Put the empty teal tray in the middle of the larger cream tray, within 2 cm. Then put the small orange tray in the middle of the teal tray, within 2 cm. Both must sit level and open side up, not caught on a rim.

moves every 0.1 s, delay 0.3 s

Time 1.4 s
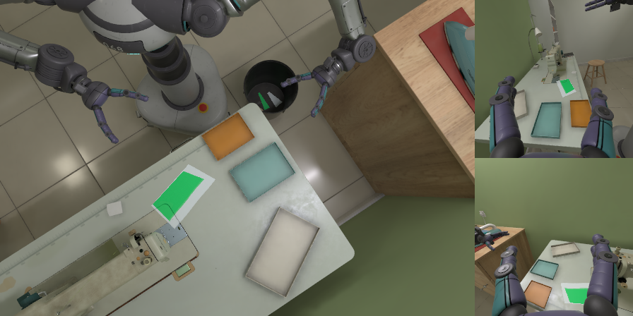C585 R444673287581507442442501419083t500450596i508549597m492549597e361651333 L532703304425507434438527574083t500550596i508451597m492451597e534668367

hold
L500502494501496500500t500496500i500504500m500504500
L501505484503490499500t500493500i500507500m500507500
L501506477504485498500t500490500i500510500m500510500
L501507475505482498500t500489500i500511500m500511500
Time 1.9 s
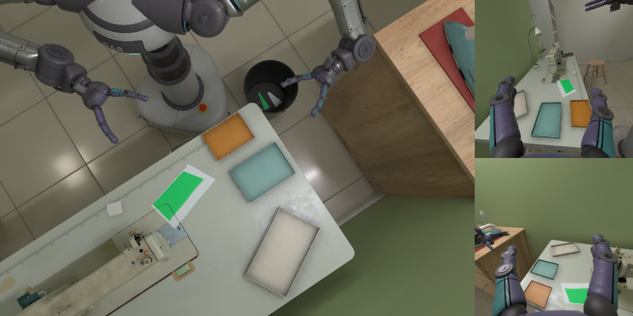C585 R444673287581507442442501419083t500450596i508549597m492549597e361651333 L532703304425507434438527574083t500550596i508451597m492451597e534668367

L501507476505481499500t500491500i500511500m500511500
L501507477506481499500t500492500i500511500m500511500
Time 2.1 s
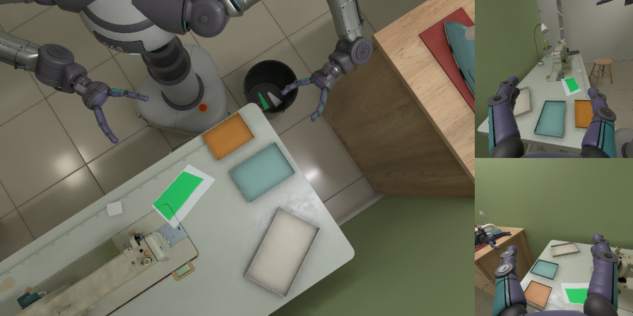C585 R444673287581507442442501419083t500450596i508549597m492549597e361651333 L532704300432509428431526568078t500545596i508456597m492456597e534668367

L501506478506481499500i500511500m500511500
L501505479505481500500t500495500i500511500m500511500e501504501
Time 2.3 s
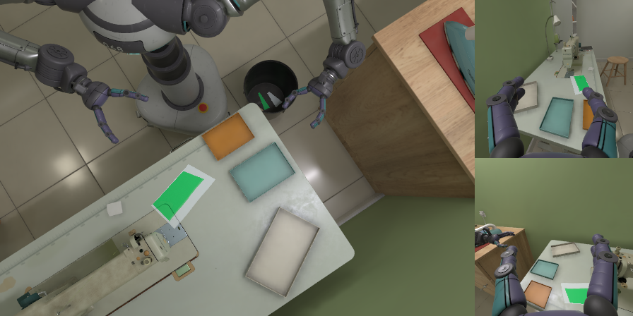C585 R444673287581507442442501419083t500450596i508549597m492549597e361651333 L532706294442513419423524559065t500539596i508462597m492462597e534668367

L501506480505481500500t500494500i500512500m500512500
L501506480505481501500t500493500i500512500m500512500
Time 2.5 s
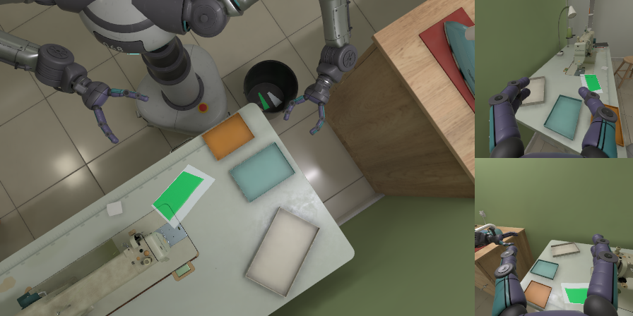C585 R444673287581507442442501419083t500450596i508549597m492549597e361651333 L533707290451516414417523551057t500535596i508467597m492467597e533668367

L501505482505482501500t500492500i500505500m500505500
L501505485505484501500t500492500i500505500m500505500
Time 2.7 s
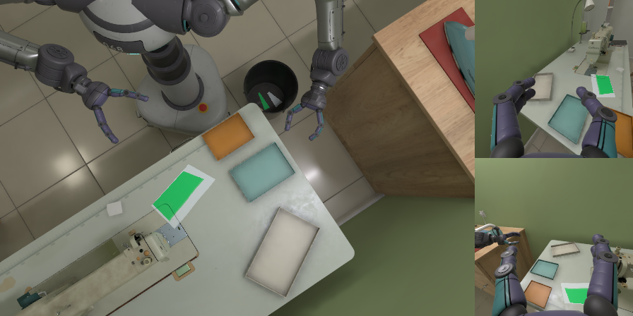C585 R444673287581507442442501419083t500450596i508549597m492549597e361651333 L533708286463519409411521540048t500533596i508473597m492473597e534668368

L501505487505487501500t500491500i500503500m500503500
Re500500500 L500505486505486501500t500495500e503561499
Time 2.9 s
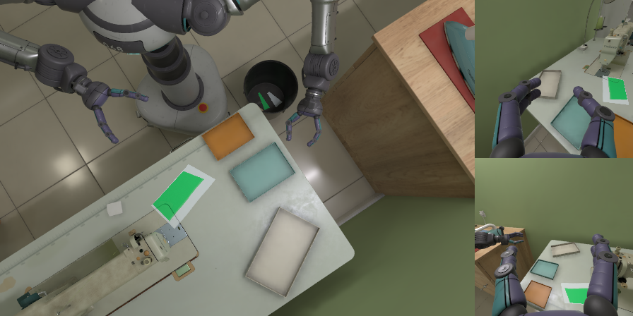C585 R444673287581507442442501419083t500450596i508549597m492549597e361651333 L534710280479523405405519525035t500528596i508481597m492481597e535672369

L500505483505484502500t500494500e502560488
L501504481504482502500t500496499i500504499m500504499
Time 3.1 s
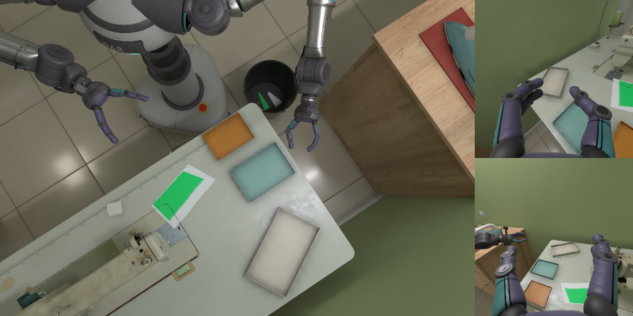C585 R444673287581507442442501419083t500450596i508549597m492549597e361651333 L534711277490527404403517515029t500523597i508483597m492483597e536680371

L501504481505481502500t500490497i500508498m500508498
L501504481505480503500t500498499i500501499m500501499
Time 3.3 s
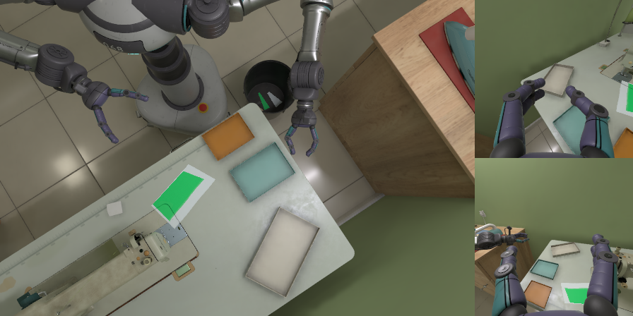C585 R444673287581507442442501419083t500450596i508549597m492549597e361651333 L534713274499530405401516506023t500519597i508485597m492485597e537692371

L501505481504480504500i500498500m500498500
L501505481504481504500t500503501i500496501m500496501
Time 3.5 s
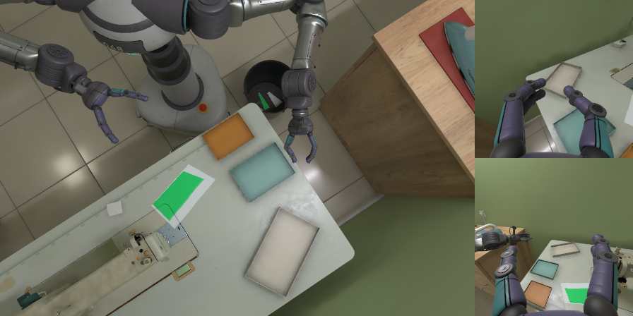C585 R444673287581507442442501419083t500450596i508549597m492549597e361651333 L534714270511533406401514494019t500516596i508486597m492486597e537703367

L501505480504481504500
L501505480504481504500
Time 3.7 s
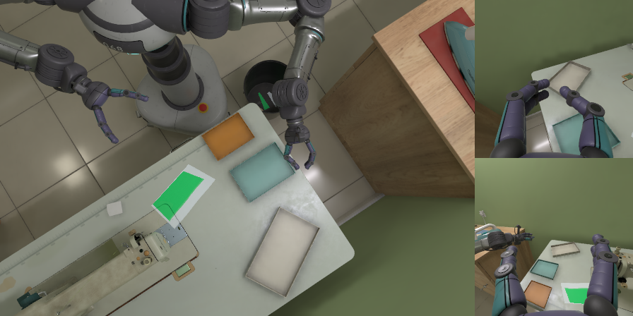C585 R444673287581507442442501419083t500450596i508549597m492549597e361651333 L534715266523537410403512480013t500513595i508489596m492489596e538706360

L501505480503481504500
L501506479503481505500
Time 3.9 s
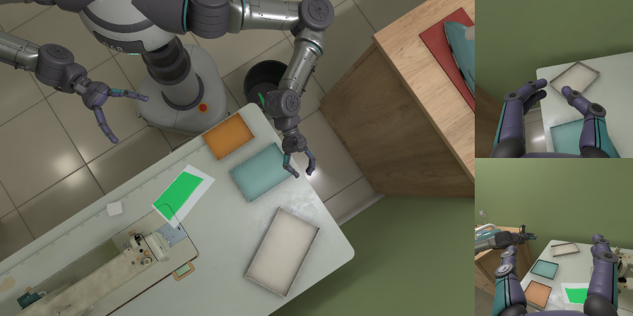C585 R444673287581507442442501419083t500450596i508549597m492549597e361651333 L535716262534540415406510467017t500515595i508486596m492486596e539705352

L501506479503481505500
L502506478502481505500
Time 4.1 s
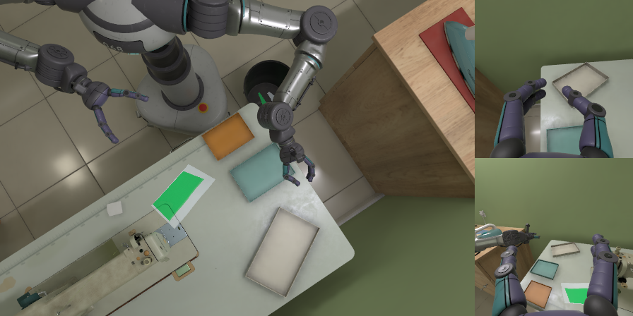C585 R444673287581507442442501419083t500450596i508549597m492549597e361651333 L535717258544544422411509454018t500515596i508486597m492486597e540701343

L502506477501481505500
L501506476501481505500
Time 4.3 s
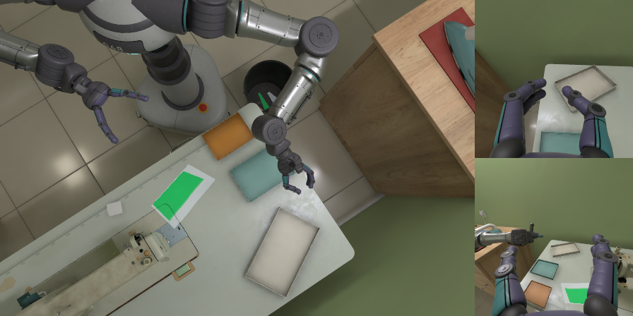C585 R444673287581507442442501419083t500450596i508549597m492549597e361651333 L536718254551546428416507445018t500515596i508486597m492486597e540695334

L501507475501482506500
L501507474501483506500
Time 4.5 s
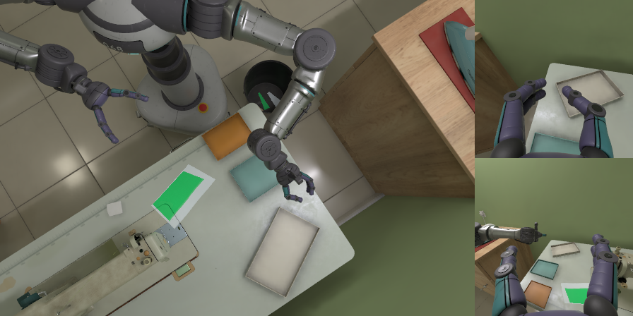C585 R444673287581507442442501419083t500450596i508549597m492549597e361651333 L536720248561550438427505432018t500515596i508486597m492486597e537688325

L501507474501484505500
L500505481500488503500
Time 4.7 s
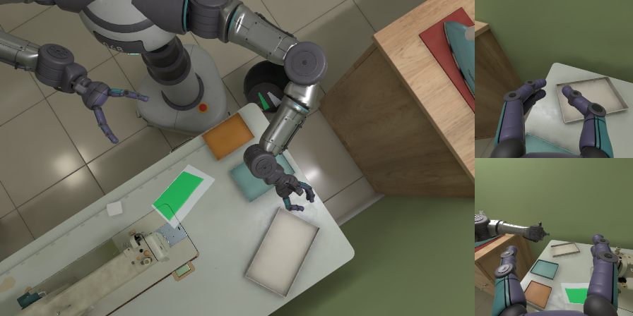C585 R444673287581507442442501419083t500450596i508549597m492549597e361651333 L537721245566552445435503424018t500515596i508486597m492486597e532683316

L500502492
hold
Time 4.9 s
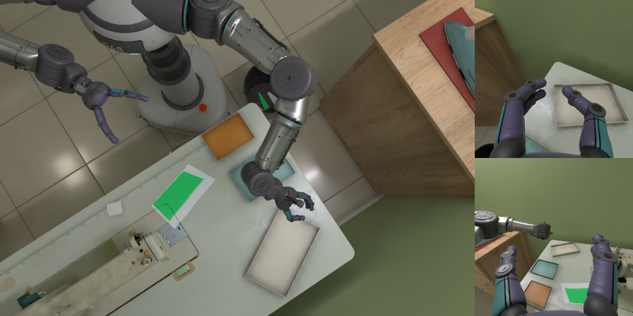C585 R444673287581507442442501419083t500450596i508549597m492549597e361651333 L537723239570555455445501417018t500515596i508486597m492486597e525681308

hold
hold
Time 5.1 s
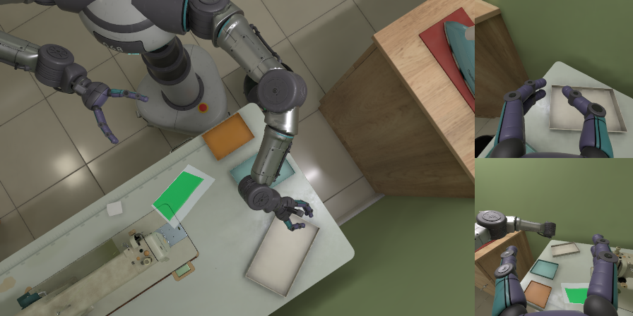C585 R444673287581507442442502419083t500450596i508549597m492549597e361651333 L537724234573557462454500411018t500515596i508486597m492486597e519681302

R500499500 L500500500
Re500502503 L500503500e499503500
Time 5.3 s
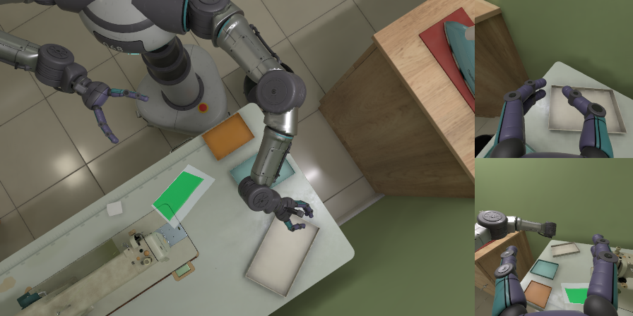C585 R444673287581507442442501419083t500450596i508549597m492549597e361651333 L537724235573557462454500411018t500515596i508486597m492486597e519681302

L500506500e499505500
Re500505506 L500509500e500510500
Re500506507 L500511500e500512500
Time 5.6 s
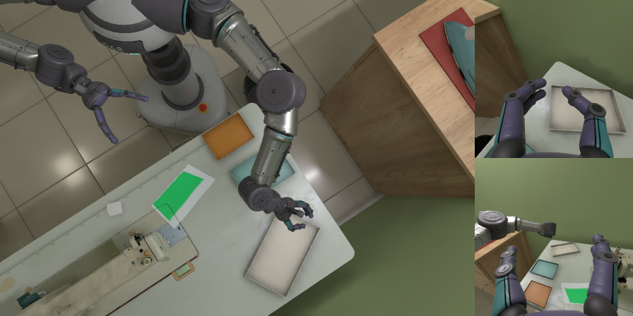C585 R444673287581507442442502419083t500450596i508549597m492549597e361651333 L537724234573557462454500411018t500515596i508486597m492486597e519681302

Re501508508 L500514501e500515500
Re501509510 L500516500e500517500
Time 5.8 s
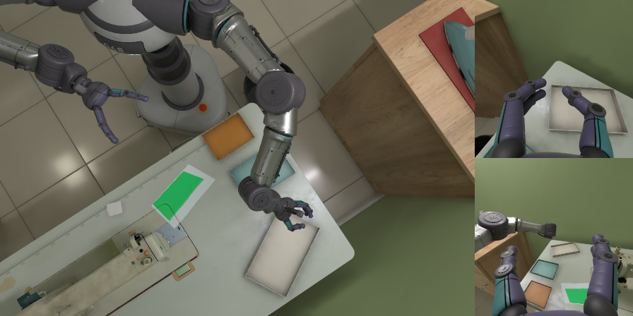C585 R444673287581507442442501419083t500450596i508549597m492549597e361652334 L537726234573557462454500411018t500515596i508486597m492486597e519683302

Re501511510 L500518500e500519500
Re502512510 L500520500e500521500
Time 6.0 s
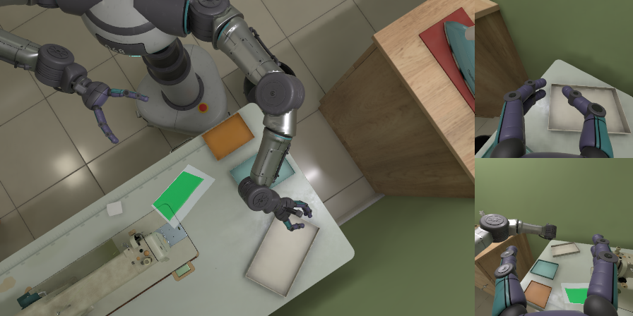C585 R444673287581507442442502419083t500450596i508549597m492549597e362653335 L537727234573557462454500411018t500515596i508486597m492486597e519685302

Re502513511 L500521500e500521500
Re503514511 L500521501e500522500
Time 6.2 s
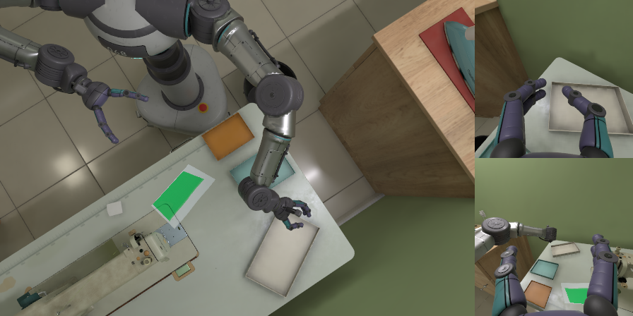C585 R444673287581507442442501419083t500450596i508549597m492549597e362655337 L537732234573557462454500411018t500515596i508486597m492486597e519689302

Re503514510 L500520501e501522500
Re503514509 L500520500e500521500
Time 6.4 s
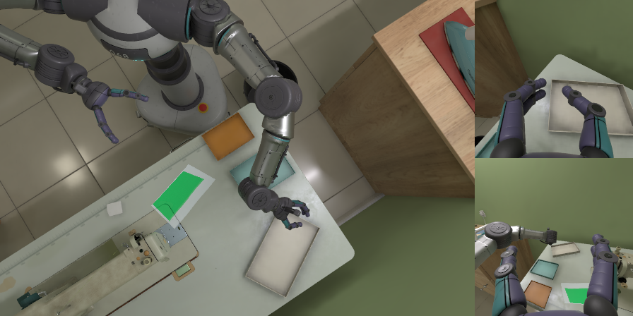C585 R444673287581507442442502419083t500450596i508549597m492549597e362658339 L537736234573557462454500411018t500515596i508486597m492486597e519693302

Re503513508 L500520500e500520500
Re504513507 L500518500e500518500
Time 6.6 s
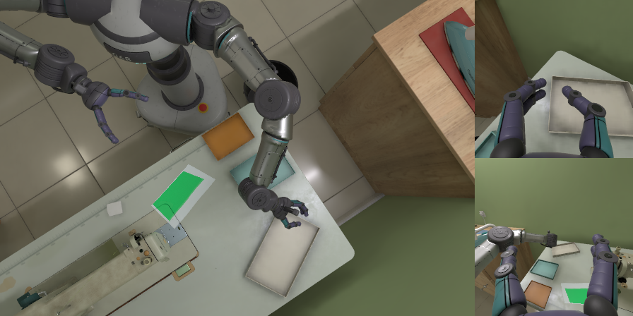C585 R444673287581507442442502419083t500450596i508549597m492549597e363661341 L537740234573557462454500411018t500515596i508486597m492486597e519698302

Re503512506 L500516500e500516500
Re503510505 L500513500e500514500
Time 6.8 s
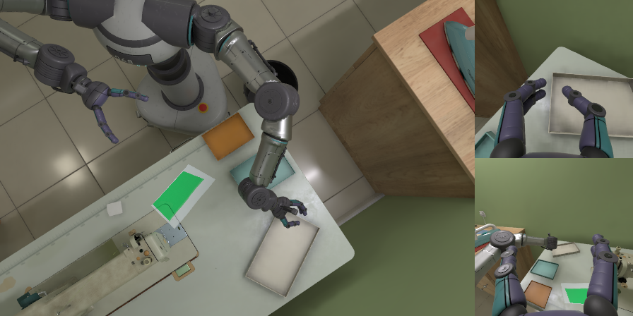C585 R444673287581507442442502419083t500450596i508549597m492549597e364664343 L537745234573557462454500411018t500515596i508486597m492486597e519702302

Re502508504 L500510500e500511500
L500508501e500507500
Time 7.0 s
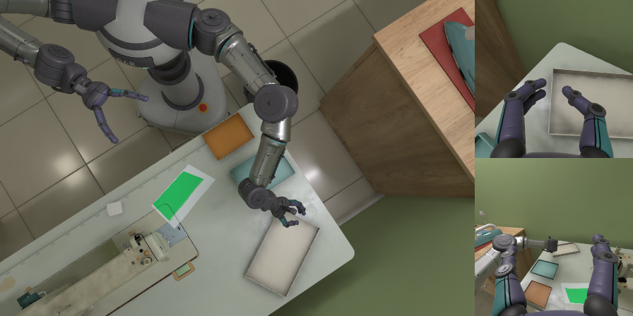C585 R444673287581507442442502419083t500450596i508549597m492549597e364667345 L537749234573557462454500411018t500515596i508486597m492486597e519706302

R500501501 L500505500e500505500
L500502500
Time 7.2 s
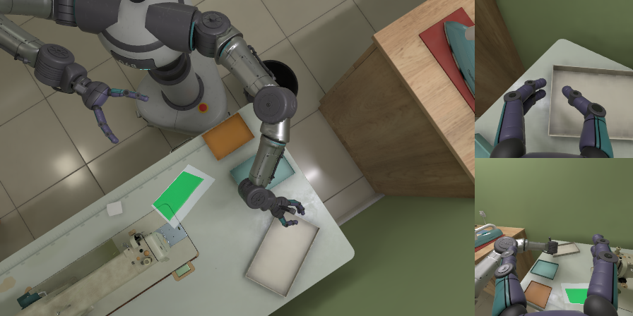C585 R444673287581507442442501419083t500450596i508549597m492549597e365669346 L537752234573557462454500411018t500515596i508486597m492486597e519709302

R499500500
hold
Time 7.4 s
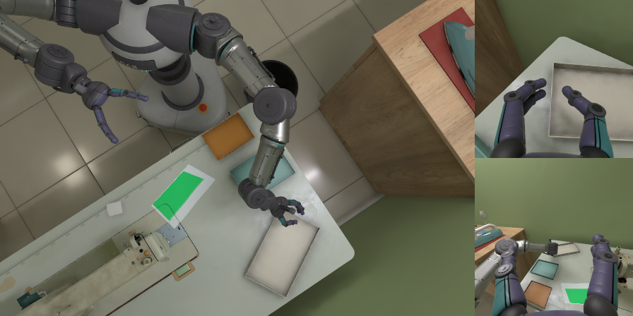C585 R444673287581507442442501419083t500450596i508549597m492549597e366670346 L537754234573557462454500411018t500515596i508486597m492486597e519711302

R500500500
hold
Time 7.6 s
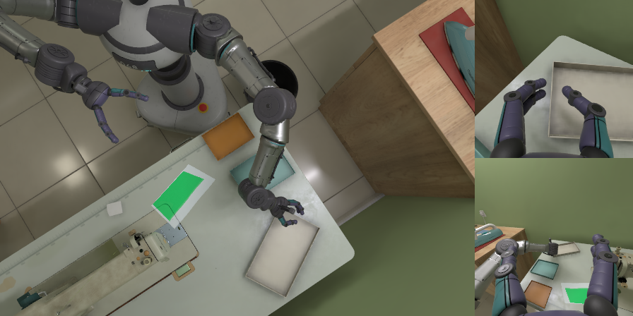C585 R444673287581507442442501419083t500450596i508549597m492549597e366670346 L537755234573557462454500411018t500515596i508486597m492486597e519712302

L501503500
L503512500
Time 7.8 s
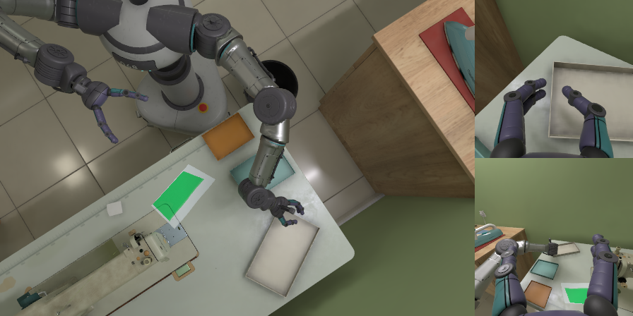C585 R444673287581507442442501419083t500450596i508549597m492549597e366671346 L537755234573557462454500411018t500515596i508486597m492486597e519712302

L504520499
L505524498
L506523497
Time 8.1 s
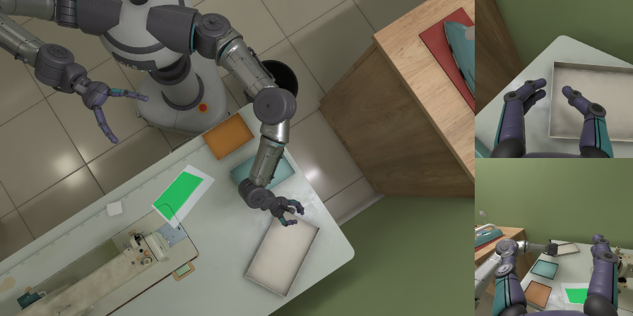C585 R444673287581507442442501419083t500450596i508549597m492549597e366671346 L537755234573557462454500411018t500515596i508486597m492486597e519712302

L505518498
L503513499
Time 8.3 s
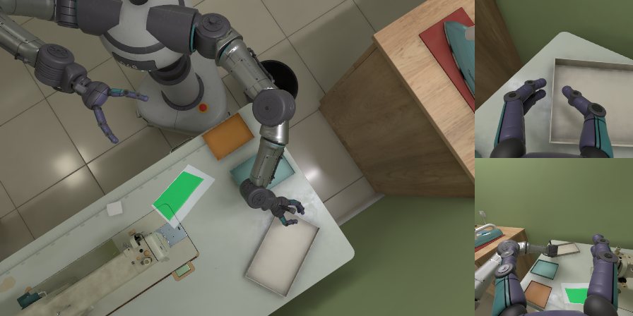C585 R444673287581507442442501419083t500450596i508549597m492549597e366671346 L538759234573557462454500411018t500515596i508486597m492486597e518714301

hold
hold
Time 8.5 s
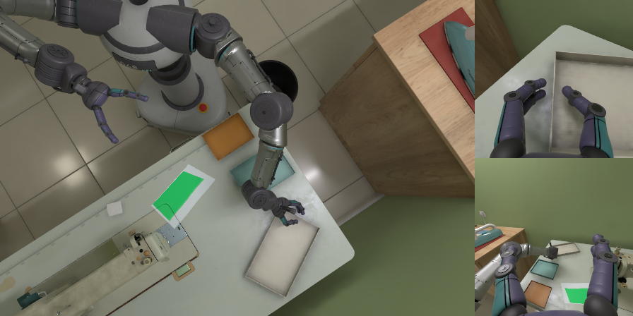C585 R444673287581507442442501419083t500450596i508549597m492549597e366671346 L540764234573557462454500411018t500515596i508486597m492486597e517716300

hold
L500501500t500498500i500503500m500501501
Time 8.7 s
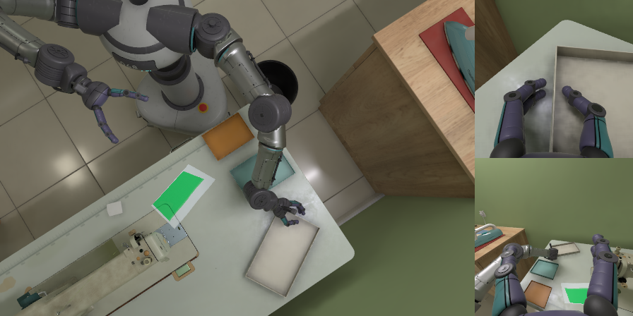C585 R444673287581507442442501419083t500450596i508549597m492549597e366670346 L540767233573557462454500411018t500515596i508486597m492486596e516718299

L500500500500500501500t500496500i500505500m500504501
L500499500t500496500i500505500
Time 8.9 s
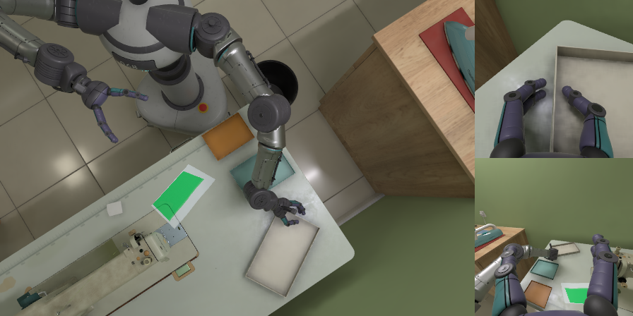C585 R444673287581507442442501419083t500450596i508549597m492549597e366670346 L540767233573557462454500411018t500515596i508486597m492486596e516718299

Lt500496500i500505500m500505500
Lt500496501i500505500m500506500
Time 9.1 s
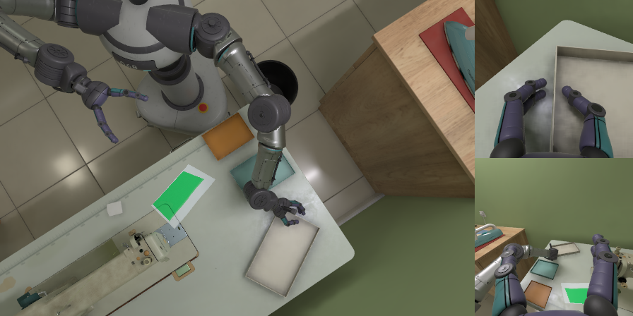C585 R444673287581507442442501419083t500450596i508549597m492549597e366671346 L540767233573557462454500411017t500515596i508487597m492486596e516718299

L500500500t500496501i500505500m500506500
Lt500495500i500505500m500506500
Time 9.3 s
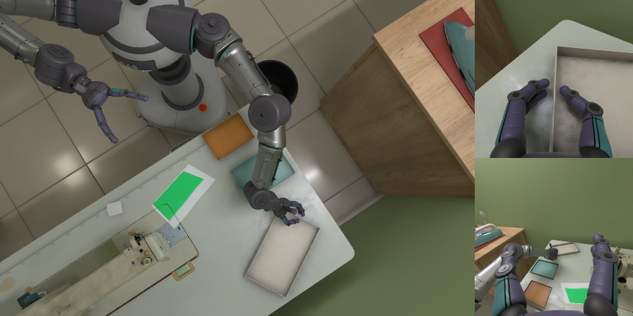C585 R444673287581507442442501419083t500450596i508549597m492549597e366671346 L540767233573557462454500411012t500512596i508490597m492488597e516718299

Lt500494500i500505500m500506500
Lt500497499i500502499m500503499
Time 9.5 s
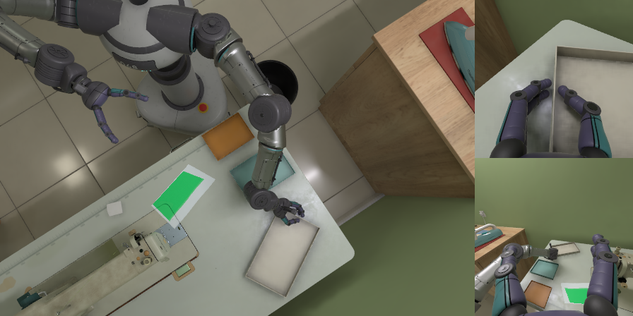C585 R444673287581507442442501419083t500450596i508549597m492549597e366671346 L540767233573557462454500411008t500510596i508492597m492490597e516718299

Lt500489494i500509495m500509495
Lt500478483i500519488m500518488
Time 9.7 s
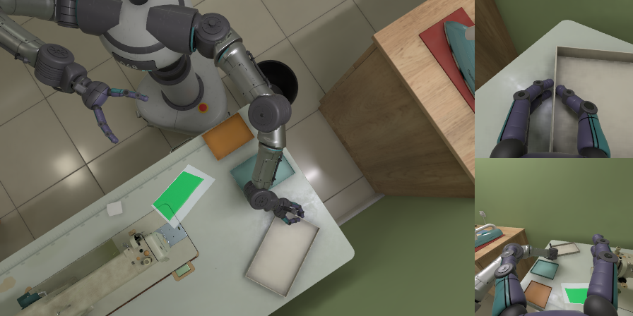C585 R444673287581507442442501419083t500450596i508549597m492549597e366671346 L540767233573557462454500411002t500507596i508495597m492494597e516718299

Lt500476480i500521486m500520487
Lt500478483i500519488m500517489
hold
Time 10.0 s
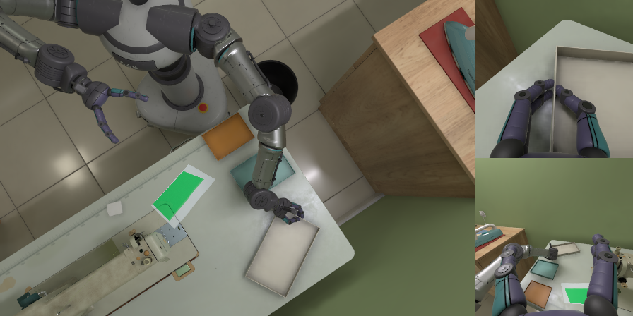C585 R444673287581507442442501419083t500450596i508549597m492549597e366671346 L540767233573557462454500411000t500505595i508496596m492496596e516718299

Lt500479484m500518489
L497499504500497500500
L493499509500494500500
L490499513500490500500
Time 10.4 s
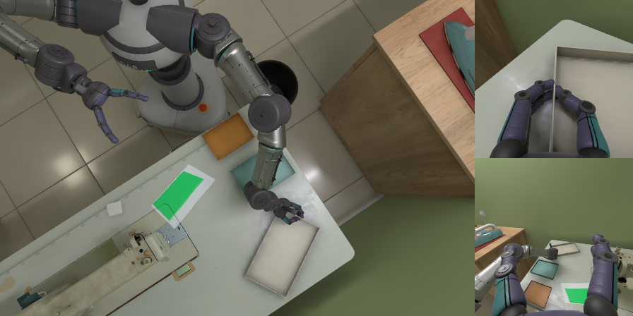C585 R444673287581507442442501419083t500450596i508549597m492549597e366671346 L540767233573557462454500411000t500504595i508496596m492496596e516718299

L489500515500487500500
L488500516500486500500
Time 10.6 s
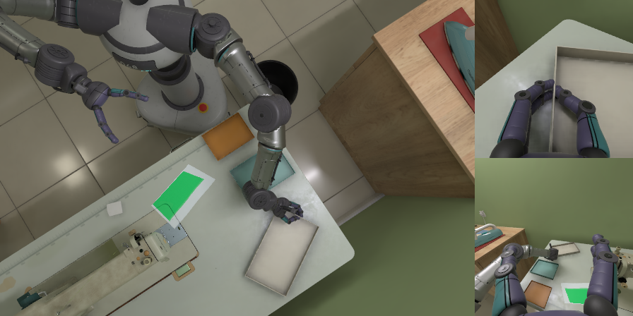C585 R444673287581507442442501419083t500450596i508549597m492549597e366671346 L540767234574557464456500410000t500504595i508496596m492496596e516718299

L489500516500487500500
L490499514500489500500
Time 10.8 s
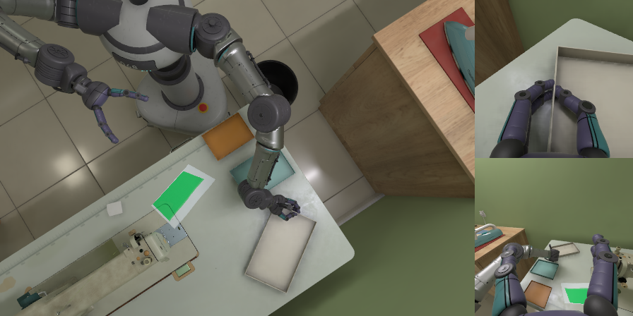C585 R444673287581507442442501419083t500450596i508549597m492549597e366671346 L537767237576557470464500407000t500504595i508497596m492496596e516717299

L492499511500492500500
L495499506500495500500
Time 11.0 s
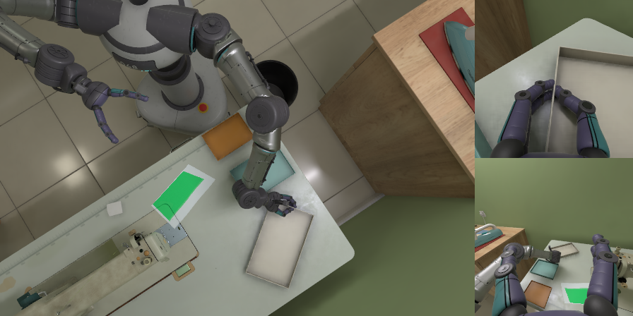C585 R444673287581507442442501419083t500450596i508549597m492549597e366671346 L535767241579557478473500404000t500504595i508497596m492496596e515717298

hold
hold
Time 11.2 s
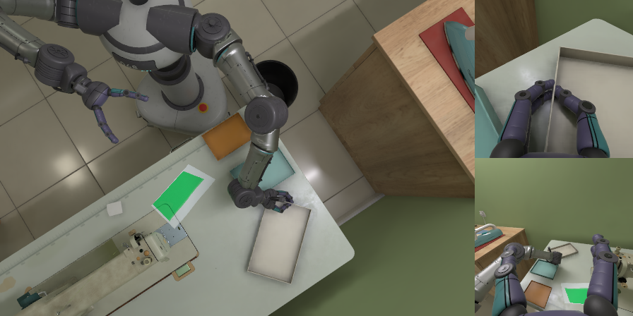C585 R444673287581507442442501419083t500450596i508549597m492549597e366671346 L533767244580557484481500402000t500504595i508497596m492496596e514717298

L500500500
Lt500483489i500515491m500514492
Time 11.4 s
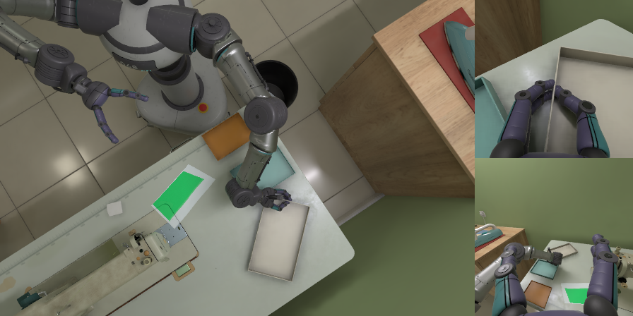C585 R444673287581507442442501419083t500450596i508549597m492549597e366671346 L532767245581557487484500401000t500504595i508497596m492496596e514716297

Lt500494497i500505498m500505498
Lt500501500i500499500m500499500
hold
Li500499500
Lt500500499m500499500
Lt500502500i500497500m500497500
Lt500508500i500493500m500492500
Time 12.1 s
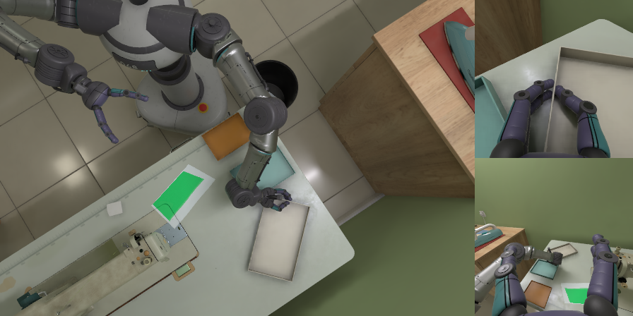C585 R444673287581507442442501419083t500450596i508549597m492549597e366671346 L532767245581557487484500401001t500506595i508495597m492494597e513716297

Lt500510500i500492500m500492500
Lt500507500
Li500496500m500497500
Lt500500501
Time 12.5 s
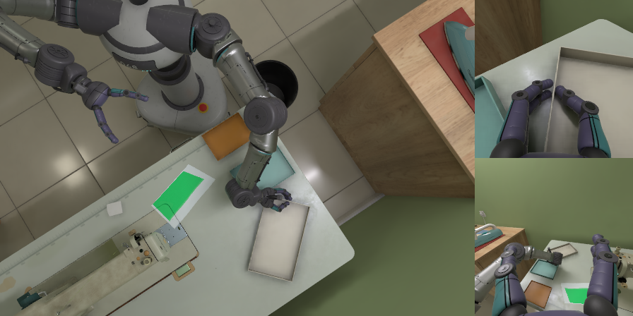C585 R444673287581507442442501419083t500450596i508549597m492549597e366671346 L532767245581557487484500401005t500508595i508493597m492492597e513716297

hold
L500498500
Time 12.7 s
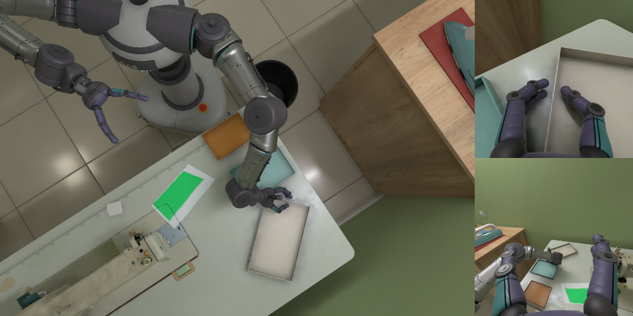C585 R444673287581507442442501419083t500450596i508549597m492549597e366671346 L532767245581557487484500401016t500515595i508488597m492487597e513716297

L500495500
L500492501
L500489501
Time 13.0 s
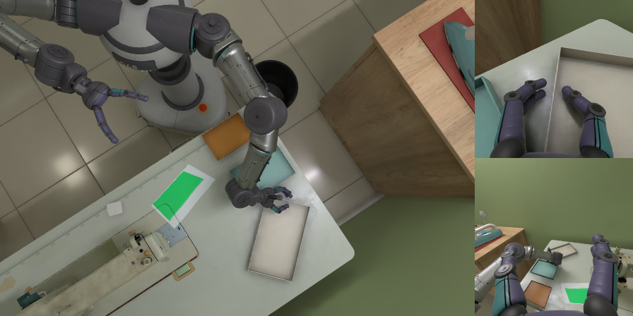C585 R444673287581507442442501419083t500450596i508549597m492549597e366671346 L532767245581557487484500401018t500515596i508486597m492486597e513716297

L500486500
L500484500
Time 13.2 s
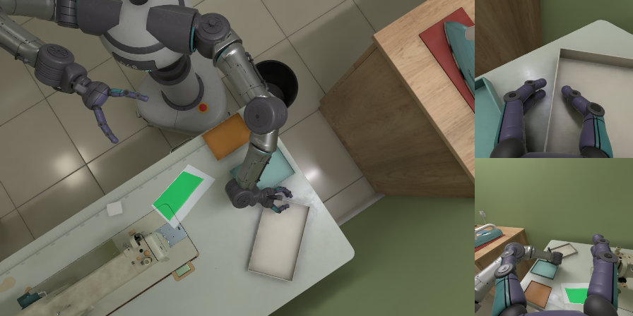C585 R444673287581507442442501419083t500450596i508549597m492549597e366671346 L532766245581557487484500401017t500515596i508486597m492486597e514716297

L500489500
hold
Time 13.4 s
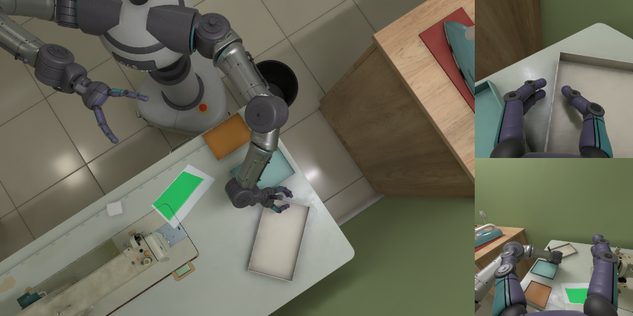C585 R444673287581507442442501419083t500450596i508549597m492549597e366671346 L532764245581557486484500401017t500515596i508486597m492486597e514715298

L500499500
hold
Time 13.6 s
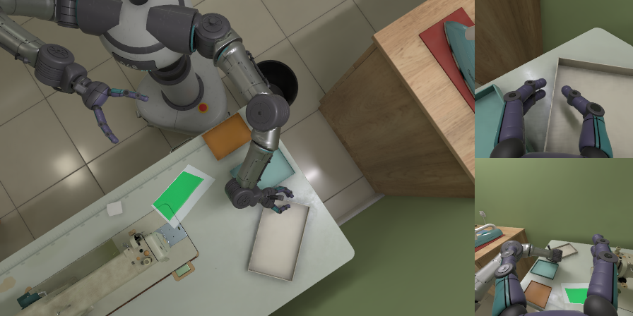C585 R444673287581507442442501419083t500450596i508549597m492549597e366671346 L532761245581557487484500401017t500515596i508486597m492486597e515713298

L500498501500501500500t500502500i500499500m500499500
L499493503500503500500t500505500i500495500m500495500
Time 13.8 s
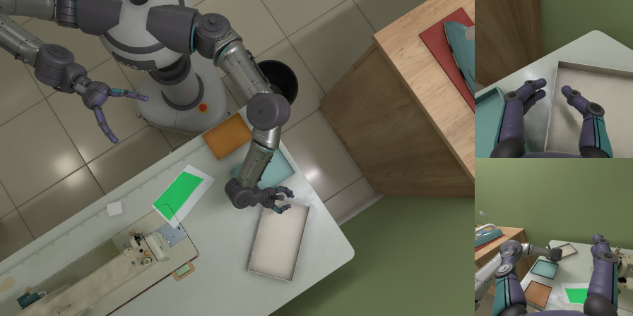C585 R444673287581507442442501419083t500450596i508549597m492549597e366671346 L532759245581557487484500401017t500515596i508486597m492486597e515713299

L499488505500507500500t500508500i500492500m500492500
L499490506500512500500t500511500i500489500m500489500
L499494507500516500500t500512500i500488500m500488500
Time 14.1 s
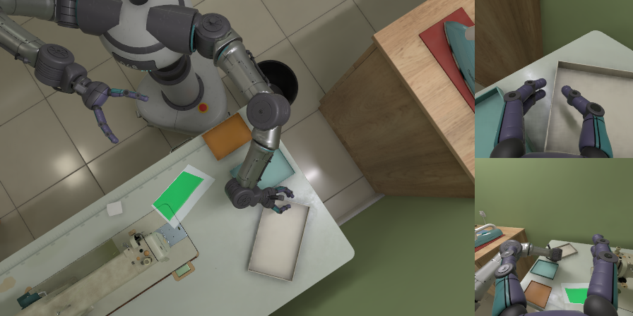C585 R444673287581507442442501419083t500450596i508549597m492549597e366671346 L532759245581557486483500401018t500515596i508486597m492486597e515713299

L498496507501519500500t500512500i500488500m500488500
L498497507501519500500t500512500i500487500m500488500
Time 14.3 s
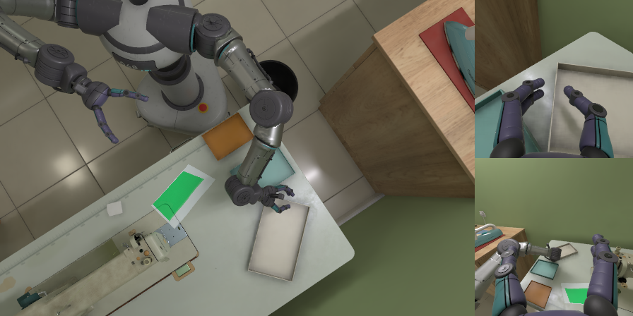C585 R444673287581507442442501419083t500450596i508549597m492549597e366671346 L532757246580557482479500402025t500519596i508482597m492482597e517711301

L499498507500519500500t500512500i500487500m500488500
L500499506500519499500t500511500i500489500m500489500
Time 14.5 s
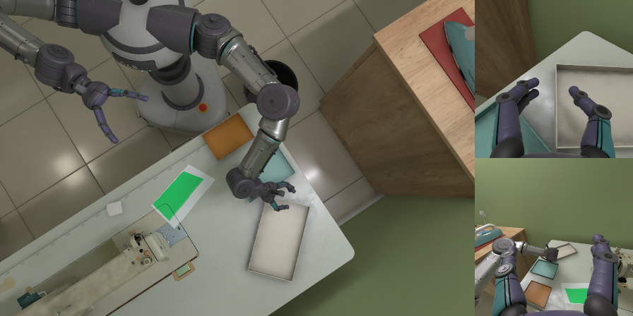C585 R444673287581507442442501419083t500450596i508549597m492549597e366671346 L532756247578557476470500404034t500523596i508478597m492478597e522710305

L499499506501519499500
L499499506501519500500
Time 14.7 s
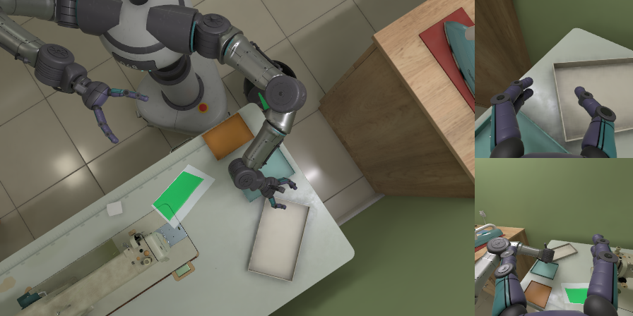C585 R444673287581507442442501419083t500450596i508549597m492549597e366671346 L531755248574558465457501410049t500531596i508471597m492471597e526710309

L500499506500519500500
L500500506500519500500
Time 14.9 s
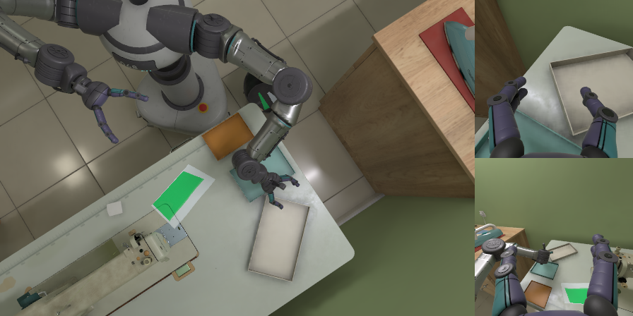C585 R444673287581507442442501419083t500450596i508549597m492549597e366671346 L531754249569557455445501416063t500538597i508463597m492464597e530711314

L499500505500519499500
L499499505500519499500
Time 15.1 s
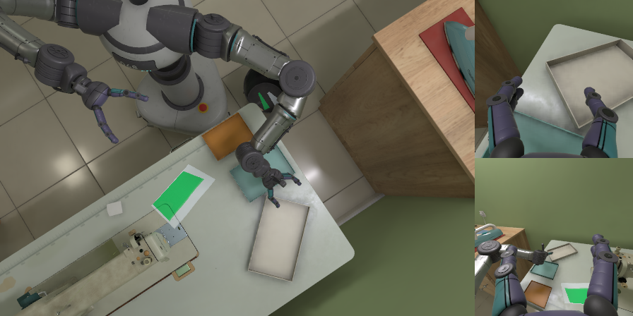C585 R444673287581507442442501419083t500450596i508549597m492549597e366671346 L531754251560558445431502427073t500543597i508459597m492459597e534714319

L500499506500519500500
L500500506500519500500
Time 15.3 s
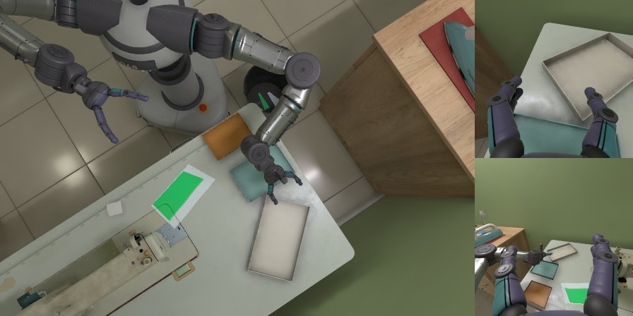C585 R444673287581507442442501419083t500450596i508549597m492549597e366671346 L531754251554558439424502435073t500543597i508458597m492458597e537718325

L500500505500519499500
L500500505501519499500
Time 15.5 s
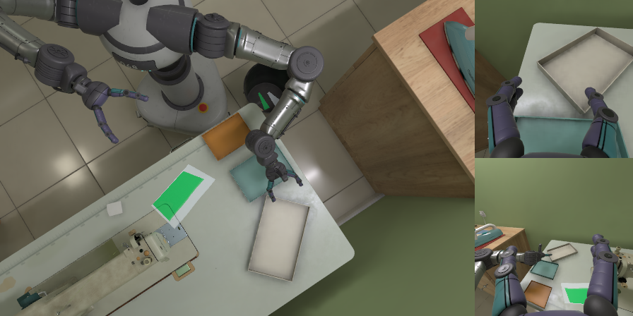C585 R444673287581507442442501419083t500450596i508549597m492549597e366671346 L530754252545557432416503446074t500543596i508458597m492458597e539723331

L500500505501519499500
L500500505500519499500
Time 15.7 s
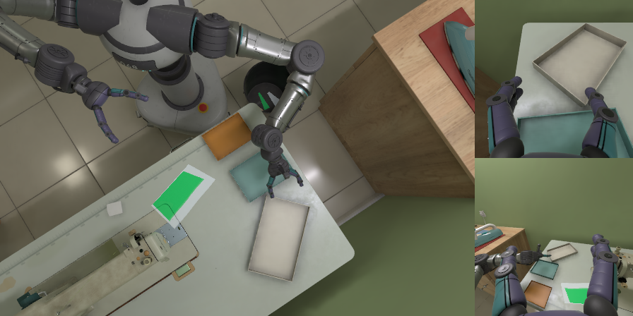C585 R444673287581507442442501419083t500450596i508549597m492549597e366671346 L530754254535557426409502459074t500543596i508458597m492458597e540729336

L500500505500519499500
L499500505500519500500
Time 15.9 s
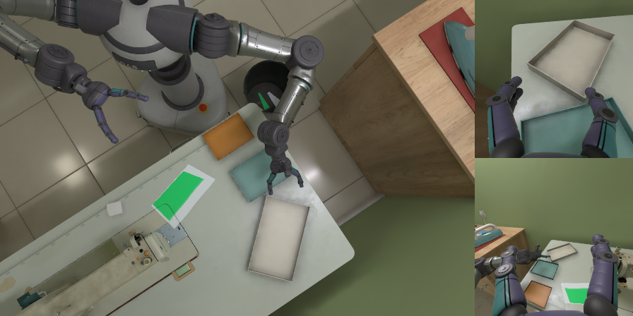C585 R444673287581507442442501419083t500450596i508549597m492549597e366671346 L530754254525557422404503472074t500543596i508458597m492458597e540732340

L500500504500519500500
L500500504500519499500
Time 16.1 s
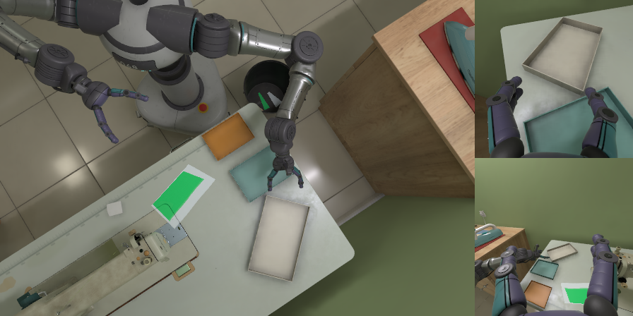C585 R444673287581507442442501419083t500450596i508549597m492549597e366671346 L530754256511557419401504489074t500543596i508458597m492458597e540734344

L500500505500519499500
L499500505500519499500
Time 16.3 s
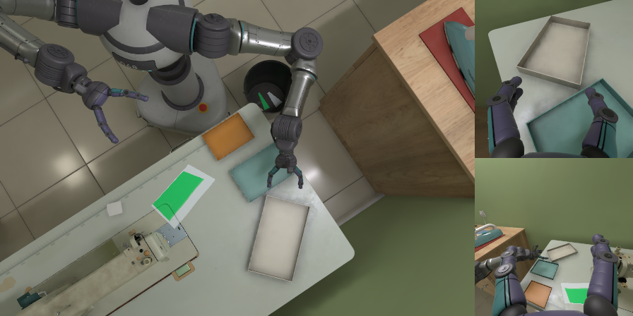C585 R444673287581507442442501419083t500450596i508549597m492549597e366671346 L529754257500557418400504503074t500543596i508458597m492458597e540735346

L499500505500519499500
L499499504500519499500
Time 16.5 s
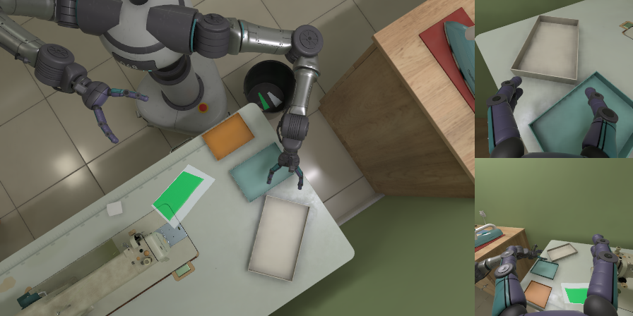C585 R444673287581507442442501419083t500450596i508549597m492549597e366671346 L529754257491558419401504513074t500543596i508458597m492458597e540734347

L499500504499520500500
L499500505499520500500
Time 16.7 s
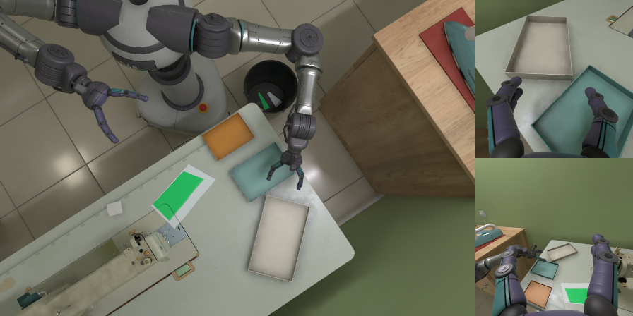C585 R444673287581507442442501419083t500450596i508549597m492549597e366671346 L529754259478558421405505530074t500543596i508458597m492458597e540734348

L499500505500519499500
L499500505500519499500
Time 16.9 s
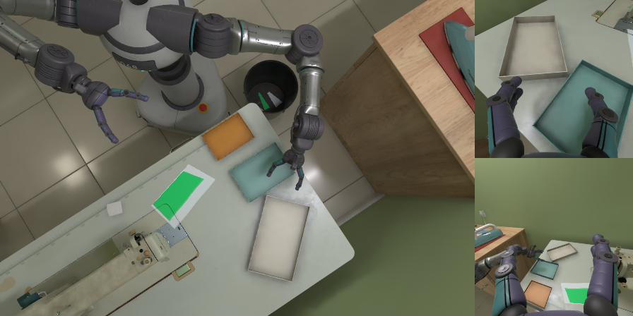C585 R444673287581507442442501419083t500450596i508549597m492549597e366671346 L529754260468558425410505543074t500543596i508458597m492458597e540735347

L499500505500519499500
L499500506499519500500
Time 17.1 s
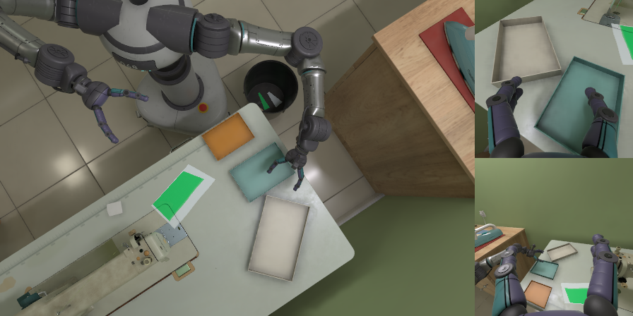C585 R444673287581507442442501419083t500450596i508549597m492549597e366671346 L528754261457557430417505555074t500543596i508458597m492458597e540735346

L499501506499519500500
L499501506500518499500
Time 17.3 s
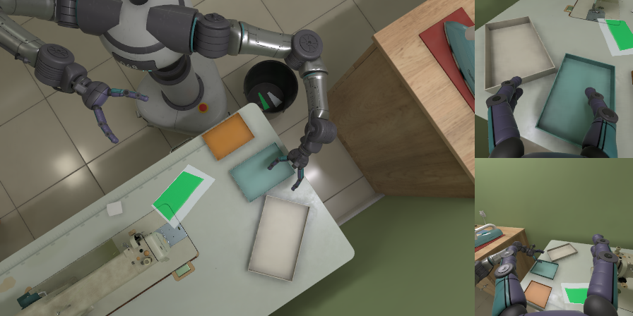C585 R444673287581507442442501419083t500450596i508549597m492549597e366671346 L528755262448557437425506566074t500543596i508458597m492458597e540734343

L499500504500511499500
L499499501500504500500
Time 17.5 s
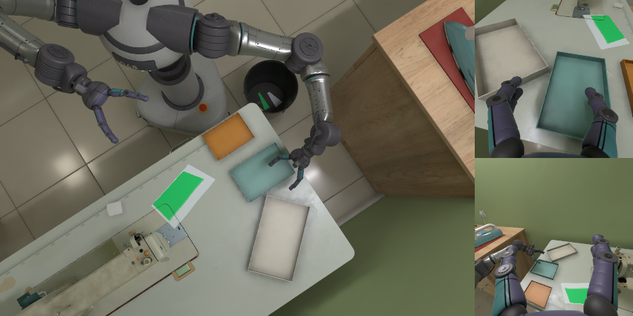C585 R444673287581507442442501419083t500450596i508549597m492549597e366671346 L528755263440557444436507576074t500543596i508458597m492458597e540733341

hold
L500500500
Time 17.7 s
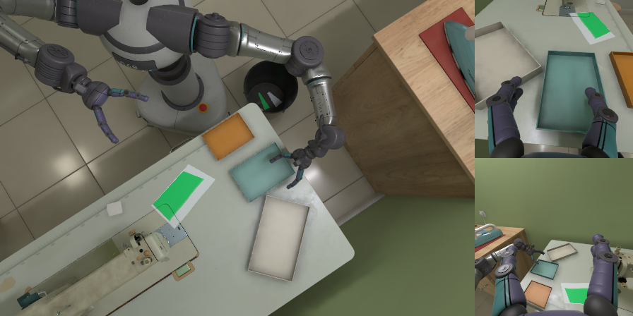C585 R444673287581507442442501419083t500450596i508549597m492549597e366671346 L527755265433557453446507584074t500543596i508458597m492458597e540731338

L499500501
L491501502
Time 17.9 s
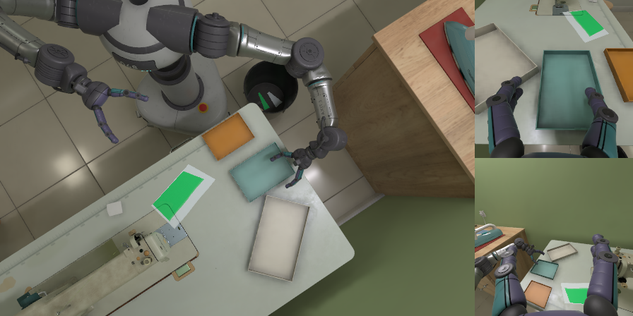C585 R444673287581507442442501419083t500450596i508549597m492549597e366671346 L527755265431557455449507586074t500543596i508458597m492458597e540731337

L482504503
L477509503
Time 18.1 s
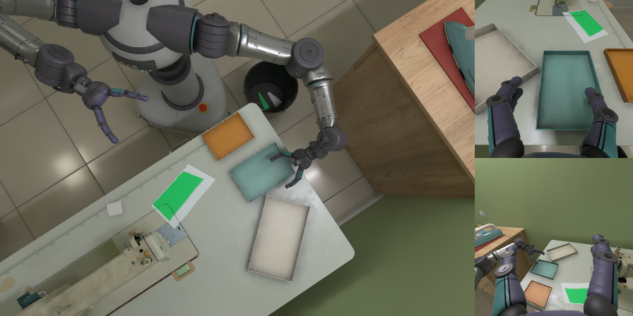C585 R444673287581507442442501419083t500450596i508549597m492549597e366671346 L527755265431557455450507586074t500543596i508458597m492458597e540731337

L477514503
L483519501
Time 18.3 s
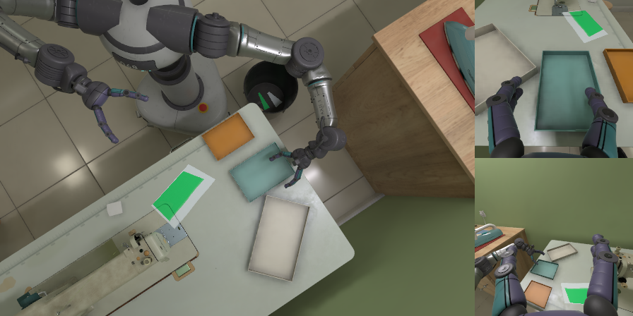C585 R444673287581507442442501419083t500450596i508549597m492549597e366671346 L526755265431557455449507586074t500543596i508458597m492458597e540731338

L491521499
L496517498
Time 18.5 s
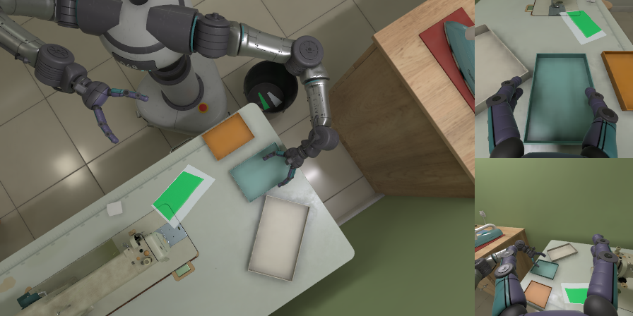C585 R444673287581507442442501419083t500450596i508549597m492549597e366671346 L521757266432557455449507586074t500543596i508458597m492458597e540733340

L498512499
L499506500
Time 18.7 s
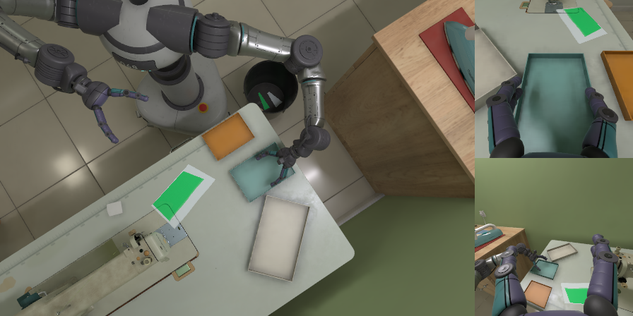C585 R444673287581507442442501419083t500450596i508549597m492549597e366671346 L517761266432557455449507586074t500543596i508458597m492458597e539734341

L500502500
hold
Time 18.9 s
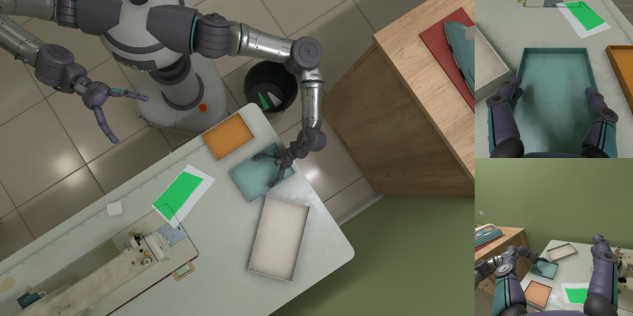C585 R444673287581507442442501419083t500450596i508549597m492549597e366671346 L516765266431557455449507586074t500543596i508458597m492458597e539735340

hold
Lt500504500m500494500
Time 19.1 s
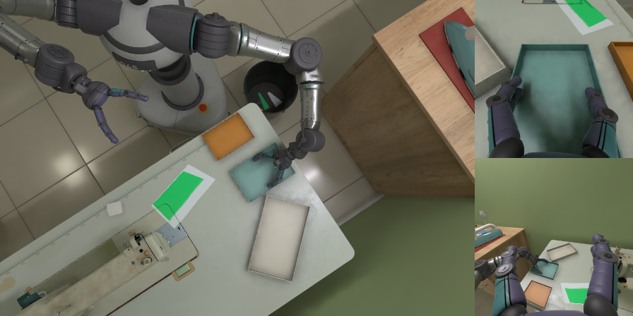C585 R444673287581507442442501419083t500450596i508549597m492549597e366671346 L516766266431557455449507586074t500543596i508458597m492458597e539735340

Lt500511497m500491498
Lt500512497m500491498
Lm500492497
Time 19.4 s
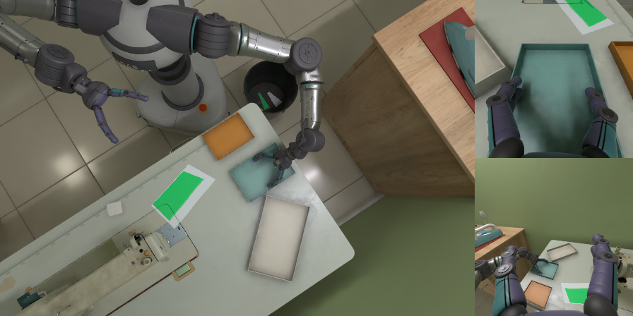C585 R444673287581507442442501419083t500450596i508549597m492549597e366671346 L516766266432557455449507586074t500543596i508458597m492458597e539735340

Lm500489496
Lt500507496m500485494
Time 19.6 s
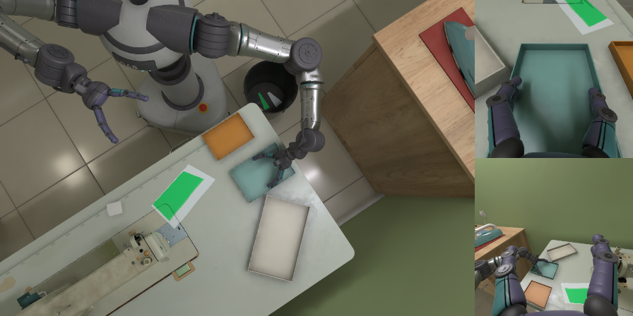C585 R444673287581507442442501419083t500450596i508549597m492549597e366671346 L516766266432557455449507586081t500548596i508458597m492454597e539735340

Lt500511492m500482491
Lt500516488m500477486
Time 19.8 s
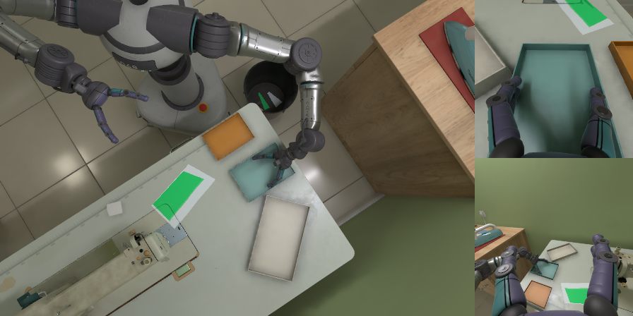C585 R444673287581507442442501419083t500450596i508549597m492549597e366671346 L516766266432557455449507586082t500549597i508458597m492455598e539735340

Lt500518487
Lt500519488m500482489
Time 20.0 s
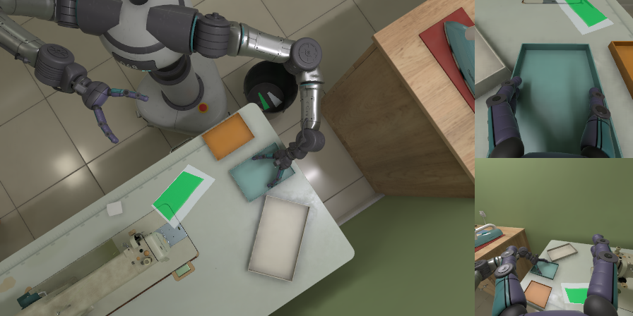C585 R444673287581507442442501419083t500450596i508549597m492549597e366671346 L516766266431557455449507586081t500548597i508458597m492453598e539735340

hold
hold
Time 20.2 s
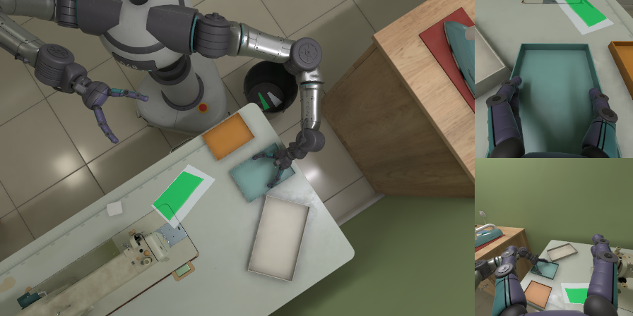C585 R444673287581507442442501419083t500450596i508549597m492549597e366671346 L516766266432557455449507586081t500548595i508458597m492454599e539735340

L500491500
L500482499
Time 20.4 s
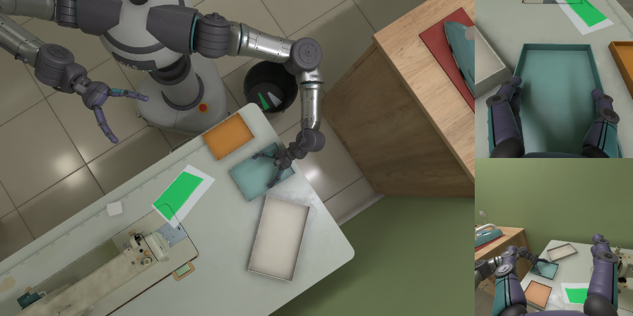C585 R444673287581507442442501419083t500450596i508549597m492549597e366671346 L516766266432557455449507586082t500551594i508458597m492456600e539735340

L502475496500496500500
L504473492500491500500
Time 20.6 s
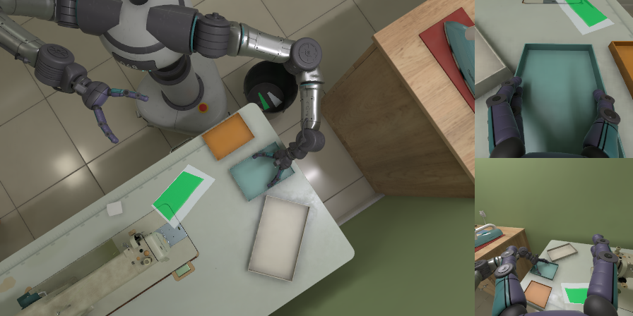C585 R444673287581507442442501419083t500450596i508549597m492549597e366671346 L516766266432557455449507586083t500552593i508458597m492457600e539735340

L506478489500487500500
L507484487500484500500
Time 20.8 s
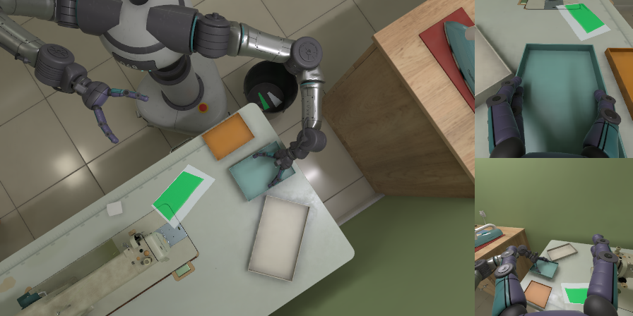C585 R444673287581507442442501419083t500450596i508549597m492549597e366671346 L516762265432557455449507586083t500553593i508458597m492458600e539734340

L508490485500481500500
L508493485500481500500
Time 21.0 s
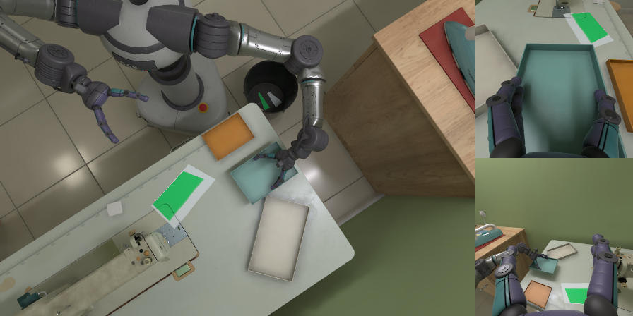C585 R444673287581507442442501419083t500450596i508549597m492549597e366671346 L517756263436557449442507581083t500553593i508458597m492458600e540734340

L508495485500482500500
L508497484500482500500
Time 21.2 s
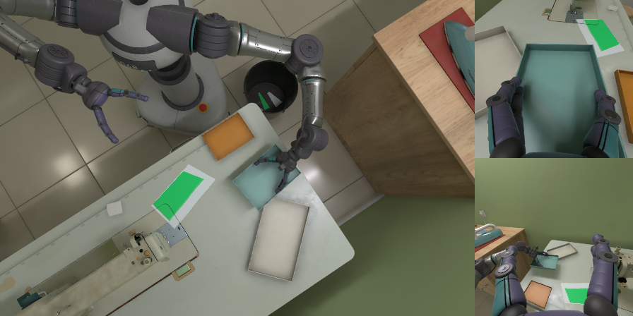C585 R444673287581507442442501419083t500450596i508549597m492549597e366671346 L519753260443558442432507573083t500553593i508458597m492458601e540733340

L509499484500481500500
L509500483500481500500
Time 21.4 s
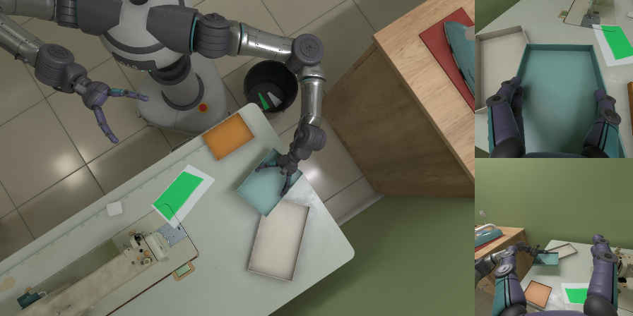C585 R444673287581507442442501419083t500450596i508549597m492549597e366671346 L521752257451558434423507563083t500553593i508458597m492458600e540732340

L509500482499483500500
L509500483499485500500
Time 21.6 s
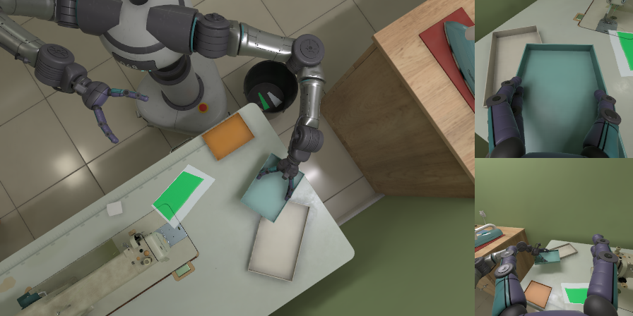C585 R444673287581507442442501419083t500450596i508549597m492549597e366671346 L523752253461558429415507552083t500553593i508458597m492458601e540731339

L506500490500491500500
hold
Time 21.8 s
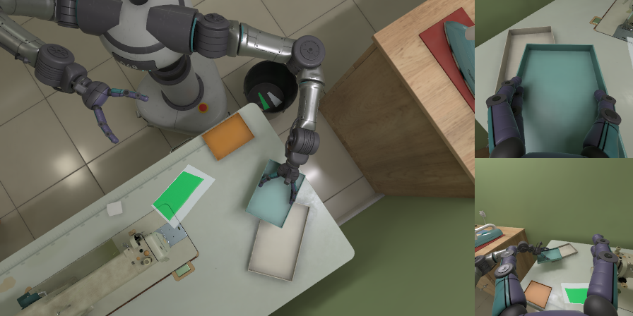C585 R444673287581507442442501419083t500450596i508549597m492549597e366671346 L525752249471558424409507540083t500553593i508458597m492458601e540729338

L500500500500499500500
hold
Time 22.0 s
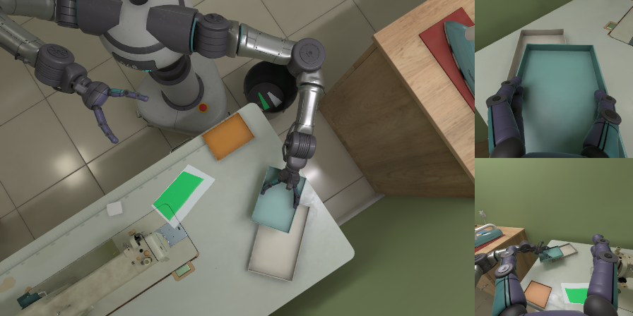C585 R444673287581507442442501419083t500450596i508549597m492549597e366671346 L527752246478557421405507531083t500553592i508458597m492458601e540727336

L500499500
L500499498
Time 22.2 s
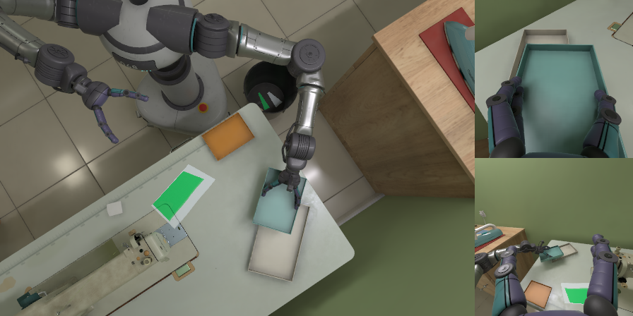C585 R444673287581507442442501419083t500450596i508549597m492549597e366671346 L527752245479557421405507530083t500553592i508458597m492458601e540726335

L500501491
L500503482
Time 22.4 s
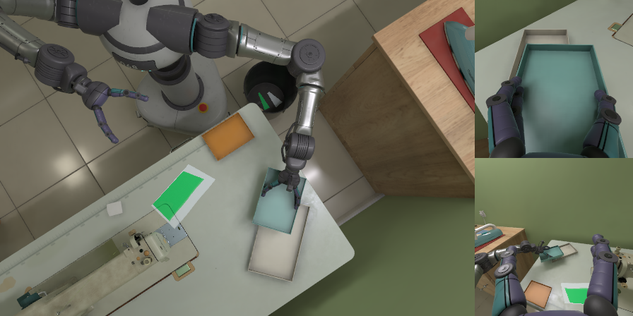C585 R444673287581507442442501419083t500450596i508549597m492549597e366671346 L527752245480557421405507529083t500553592i508458597m492458601e540726335

L501504474500499500500
L502505469500498499500
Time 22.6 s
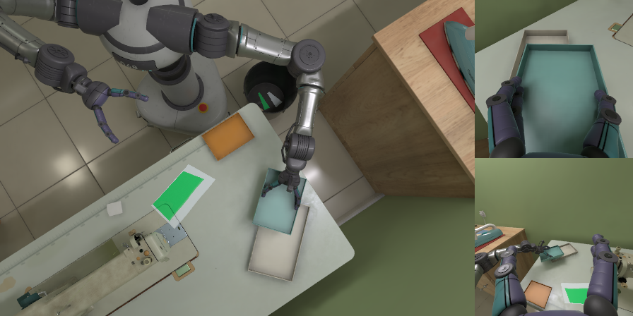C585 R444673287581507442442501419083t500450596i508549597m492549597e366671346 L527752245480557421405507529083t500553592i508458597m492458601e540726335

L502506465500498499500
L502507463500498499500
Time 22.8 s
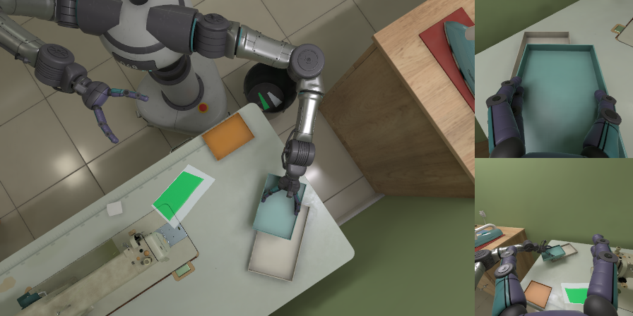C585 R444673287581507442442501419083t500450596i508549597m492549597e366671346 L527753240480557421405507529083t500553592i508458597m492458601e539723331

L501509466499498500500
L500513473
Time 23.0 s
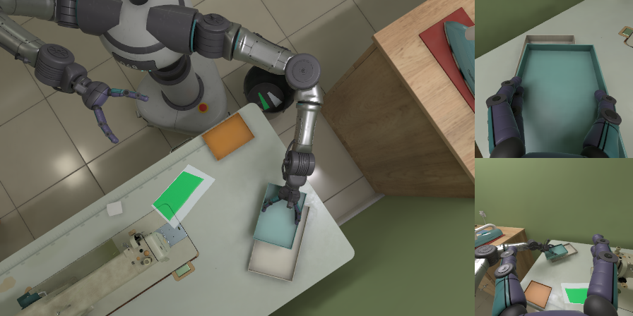C585 R444673287581507442442501419083t500450596i508549597m492549597e366671346 L527754233481558420404508528083t500553592i508458597m492458601e536718324

L500517484
L500519494
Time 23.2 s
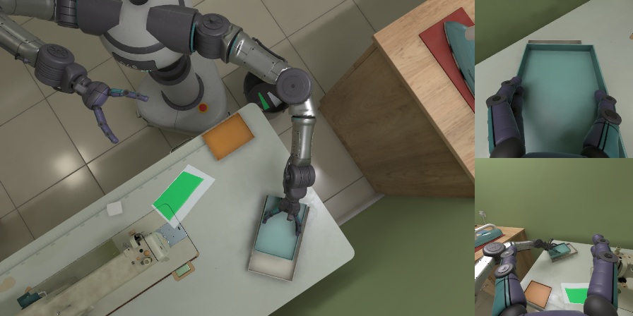C585 R444673287581507442442501419083t500450596i508549597m492549597e366671346 L528756225483558420404508527083t500553592i508458597m492458601e531716315

L500516499
L501511500500499500500
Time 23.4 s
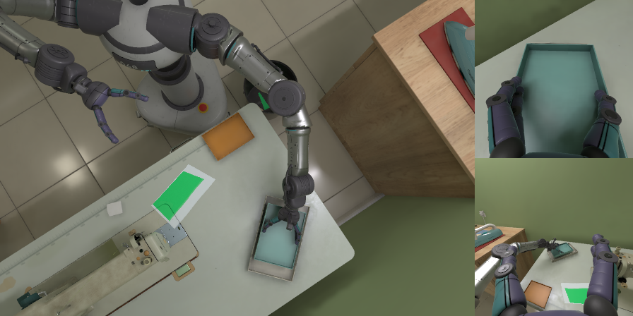C585 R444673287581507442442501419083t500450596i508549597m492549597e366671346 L528759220483557420404508526083t500553592i508458597m492458601e527719308

L500506500
hold
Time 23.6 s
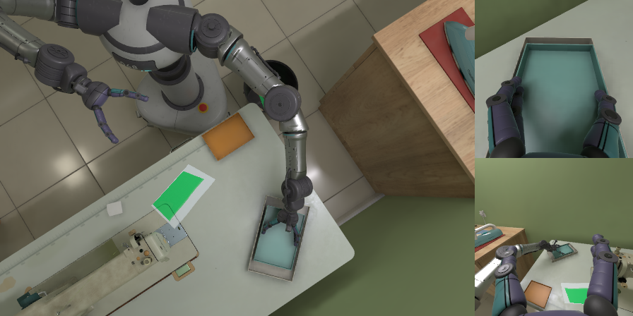C585 R444673287581507442442501419083t500450596i508549597m492549597e366671346 L528763219483557420404508526083t500553592i508458597m492458601e525722306

hold
hold
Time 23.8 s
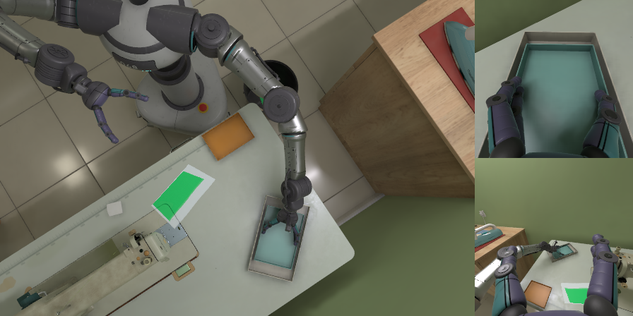C585 R444673287581507442442501419083t500450596i508549597m492549597e366671346 L528765219484557420404508525083t500553592i508458597m492458601e524724306

hold
Lt500501500i500501500m500494496
L500499500t500490504i500504500m500498496
Lm500501497e501505501
L500499500m500504498
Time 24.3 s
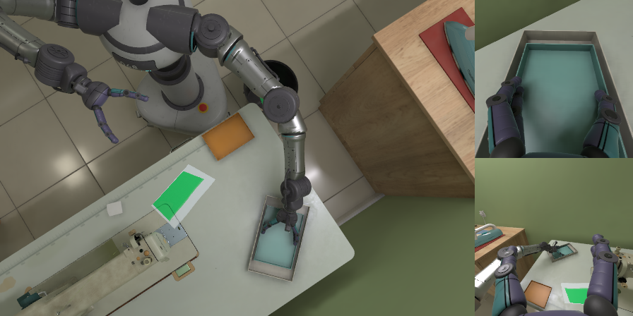C585 R444673287581507442442501419083t500450596i508549597m492549597e366671346 L528766219484557420404508525083t500553592i508458597m492458601e524724306

Lt500494501i500501500m500502499
Lt500496500m500502499
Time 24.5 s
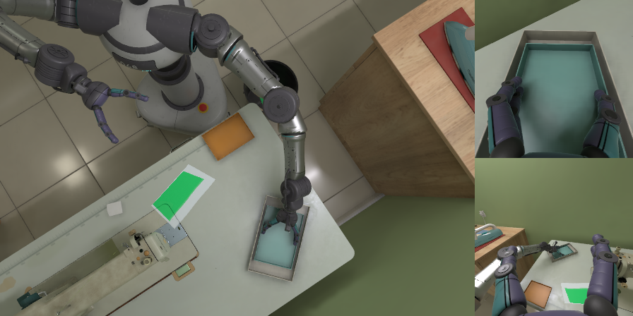C585 R444673287581507442442501419083t500450596i508549597m492549597e366671346 L528766219484557420404508525083t500553593i508459597m492458600e524724306

Lt500496500
Lt500494501i500506500m500505500
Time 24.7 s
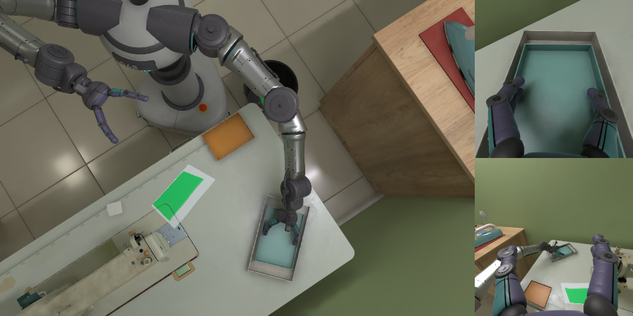C585 R444673287581507442442501419083t500450596i508549597m492549597e366671346 L528765219484557420404508525073t500545596i508462597m492459598e524726306

Lt500479500i500517500m500517500
Lt500499500i500499500m500499500
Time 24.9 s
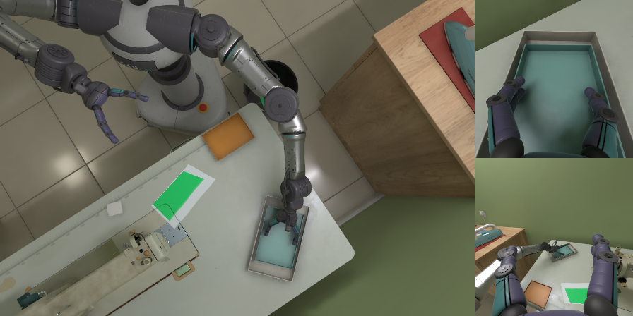C585 R444673287581507442442501419083t500450596i508549597m492549597e366671346 L528765219484557420404508525069t500541596i508462597m492461597e524725306

Lt500504499m500496500
L500498500
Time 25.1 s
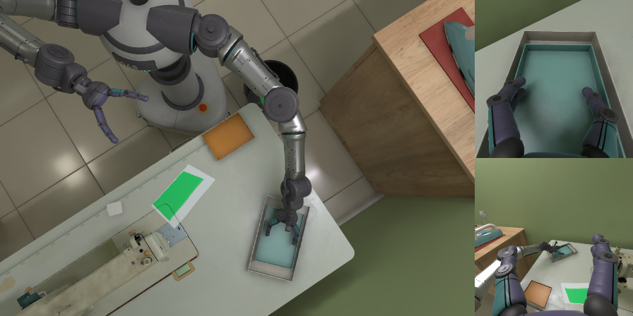C585 R444673287581507442442501419083t500450596i508549597m492549597e366671346 L528765219484557420404508525063t500538597i508464597m492463597e524725306

L500497500
L500494500
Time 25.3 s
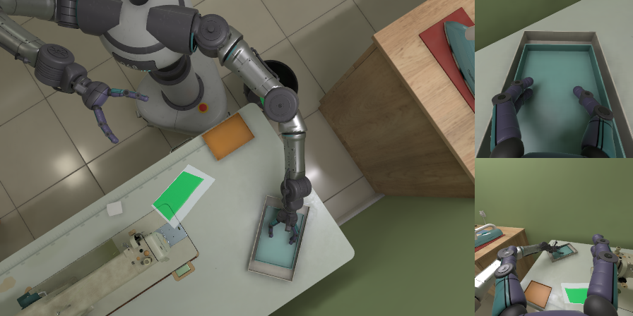C585 R444673287581507442442501419083t500450596i508549597m492549597e366671346 L528765219484557420404508525051t500531597i508469598m492468597e524725306

L500490501
L500486501
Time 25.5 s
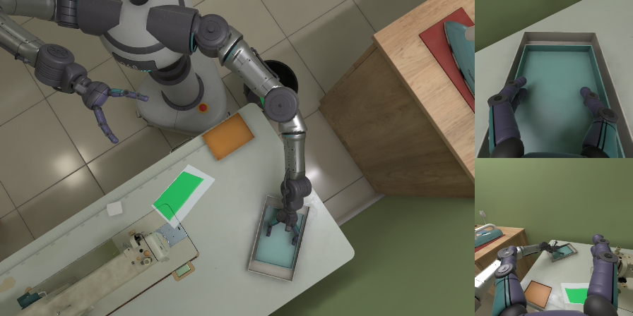C585 R444673287581507442442501419083t500450596i508549597m492549597e366671346 L528765219484557420404508525064t500538596i508463597m492463597e524725306

L500484500
L500489500
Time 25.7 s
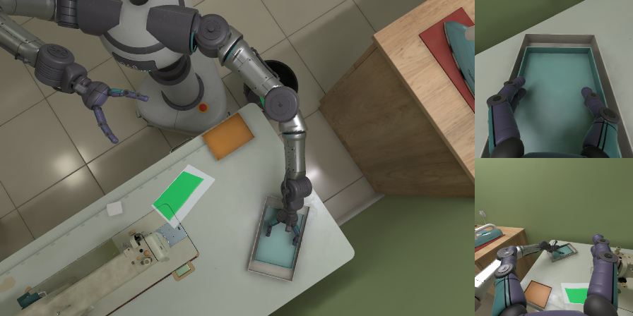C585 R444673287581507442442501419083t500450596i508549597m492549597e366671346 L528764219484557420404508525065t500539596i508462597m492462597e524725306

hold
L500499500
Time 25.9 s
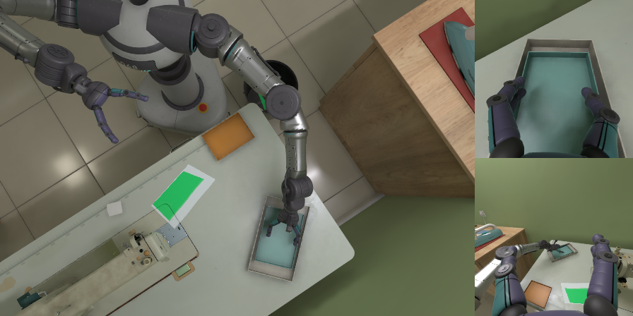C585 R444673287581507442442501419083t500450596i508549597m492549597e366671346 L528760219484557420404508525065t500539596i508462597m492462597e525723307

hold
hold
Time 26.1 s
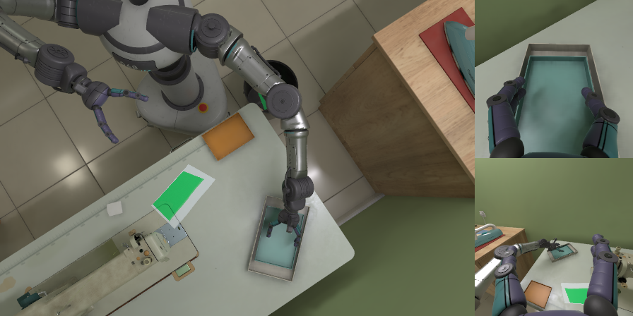C585 R444673287581507442442501419083t500450596i508549597m492549597e366671346 L528759219484557420404508525066t500539596i508462597m492462597e525722307

hold
L498491506500502500500t500496500i500503500m500503500
L495483515500503500500t500494500i500504500m500504500
L490485528499507500500m500504500
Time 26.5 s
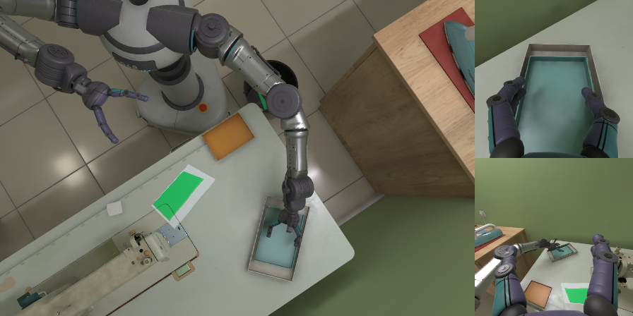C585 R444673287581507442442501419083t500450596i508549597m492549597e366671346 L528759219484557420404508525066t500539596i508462597m492462597e525722307

L485492540499511500500t500498500i500501500m500500499
L482497547499514500500t500492500i500507500m500507500
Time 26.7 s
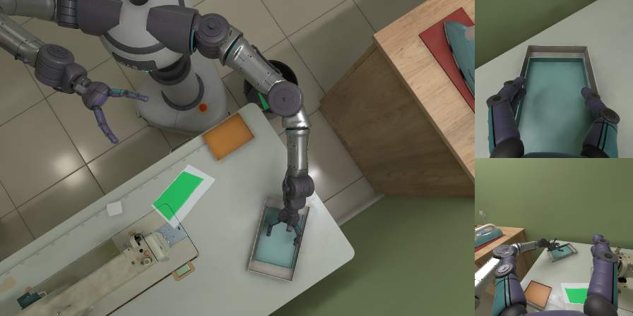C585 R444673287581507442442502419083t500450596i508549597m492549597e366671346 L527756221482557420404508527063t500537596i508463597m492463597e526721308

L481499550498516501500t500503500i500501500m500501500
L481500550498518501500t500501500i500502500m500502500
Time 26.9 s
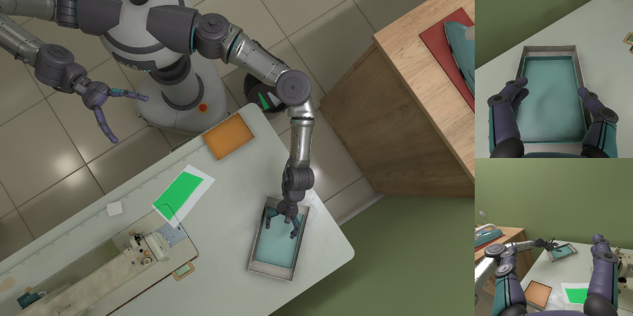C585 R444673287581507442442501419083t500450596i508549597m492549597e366671346 L525754228478557421406508532057t500534596i508465597m492466597e531719314

L481501550498519501500t500491499i500508499m500509499
L481502550498520501500t500500499i500500499m500499500
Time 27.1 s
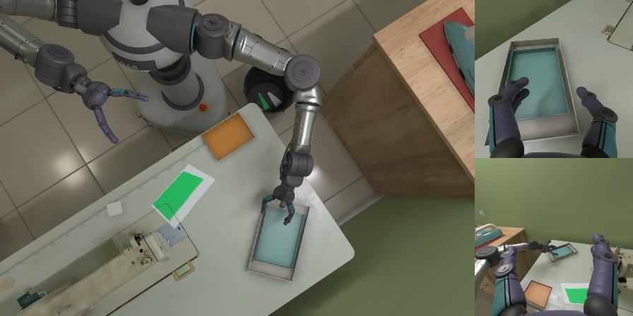C585 R444673287581507442442501419083t500450596i508549597m492549597e366671346 L521753238470556423410509542052t500531596i508468597m492468597e536720323

L481503550499520501500t500501500i500499500m500498500
L482503550499519501500
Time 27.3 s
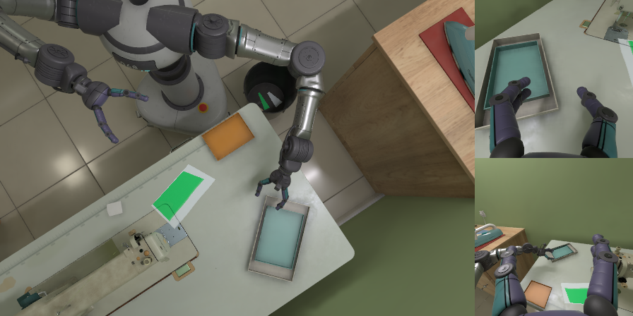C585 R444673287581507442442501419083t500450596i508549597m492549597e366671346 L517753249459554427416509553054t500533596i508468597m492468597e540724333

L482502549499518502500m500498500e496515535
L482502547499516502500i500499500e494512533
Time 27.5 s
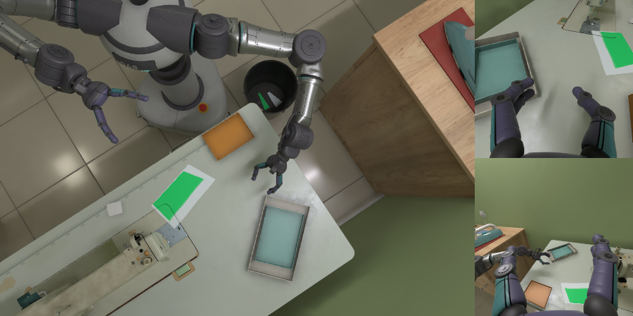C585 R444673287581507442442501419083t500450596i508549597m492549597e366671346 L513754259449553432424509565046t500529596i508471596m492471597e541728342

L483502544499514501500e493508531
L486502536499511501500
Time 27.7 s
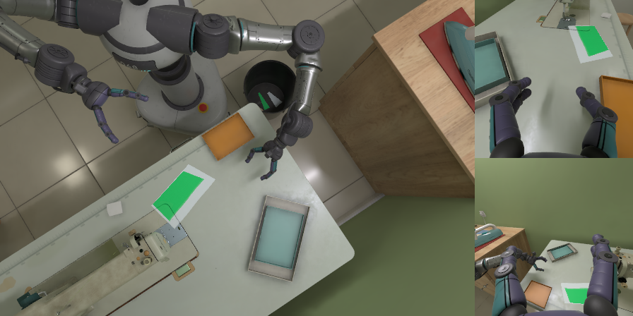C585 R444673287581507442442501419083t500450596i508549597m492549597e366671346 L509754270440552440434509574053t500532596i508469597m492468597e541732349

L490501527500507501500
L495500514500504500500
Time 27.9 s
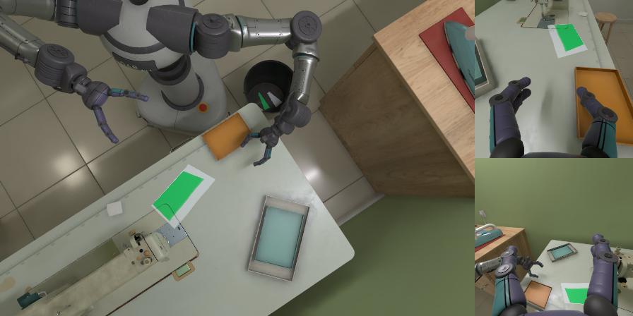C585 R444673287581507442442501419083t500450596i508549597m492549597e366671346 L505755280433551446442509581054t500533596i508468597m492468597e539734357

L498500505
hold
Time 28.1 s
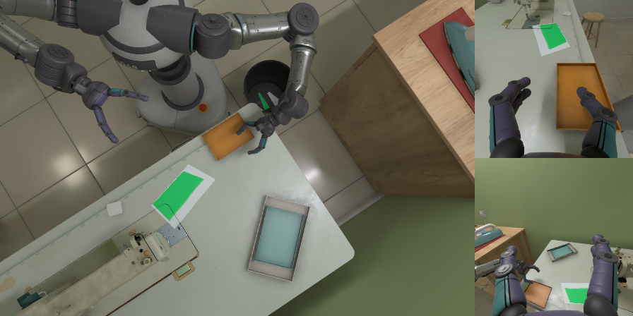C585 R444673287581507442442501419083t500450596i508549597m492549597e366671346 L503755286429550450447510584054t500533596i508468597m492468597e538736363

hold
L492501503
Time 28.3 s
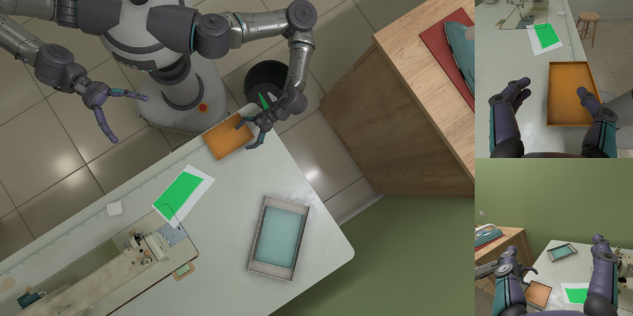C585 R444673287581507442442501419083t500450596i508549597m492549597e366671346 L501755290428550453450510586054t500533596i508468597m492468597e537736365

L483504506
L478509507
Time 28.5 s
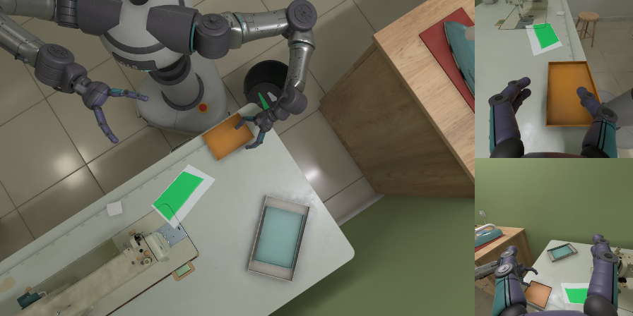C585 R444673287581507442442501419083t500450596i508549597m492549597e366671346 L501755290428550453450510586054t500533596i508468597m492468597e537736366

L479515506
L485519503
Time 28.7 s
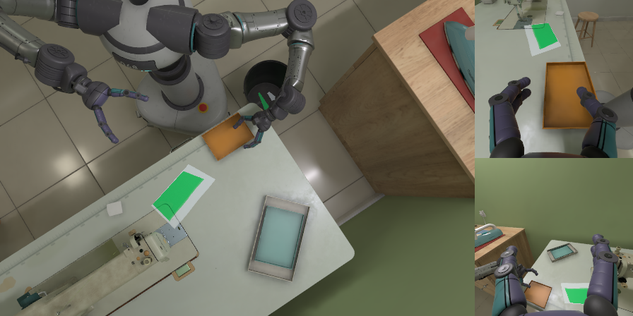C585 R444673287581507442442501419083t500450596i508549597m492549597e366671346 L500756290427550453450510586054t500533596i508468597m492468597e537736366

L492520500
L496516498
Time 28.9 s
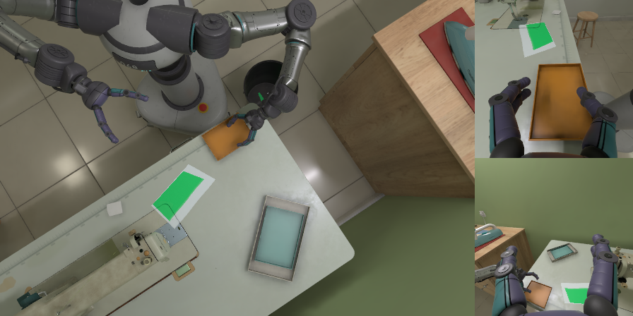C585 R444673287581507442442501419083t500450596i508549597m492549597e366671346 L494758292428550453450510586054t500533596i508468597m492468597e536736367

L498512498
L499507499
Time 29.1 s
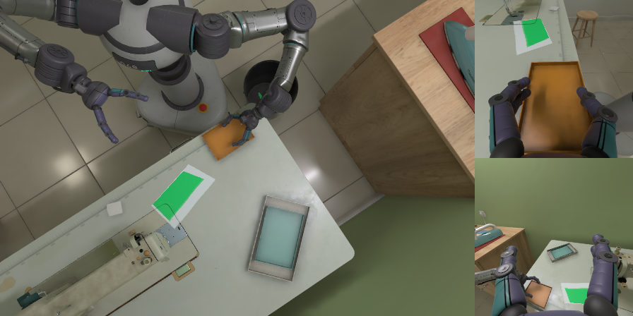C585 R444673287581507442442501419083t500450596i508549597m492549597e366671346 L491762293428550453450510586054t500533596i508468597m492468597e536737367

L500502500
hold
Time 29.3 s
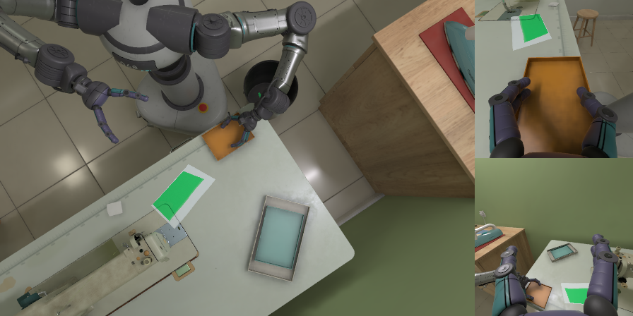C585 R444673287581507442442501419083t500450596i508549597m492549597e366671346 L491766292427550453450510586054t500533596i508468597m492468597e536738366

hold
Lt500507500m500493500
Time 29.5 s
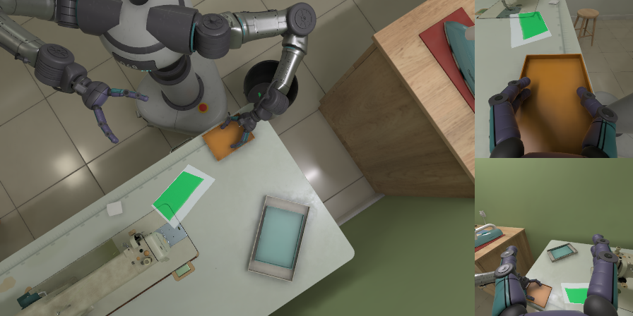C585 R444673287581507442442501419083t500450596i508549597m492549597e366671346 L491767292427550453450510586054t500533596i508468597m492468597e536738366

Lt500510500m500489500
Lt500510500m500487500
Lt500510499m500486498
Lt500512498m500482495
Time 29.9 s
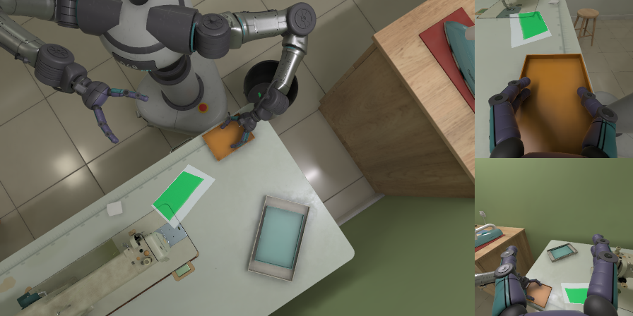C585 R444673287581507442442501419083t500450596i508549597m492549597e366671346 L491767292427550453450510586057t500535596i508468597m492466597e536738366

Lt500514497m500477492
Lt500517495m500474489
Lt500520493m500474489
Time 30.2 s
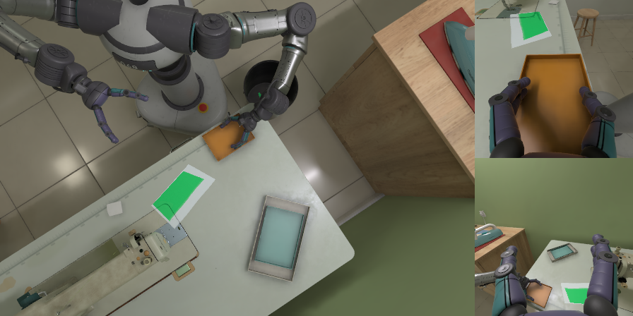C585 R444673287581507442442501419083t500450596i508549597m492549597e366671346 L491767292427550453450509586060t500537598i508468597m492463599e536738366

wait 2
L500492500
L501482498500499500500
L505473491500497500500
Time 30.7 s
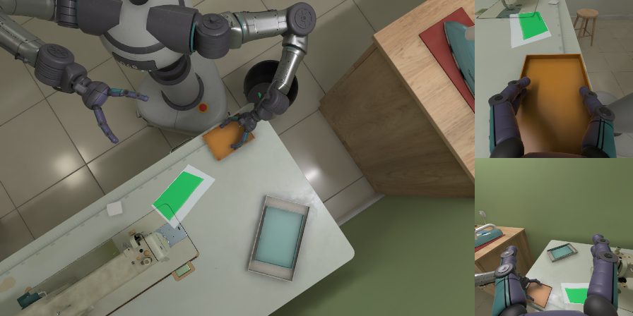C585 R444673287581507442442501419083t500450596i508549597m492549597e366671346 L491767292427550453450509586060t500537598i508468597m492463599e536738366

L511469482500494500500e506489488
L518474470500489500500
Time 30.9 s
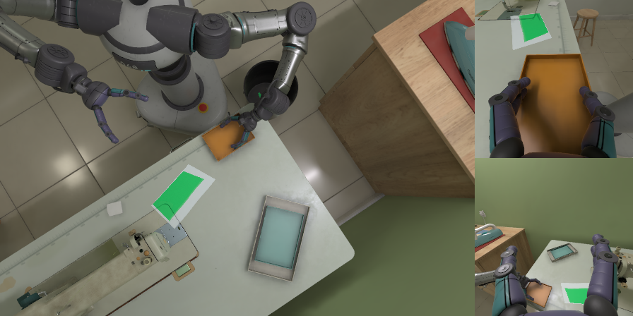C585 R444673287581507442442501419083t500450596i508549597m492549597e366671346 L491764292428550453450509586060t500537598i508468597m492463599e536738366

L524482461500485500500
L526489457500483500500
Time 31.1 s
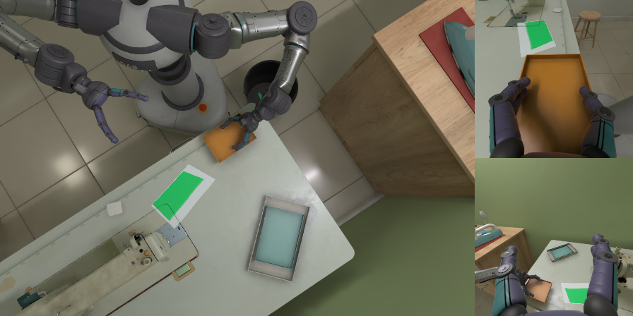C585 R444673287581507442442501419083t500450596i508549597m492549597e366671346 L492758289429550451448510585060t500537598i508468597m492463599e537737365

L526495457500482500500
L526499457499481500500
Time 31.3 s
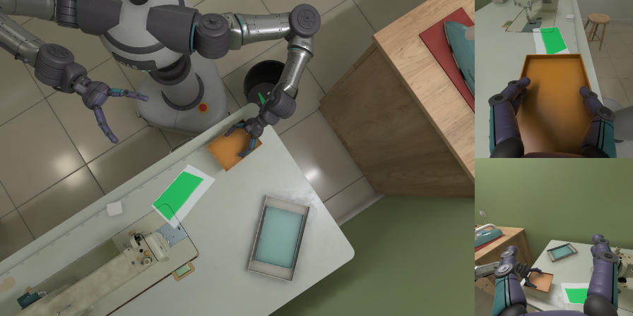C585 R444673287581507442442501419083t500450596i508549597m492549597e366671346 L497753282434550445440509580060t500537598i508468597m492463599e538734361

L526500457499480500500
L526501457500481500500
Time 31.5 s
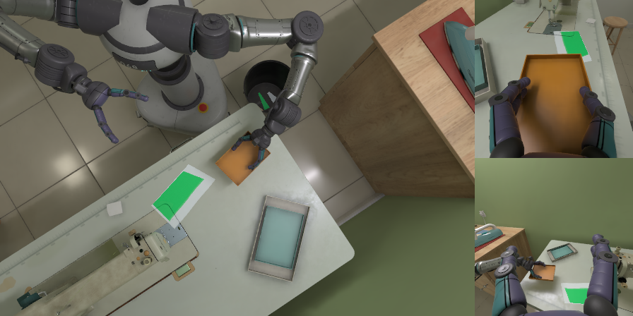C585 R444673287581507442442501419083t500450596i508549597m492549597e366671346 L502752273441550437431509572060t500537598i508468597m492463599e540732356

L526502457500481500500
L526502458500483500500
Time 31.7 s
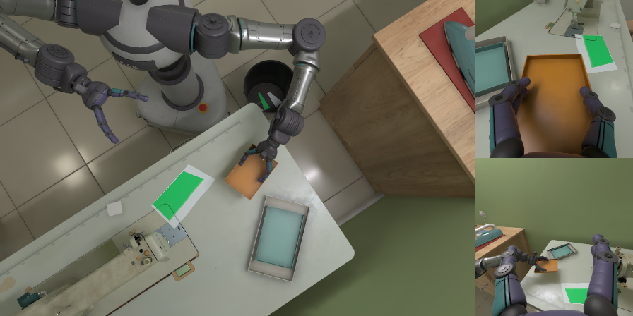C585 R444673287581507442442501419083t500450596i508549597m492549597e366671346 L508752263451550429421509561061t500537598i508468597m492463599e541730350

L525501461500485500500
L520501468500488499500
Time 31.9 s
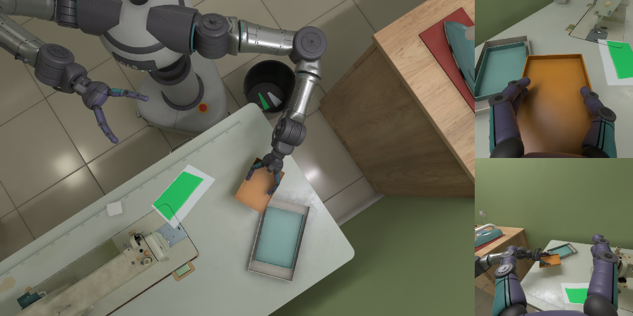C585 R444673287581507442442501419083t500450596i508549597m492549597e366671346 L514752254461550423414509550061t500538597i508468597m492464599e541727343

L515501476500492499500
L509500486500496500500
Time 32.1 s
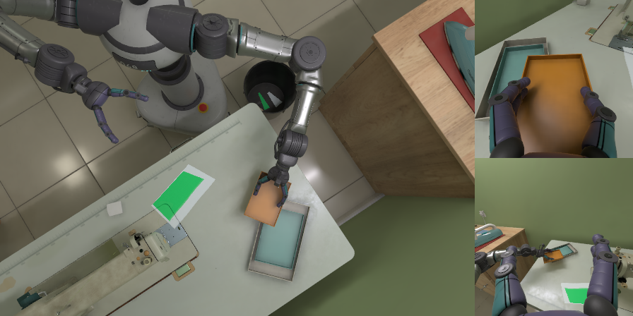C585 R444673287581507442442501419083t500450596i508549597m492549597e366671346 L518752247468550419409509541061t500538597i508468597m492464599e540724336

hold
hold
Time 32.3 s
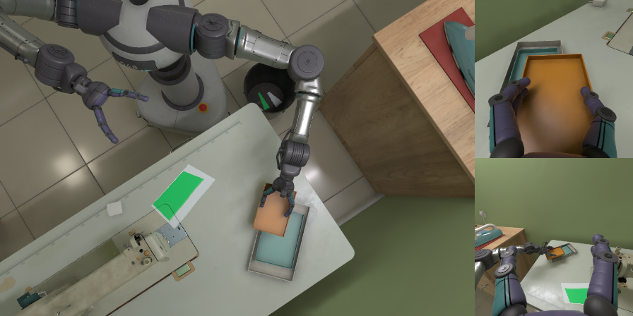C585 R444673287581507442442501419083t500450596i508549597m492549597e366671346 L522752240476550417406509533061t500538597i508468597m492464599e539722330

hold
L501502492499499499500
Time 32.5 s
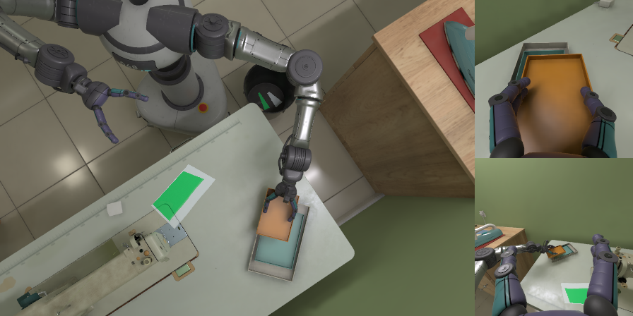C585 R444673287581507442442501419083t500450596i508549597m492549597e366671346 L525752236479550416405509530061t500538597i508468597m492464599e538721327

L502505483
L503507476500499499500
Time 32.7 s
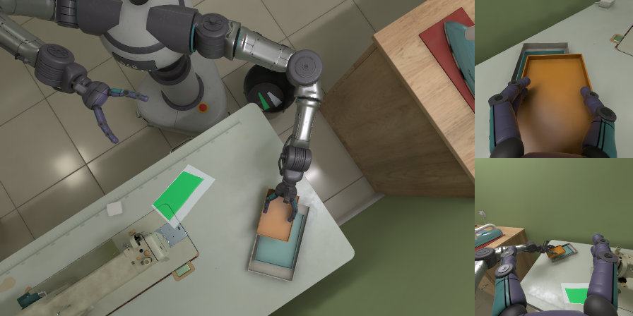C585 R444673287581507442442501419083t500450596i508549597m492549597e366671346 L525752236479550416405509529061t500538597i508468597m492464599e538721327

L504508473500499498500
L504510473
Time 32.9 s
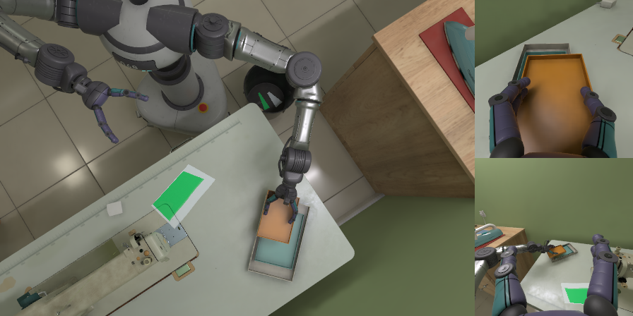C585 R444673287581507442442501419083t500450596i508549597m492549597e366671346 L525753234480550416405510529061t500538597i508468597m492464599e537721326

L503514477
L502517485
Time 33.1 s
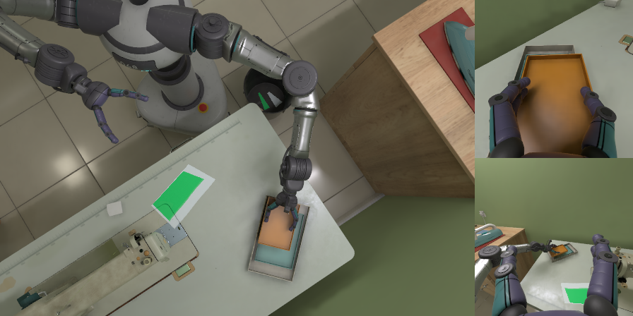C585 R444673287581507442442501419083t500450596i508549597m492549597e366671346 L526755229481550416405511528061t500538597i508468597m492464599e535720320

L501518493
L500515498
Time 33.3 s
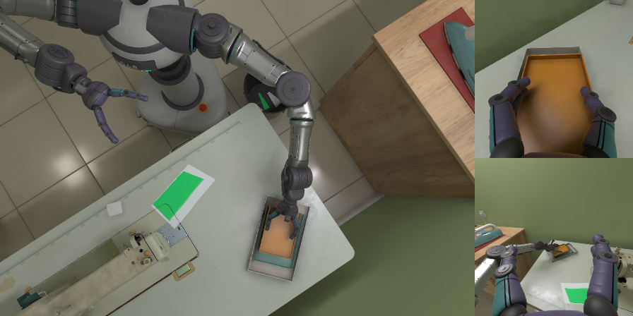C585 R444673287581507442442501419083t500450596i508549597m492549597e366671346 L526756224481550415405512528061t500538597i508468597m492464599e531721314

L500511500
L500506501
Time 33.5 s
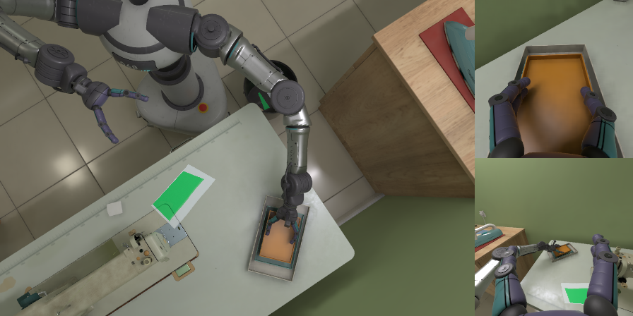C585 R444673287581507442442501419083t500450596i508549597m492549597e366671346 L527761220481550415405512528061t500538597i508468597m492464599e528724310

hold
hold
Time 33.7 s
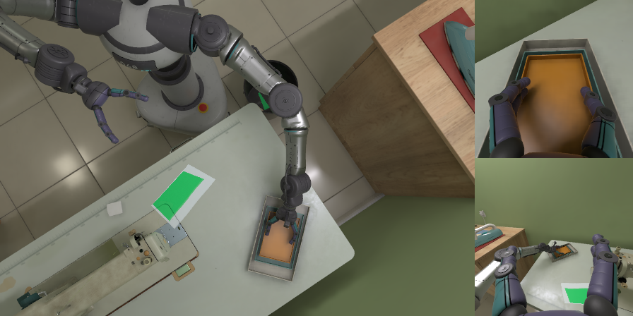C585 R444673287581507442442501419083t500450596i508549597m492549597e366671346 L527764220481550415405512528061t500538597i508468597m492464599e527726309

hold
Lt500498499i500503500m500496498
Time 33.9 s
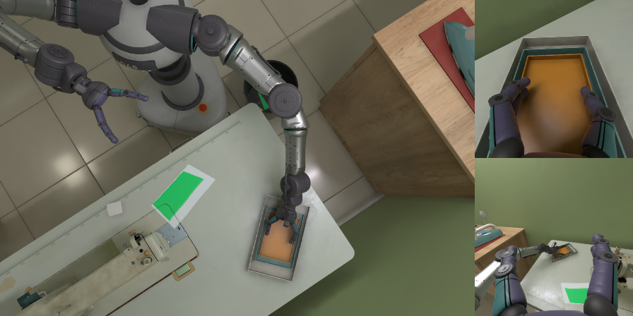C585 R444673287581507442442501419083t500450596i508549597m492549597e366671346 L527765220482550415405512528061t500538597i508468597m492464599e527727309

L500500500t500495499i500504500m500500498
Lt500491499m500503498
Lt500497499m500507499
Lt500498499m500503499
Lt500499500m500504500
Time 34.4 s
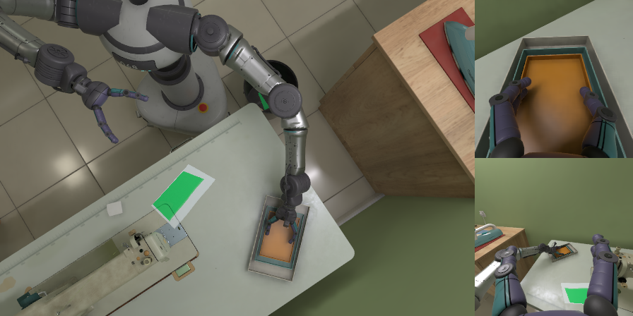C585 R444673287581507442442501419083t500450596i508549597m492549597e366671346 L527765220482550415405512528058t500536597i508470597m492463598e527727309

Lt500498500m500504500
Lt500495500i500505500m500506500
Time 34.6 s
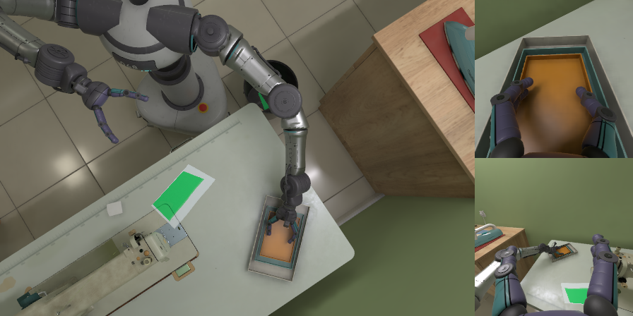C585 R444673287581507442442501419083t500450596i508549597m492549597e366671346 L527765220482550415405512528051t500531596i508471597m492467597e527727309

Lt500480496i500517497m500517498
Lt500499500i500499500m500501500
L500499500
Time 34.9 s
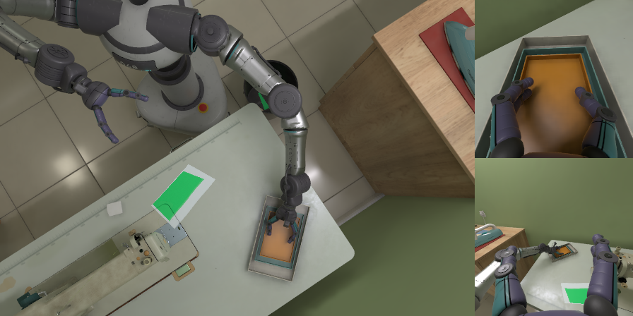C585 R444673287581507442442501419083t500450596i508549597m492549597e366671346 L527765220481550415405512528048t500530596i508472597m492470597e527727309

L500498500i500491501
L499495500
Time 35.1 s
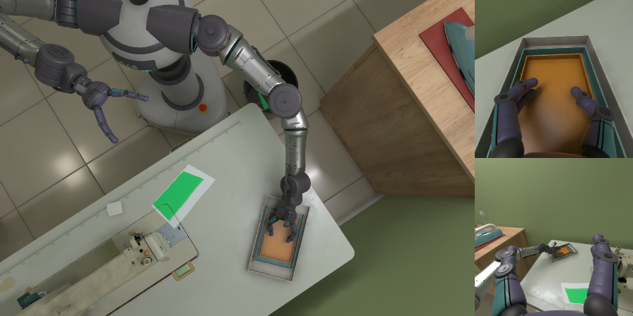C585 R444673287581507442442501419083t500450596i508549597m492549597e366671346 L527765220481550415405512528031t500521595i508480596m492478596e527727309

L500492501
L500488501
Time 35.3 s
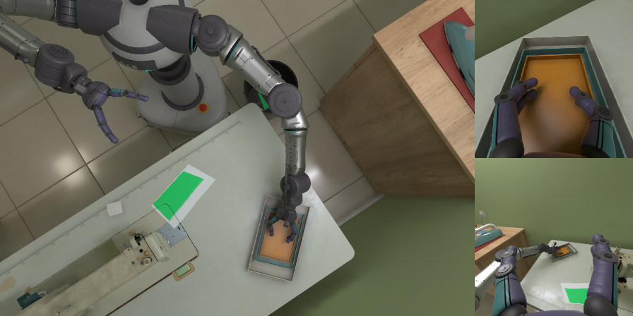C585 R444673287581507442442501419083t500450596i508549597m492549597e366671346 L527765220482550415405512528040t500526596i508474597m492474597e527727309

L500484500
L500486500
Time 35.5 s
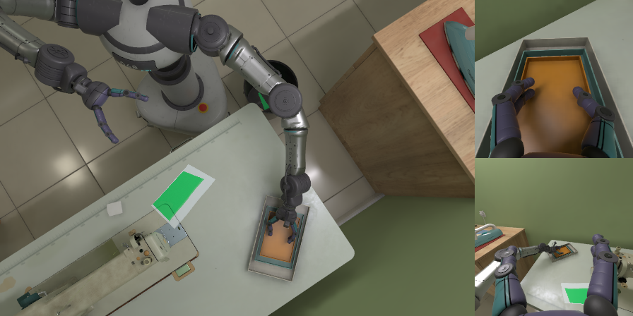C585 R444673287581507442442501419083t500450596i508549597m492549597e366671346 L527764220481550415405512528045t500528596i508472597m492473597e527727309

L500493500
hold
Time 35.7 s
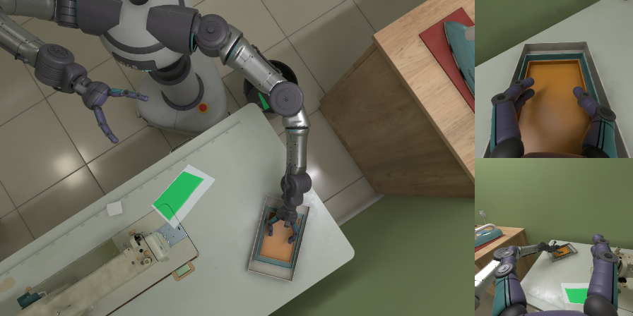C585 R444673287581507442442501419083t500450596i508549597m492549597e366671346 L527761220482550415405512528045t500529596i508472597m492472597e527725309

L500499500
hold
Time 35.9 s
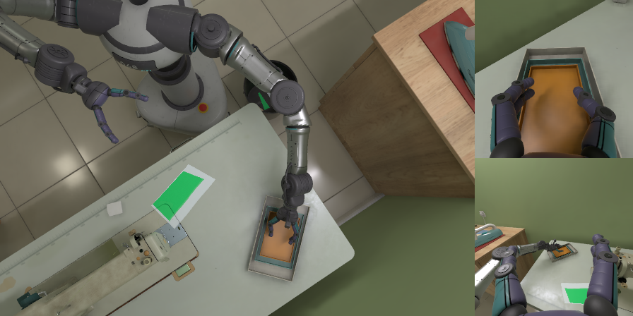C585 R444673287581507442442501419083t500450596i508549597m492549597e366671346 L527758220481550415405512528045t500529596i508472597m492472597e528724310

L499495502t500503500i500496500m500496500
L497488506t500507500i500493500m500493500
L495480513t500510500i500490500m500490500
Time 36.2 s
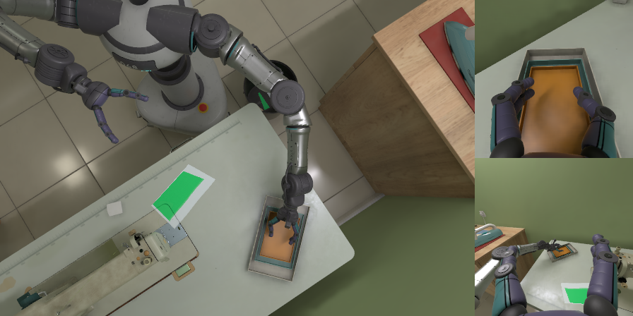C585 R444673287581507442442501419083t500450596i508549597m492549597e366671346 L527758220481550415405512528045t500529596i508472597m492472597e528723310

L493476520t500512500i500489500m500489500
L491474526t500512500i500488500m500488500
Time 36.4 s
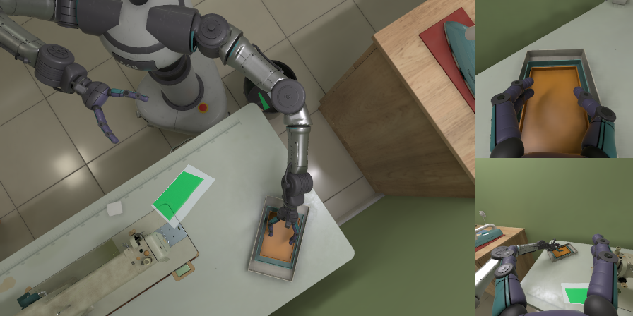C585 R444673287581507442442501419083t500450596i508549597m492549597e366671346 L527757221481550415405512528048t500530596i508471597m492471597e528723310

L489473530t500512500i500488500m500488500
L489473531
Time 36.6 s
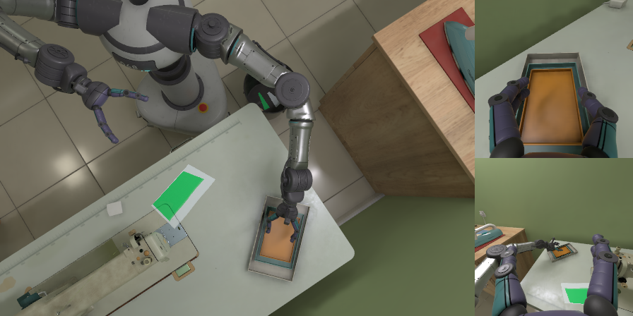C585 R444673287581507442442501419083t500450596i508549597m492549597e366671346 L526752224482550415405512528060t500536596i508465597m492465597e530720313

L490475529
L491479525
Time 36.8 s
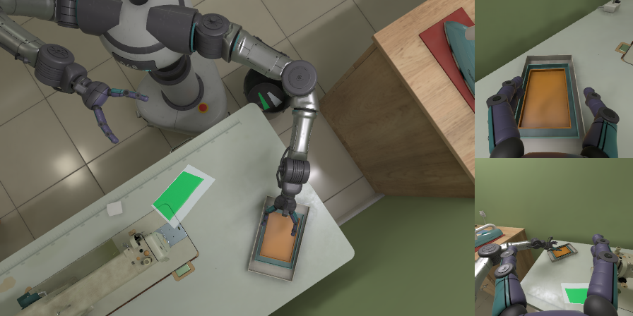C585 R444673287581507442442501419083t500450596i508549597m492549597e366671346 L523747230481550415405512528075t500543596i508457597m492458597e534718319

L493484520
L495489513
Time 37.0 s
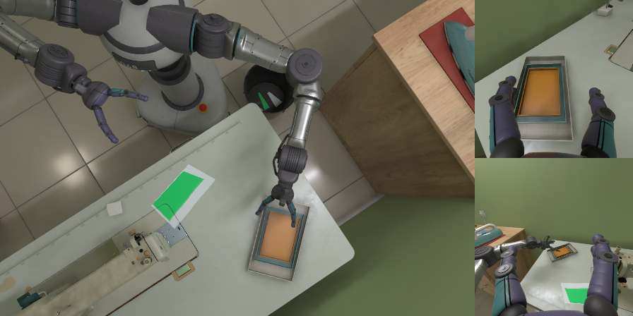C585 R444673287581507442442501419083t500450596i508549597m492549597e366671346 L521741236481550415405512528083t500549596i508451597m492451597e537719326

hold
hold
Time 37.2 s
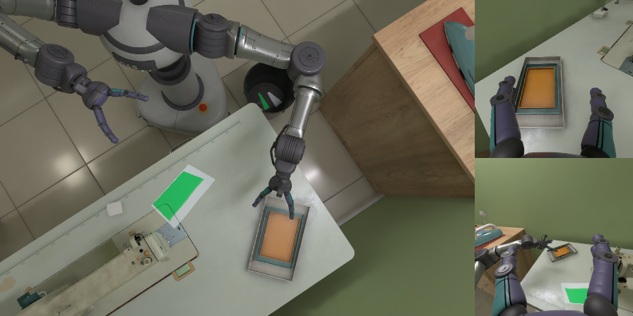C585 R444673287581507442442501419083t500450596i508549597m492549597e366671346 L519737241482550415405512528083t500550596i508451597m492451597e539722331

L500500500
hold
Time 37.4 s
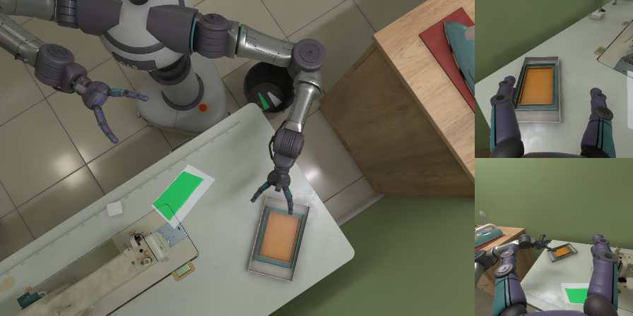C585 R444673287581507442442501419083t500450596i508549597m492549597e366671346 L519735244482550415405512528083t500550596i508451597m492451597e539723333

hold
hold
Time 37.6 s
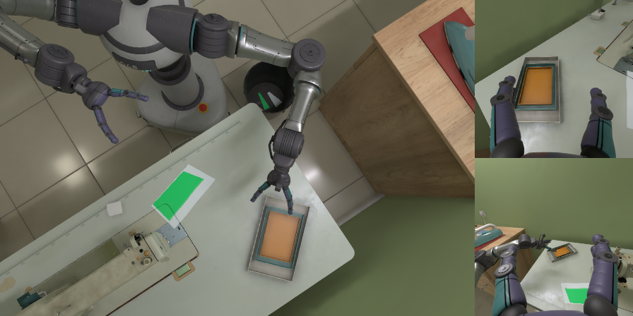C585 R444673287581507442442501419083t500450596i508549597m492549597e366671346 L519735243482550415405512528083t500550596i508451597m492451597e540723333

hold
hold
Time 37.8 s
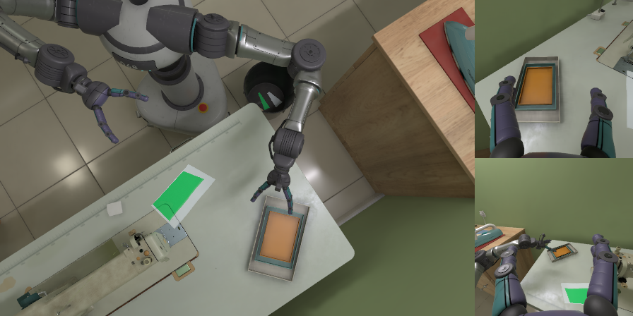C585 R444673287581507442442501419083t500450596i508549597m492549597e366671346 L519735244481550415405512528083t500550596i508451597m492451597e540723333

hold
hold
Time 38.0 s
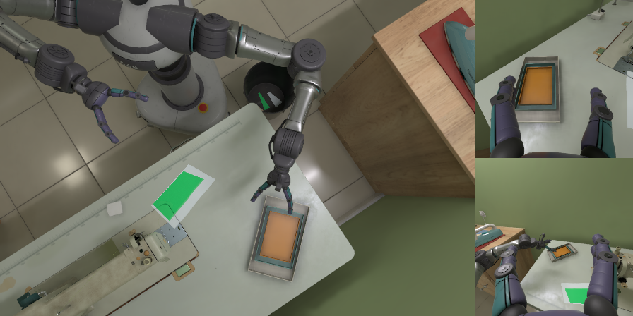C585 R444673287581507442442501419083t500450596i508549597m492549597e366671346 L519735244481550415405512528083t500550596i508451597m492451597e540723333

hold
hold
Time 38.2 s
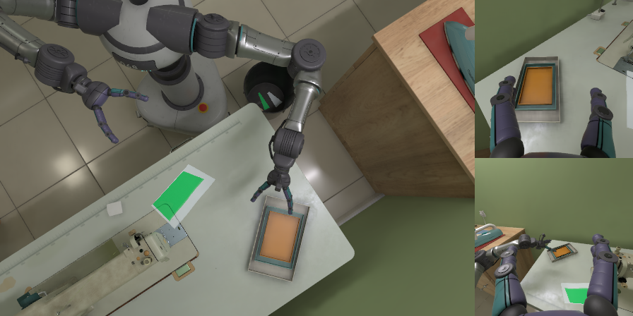C585 R444673287581507442442501419083t500450596i508549597m492549597e366671346 L519735244481550415405512528083t500550596i508451597m492451597e540723333

done
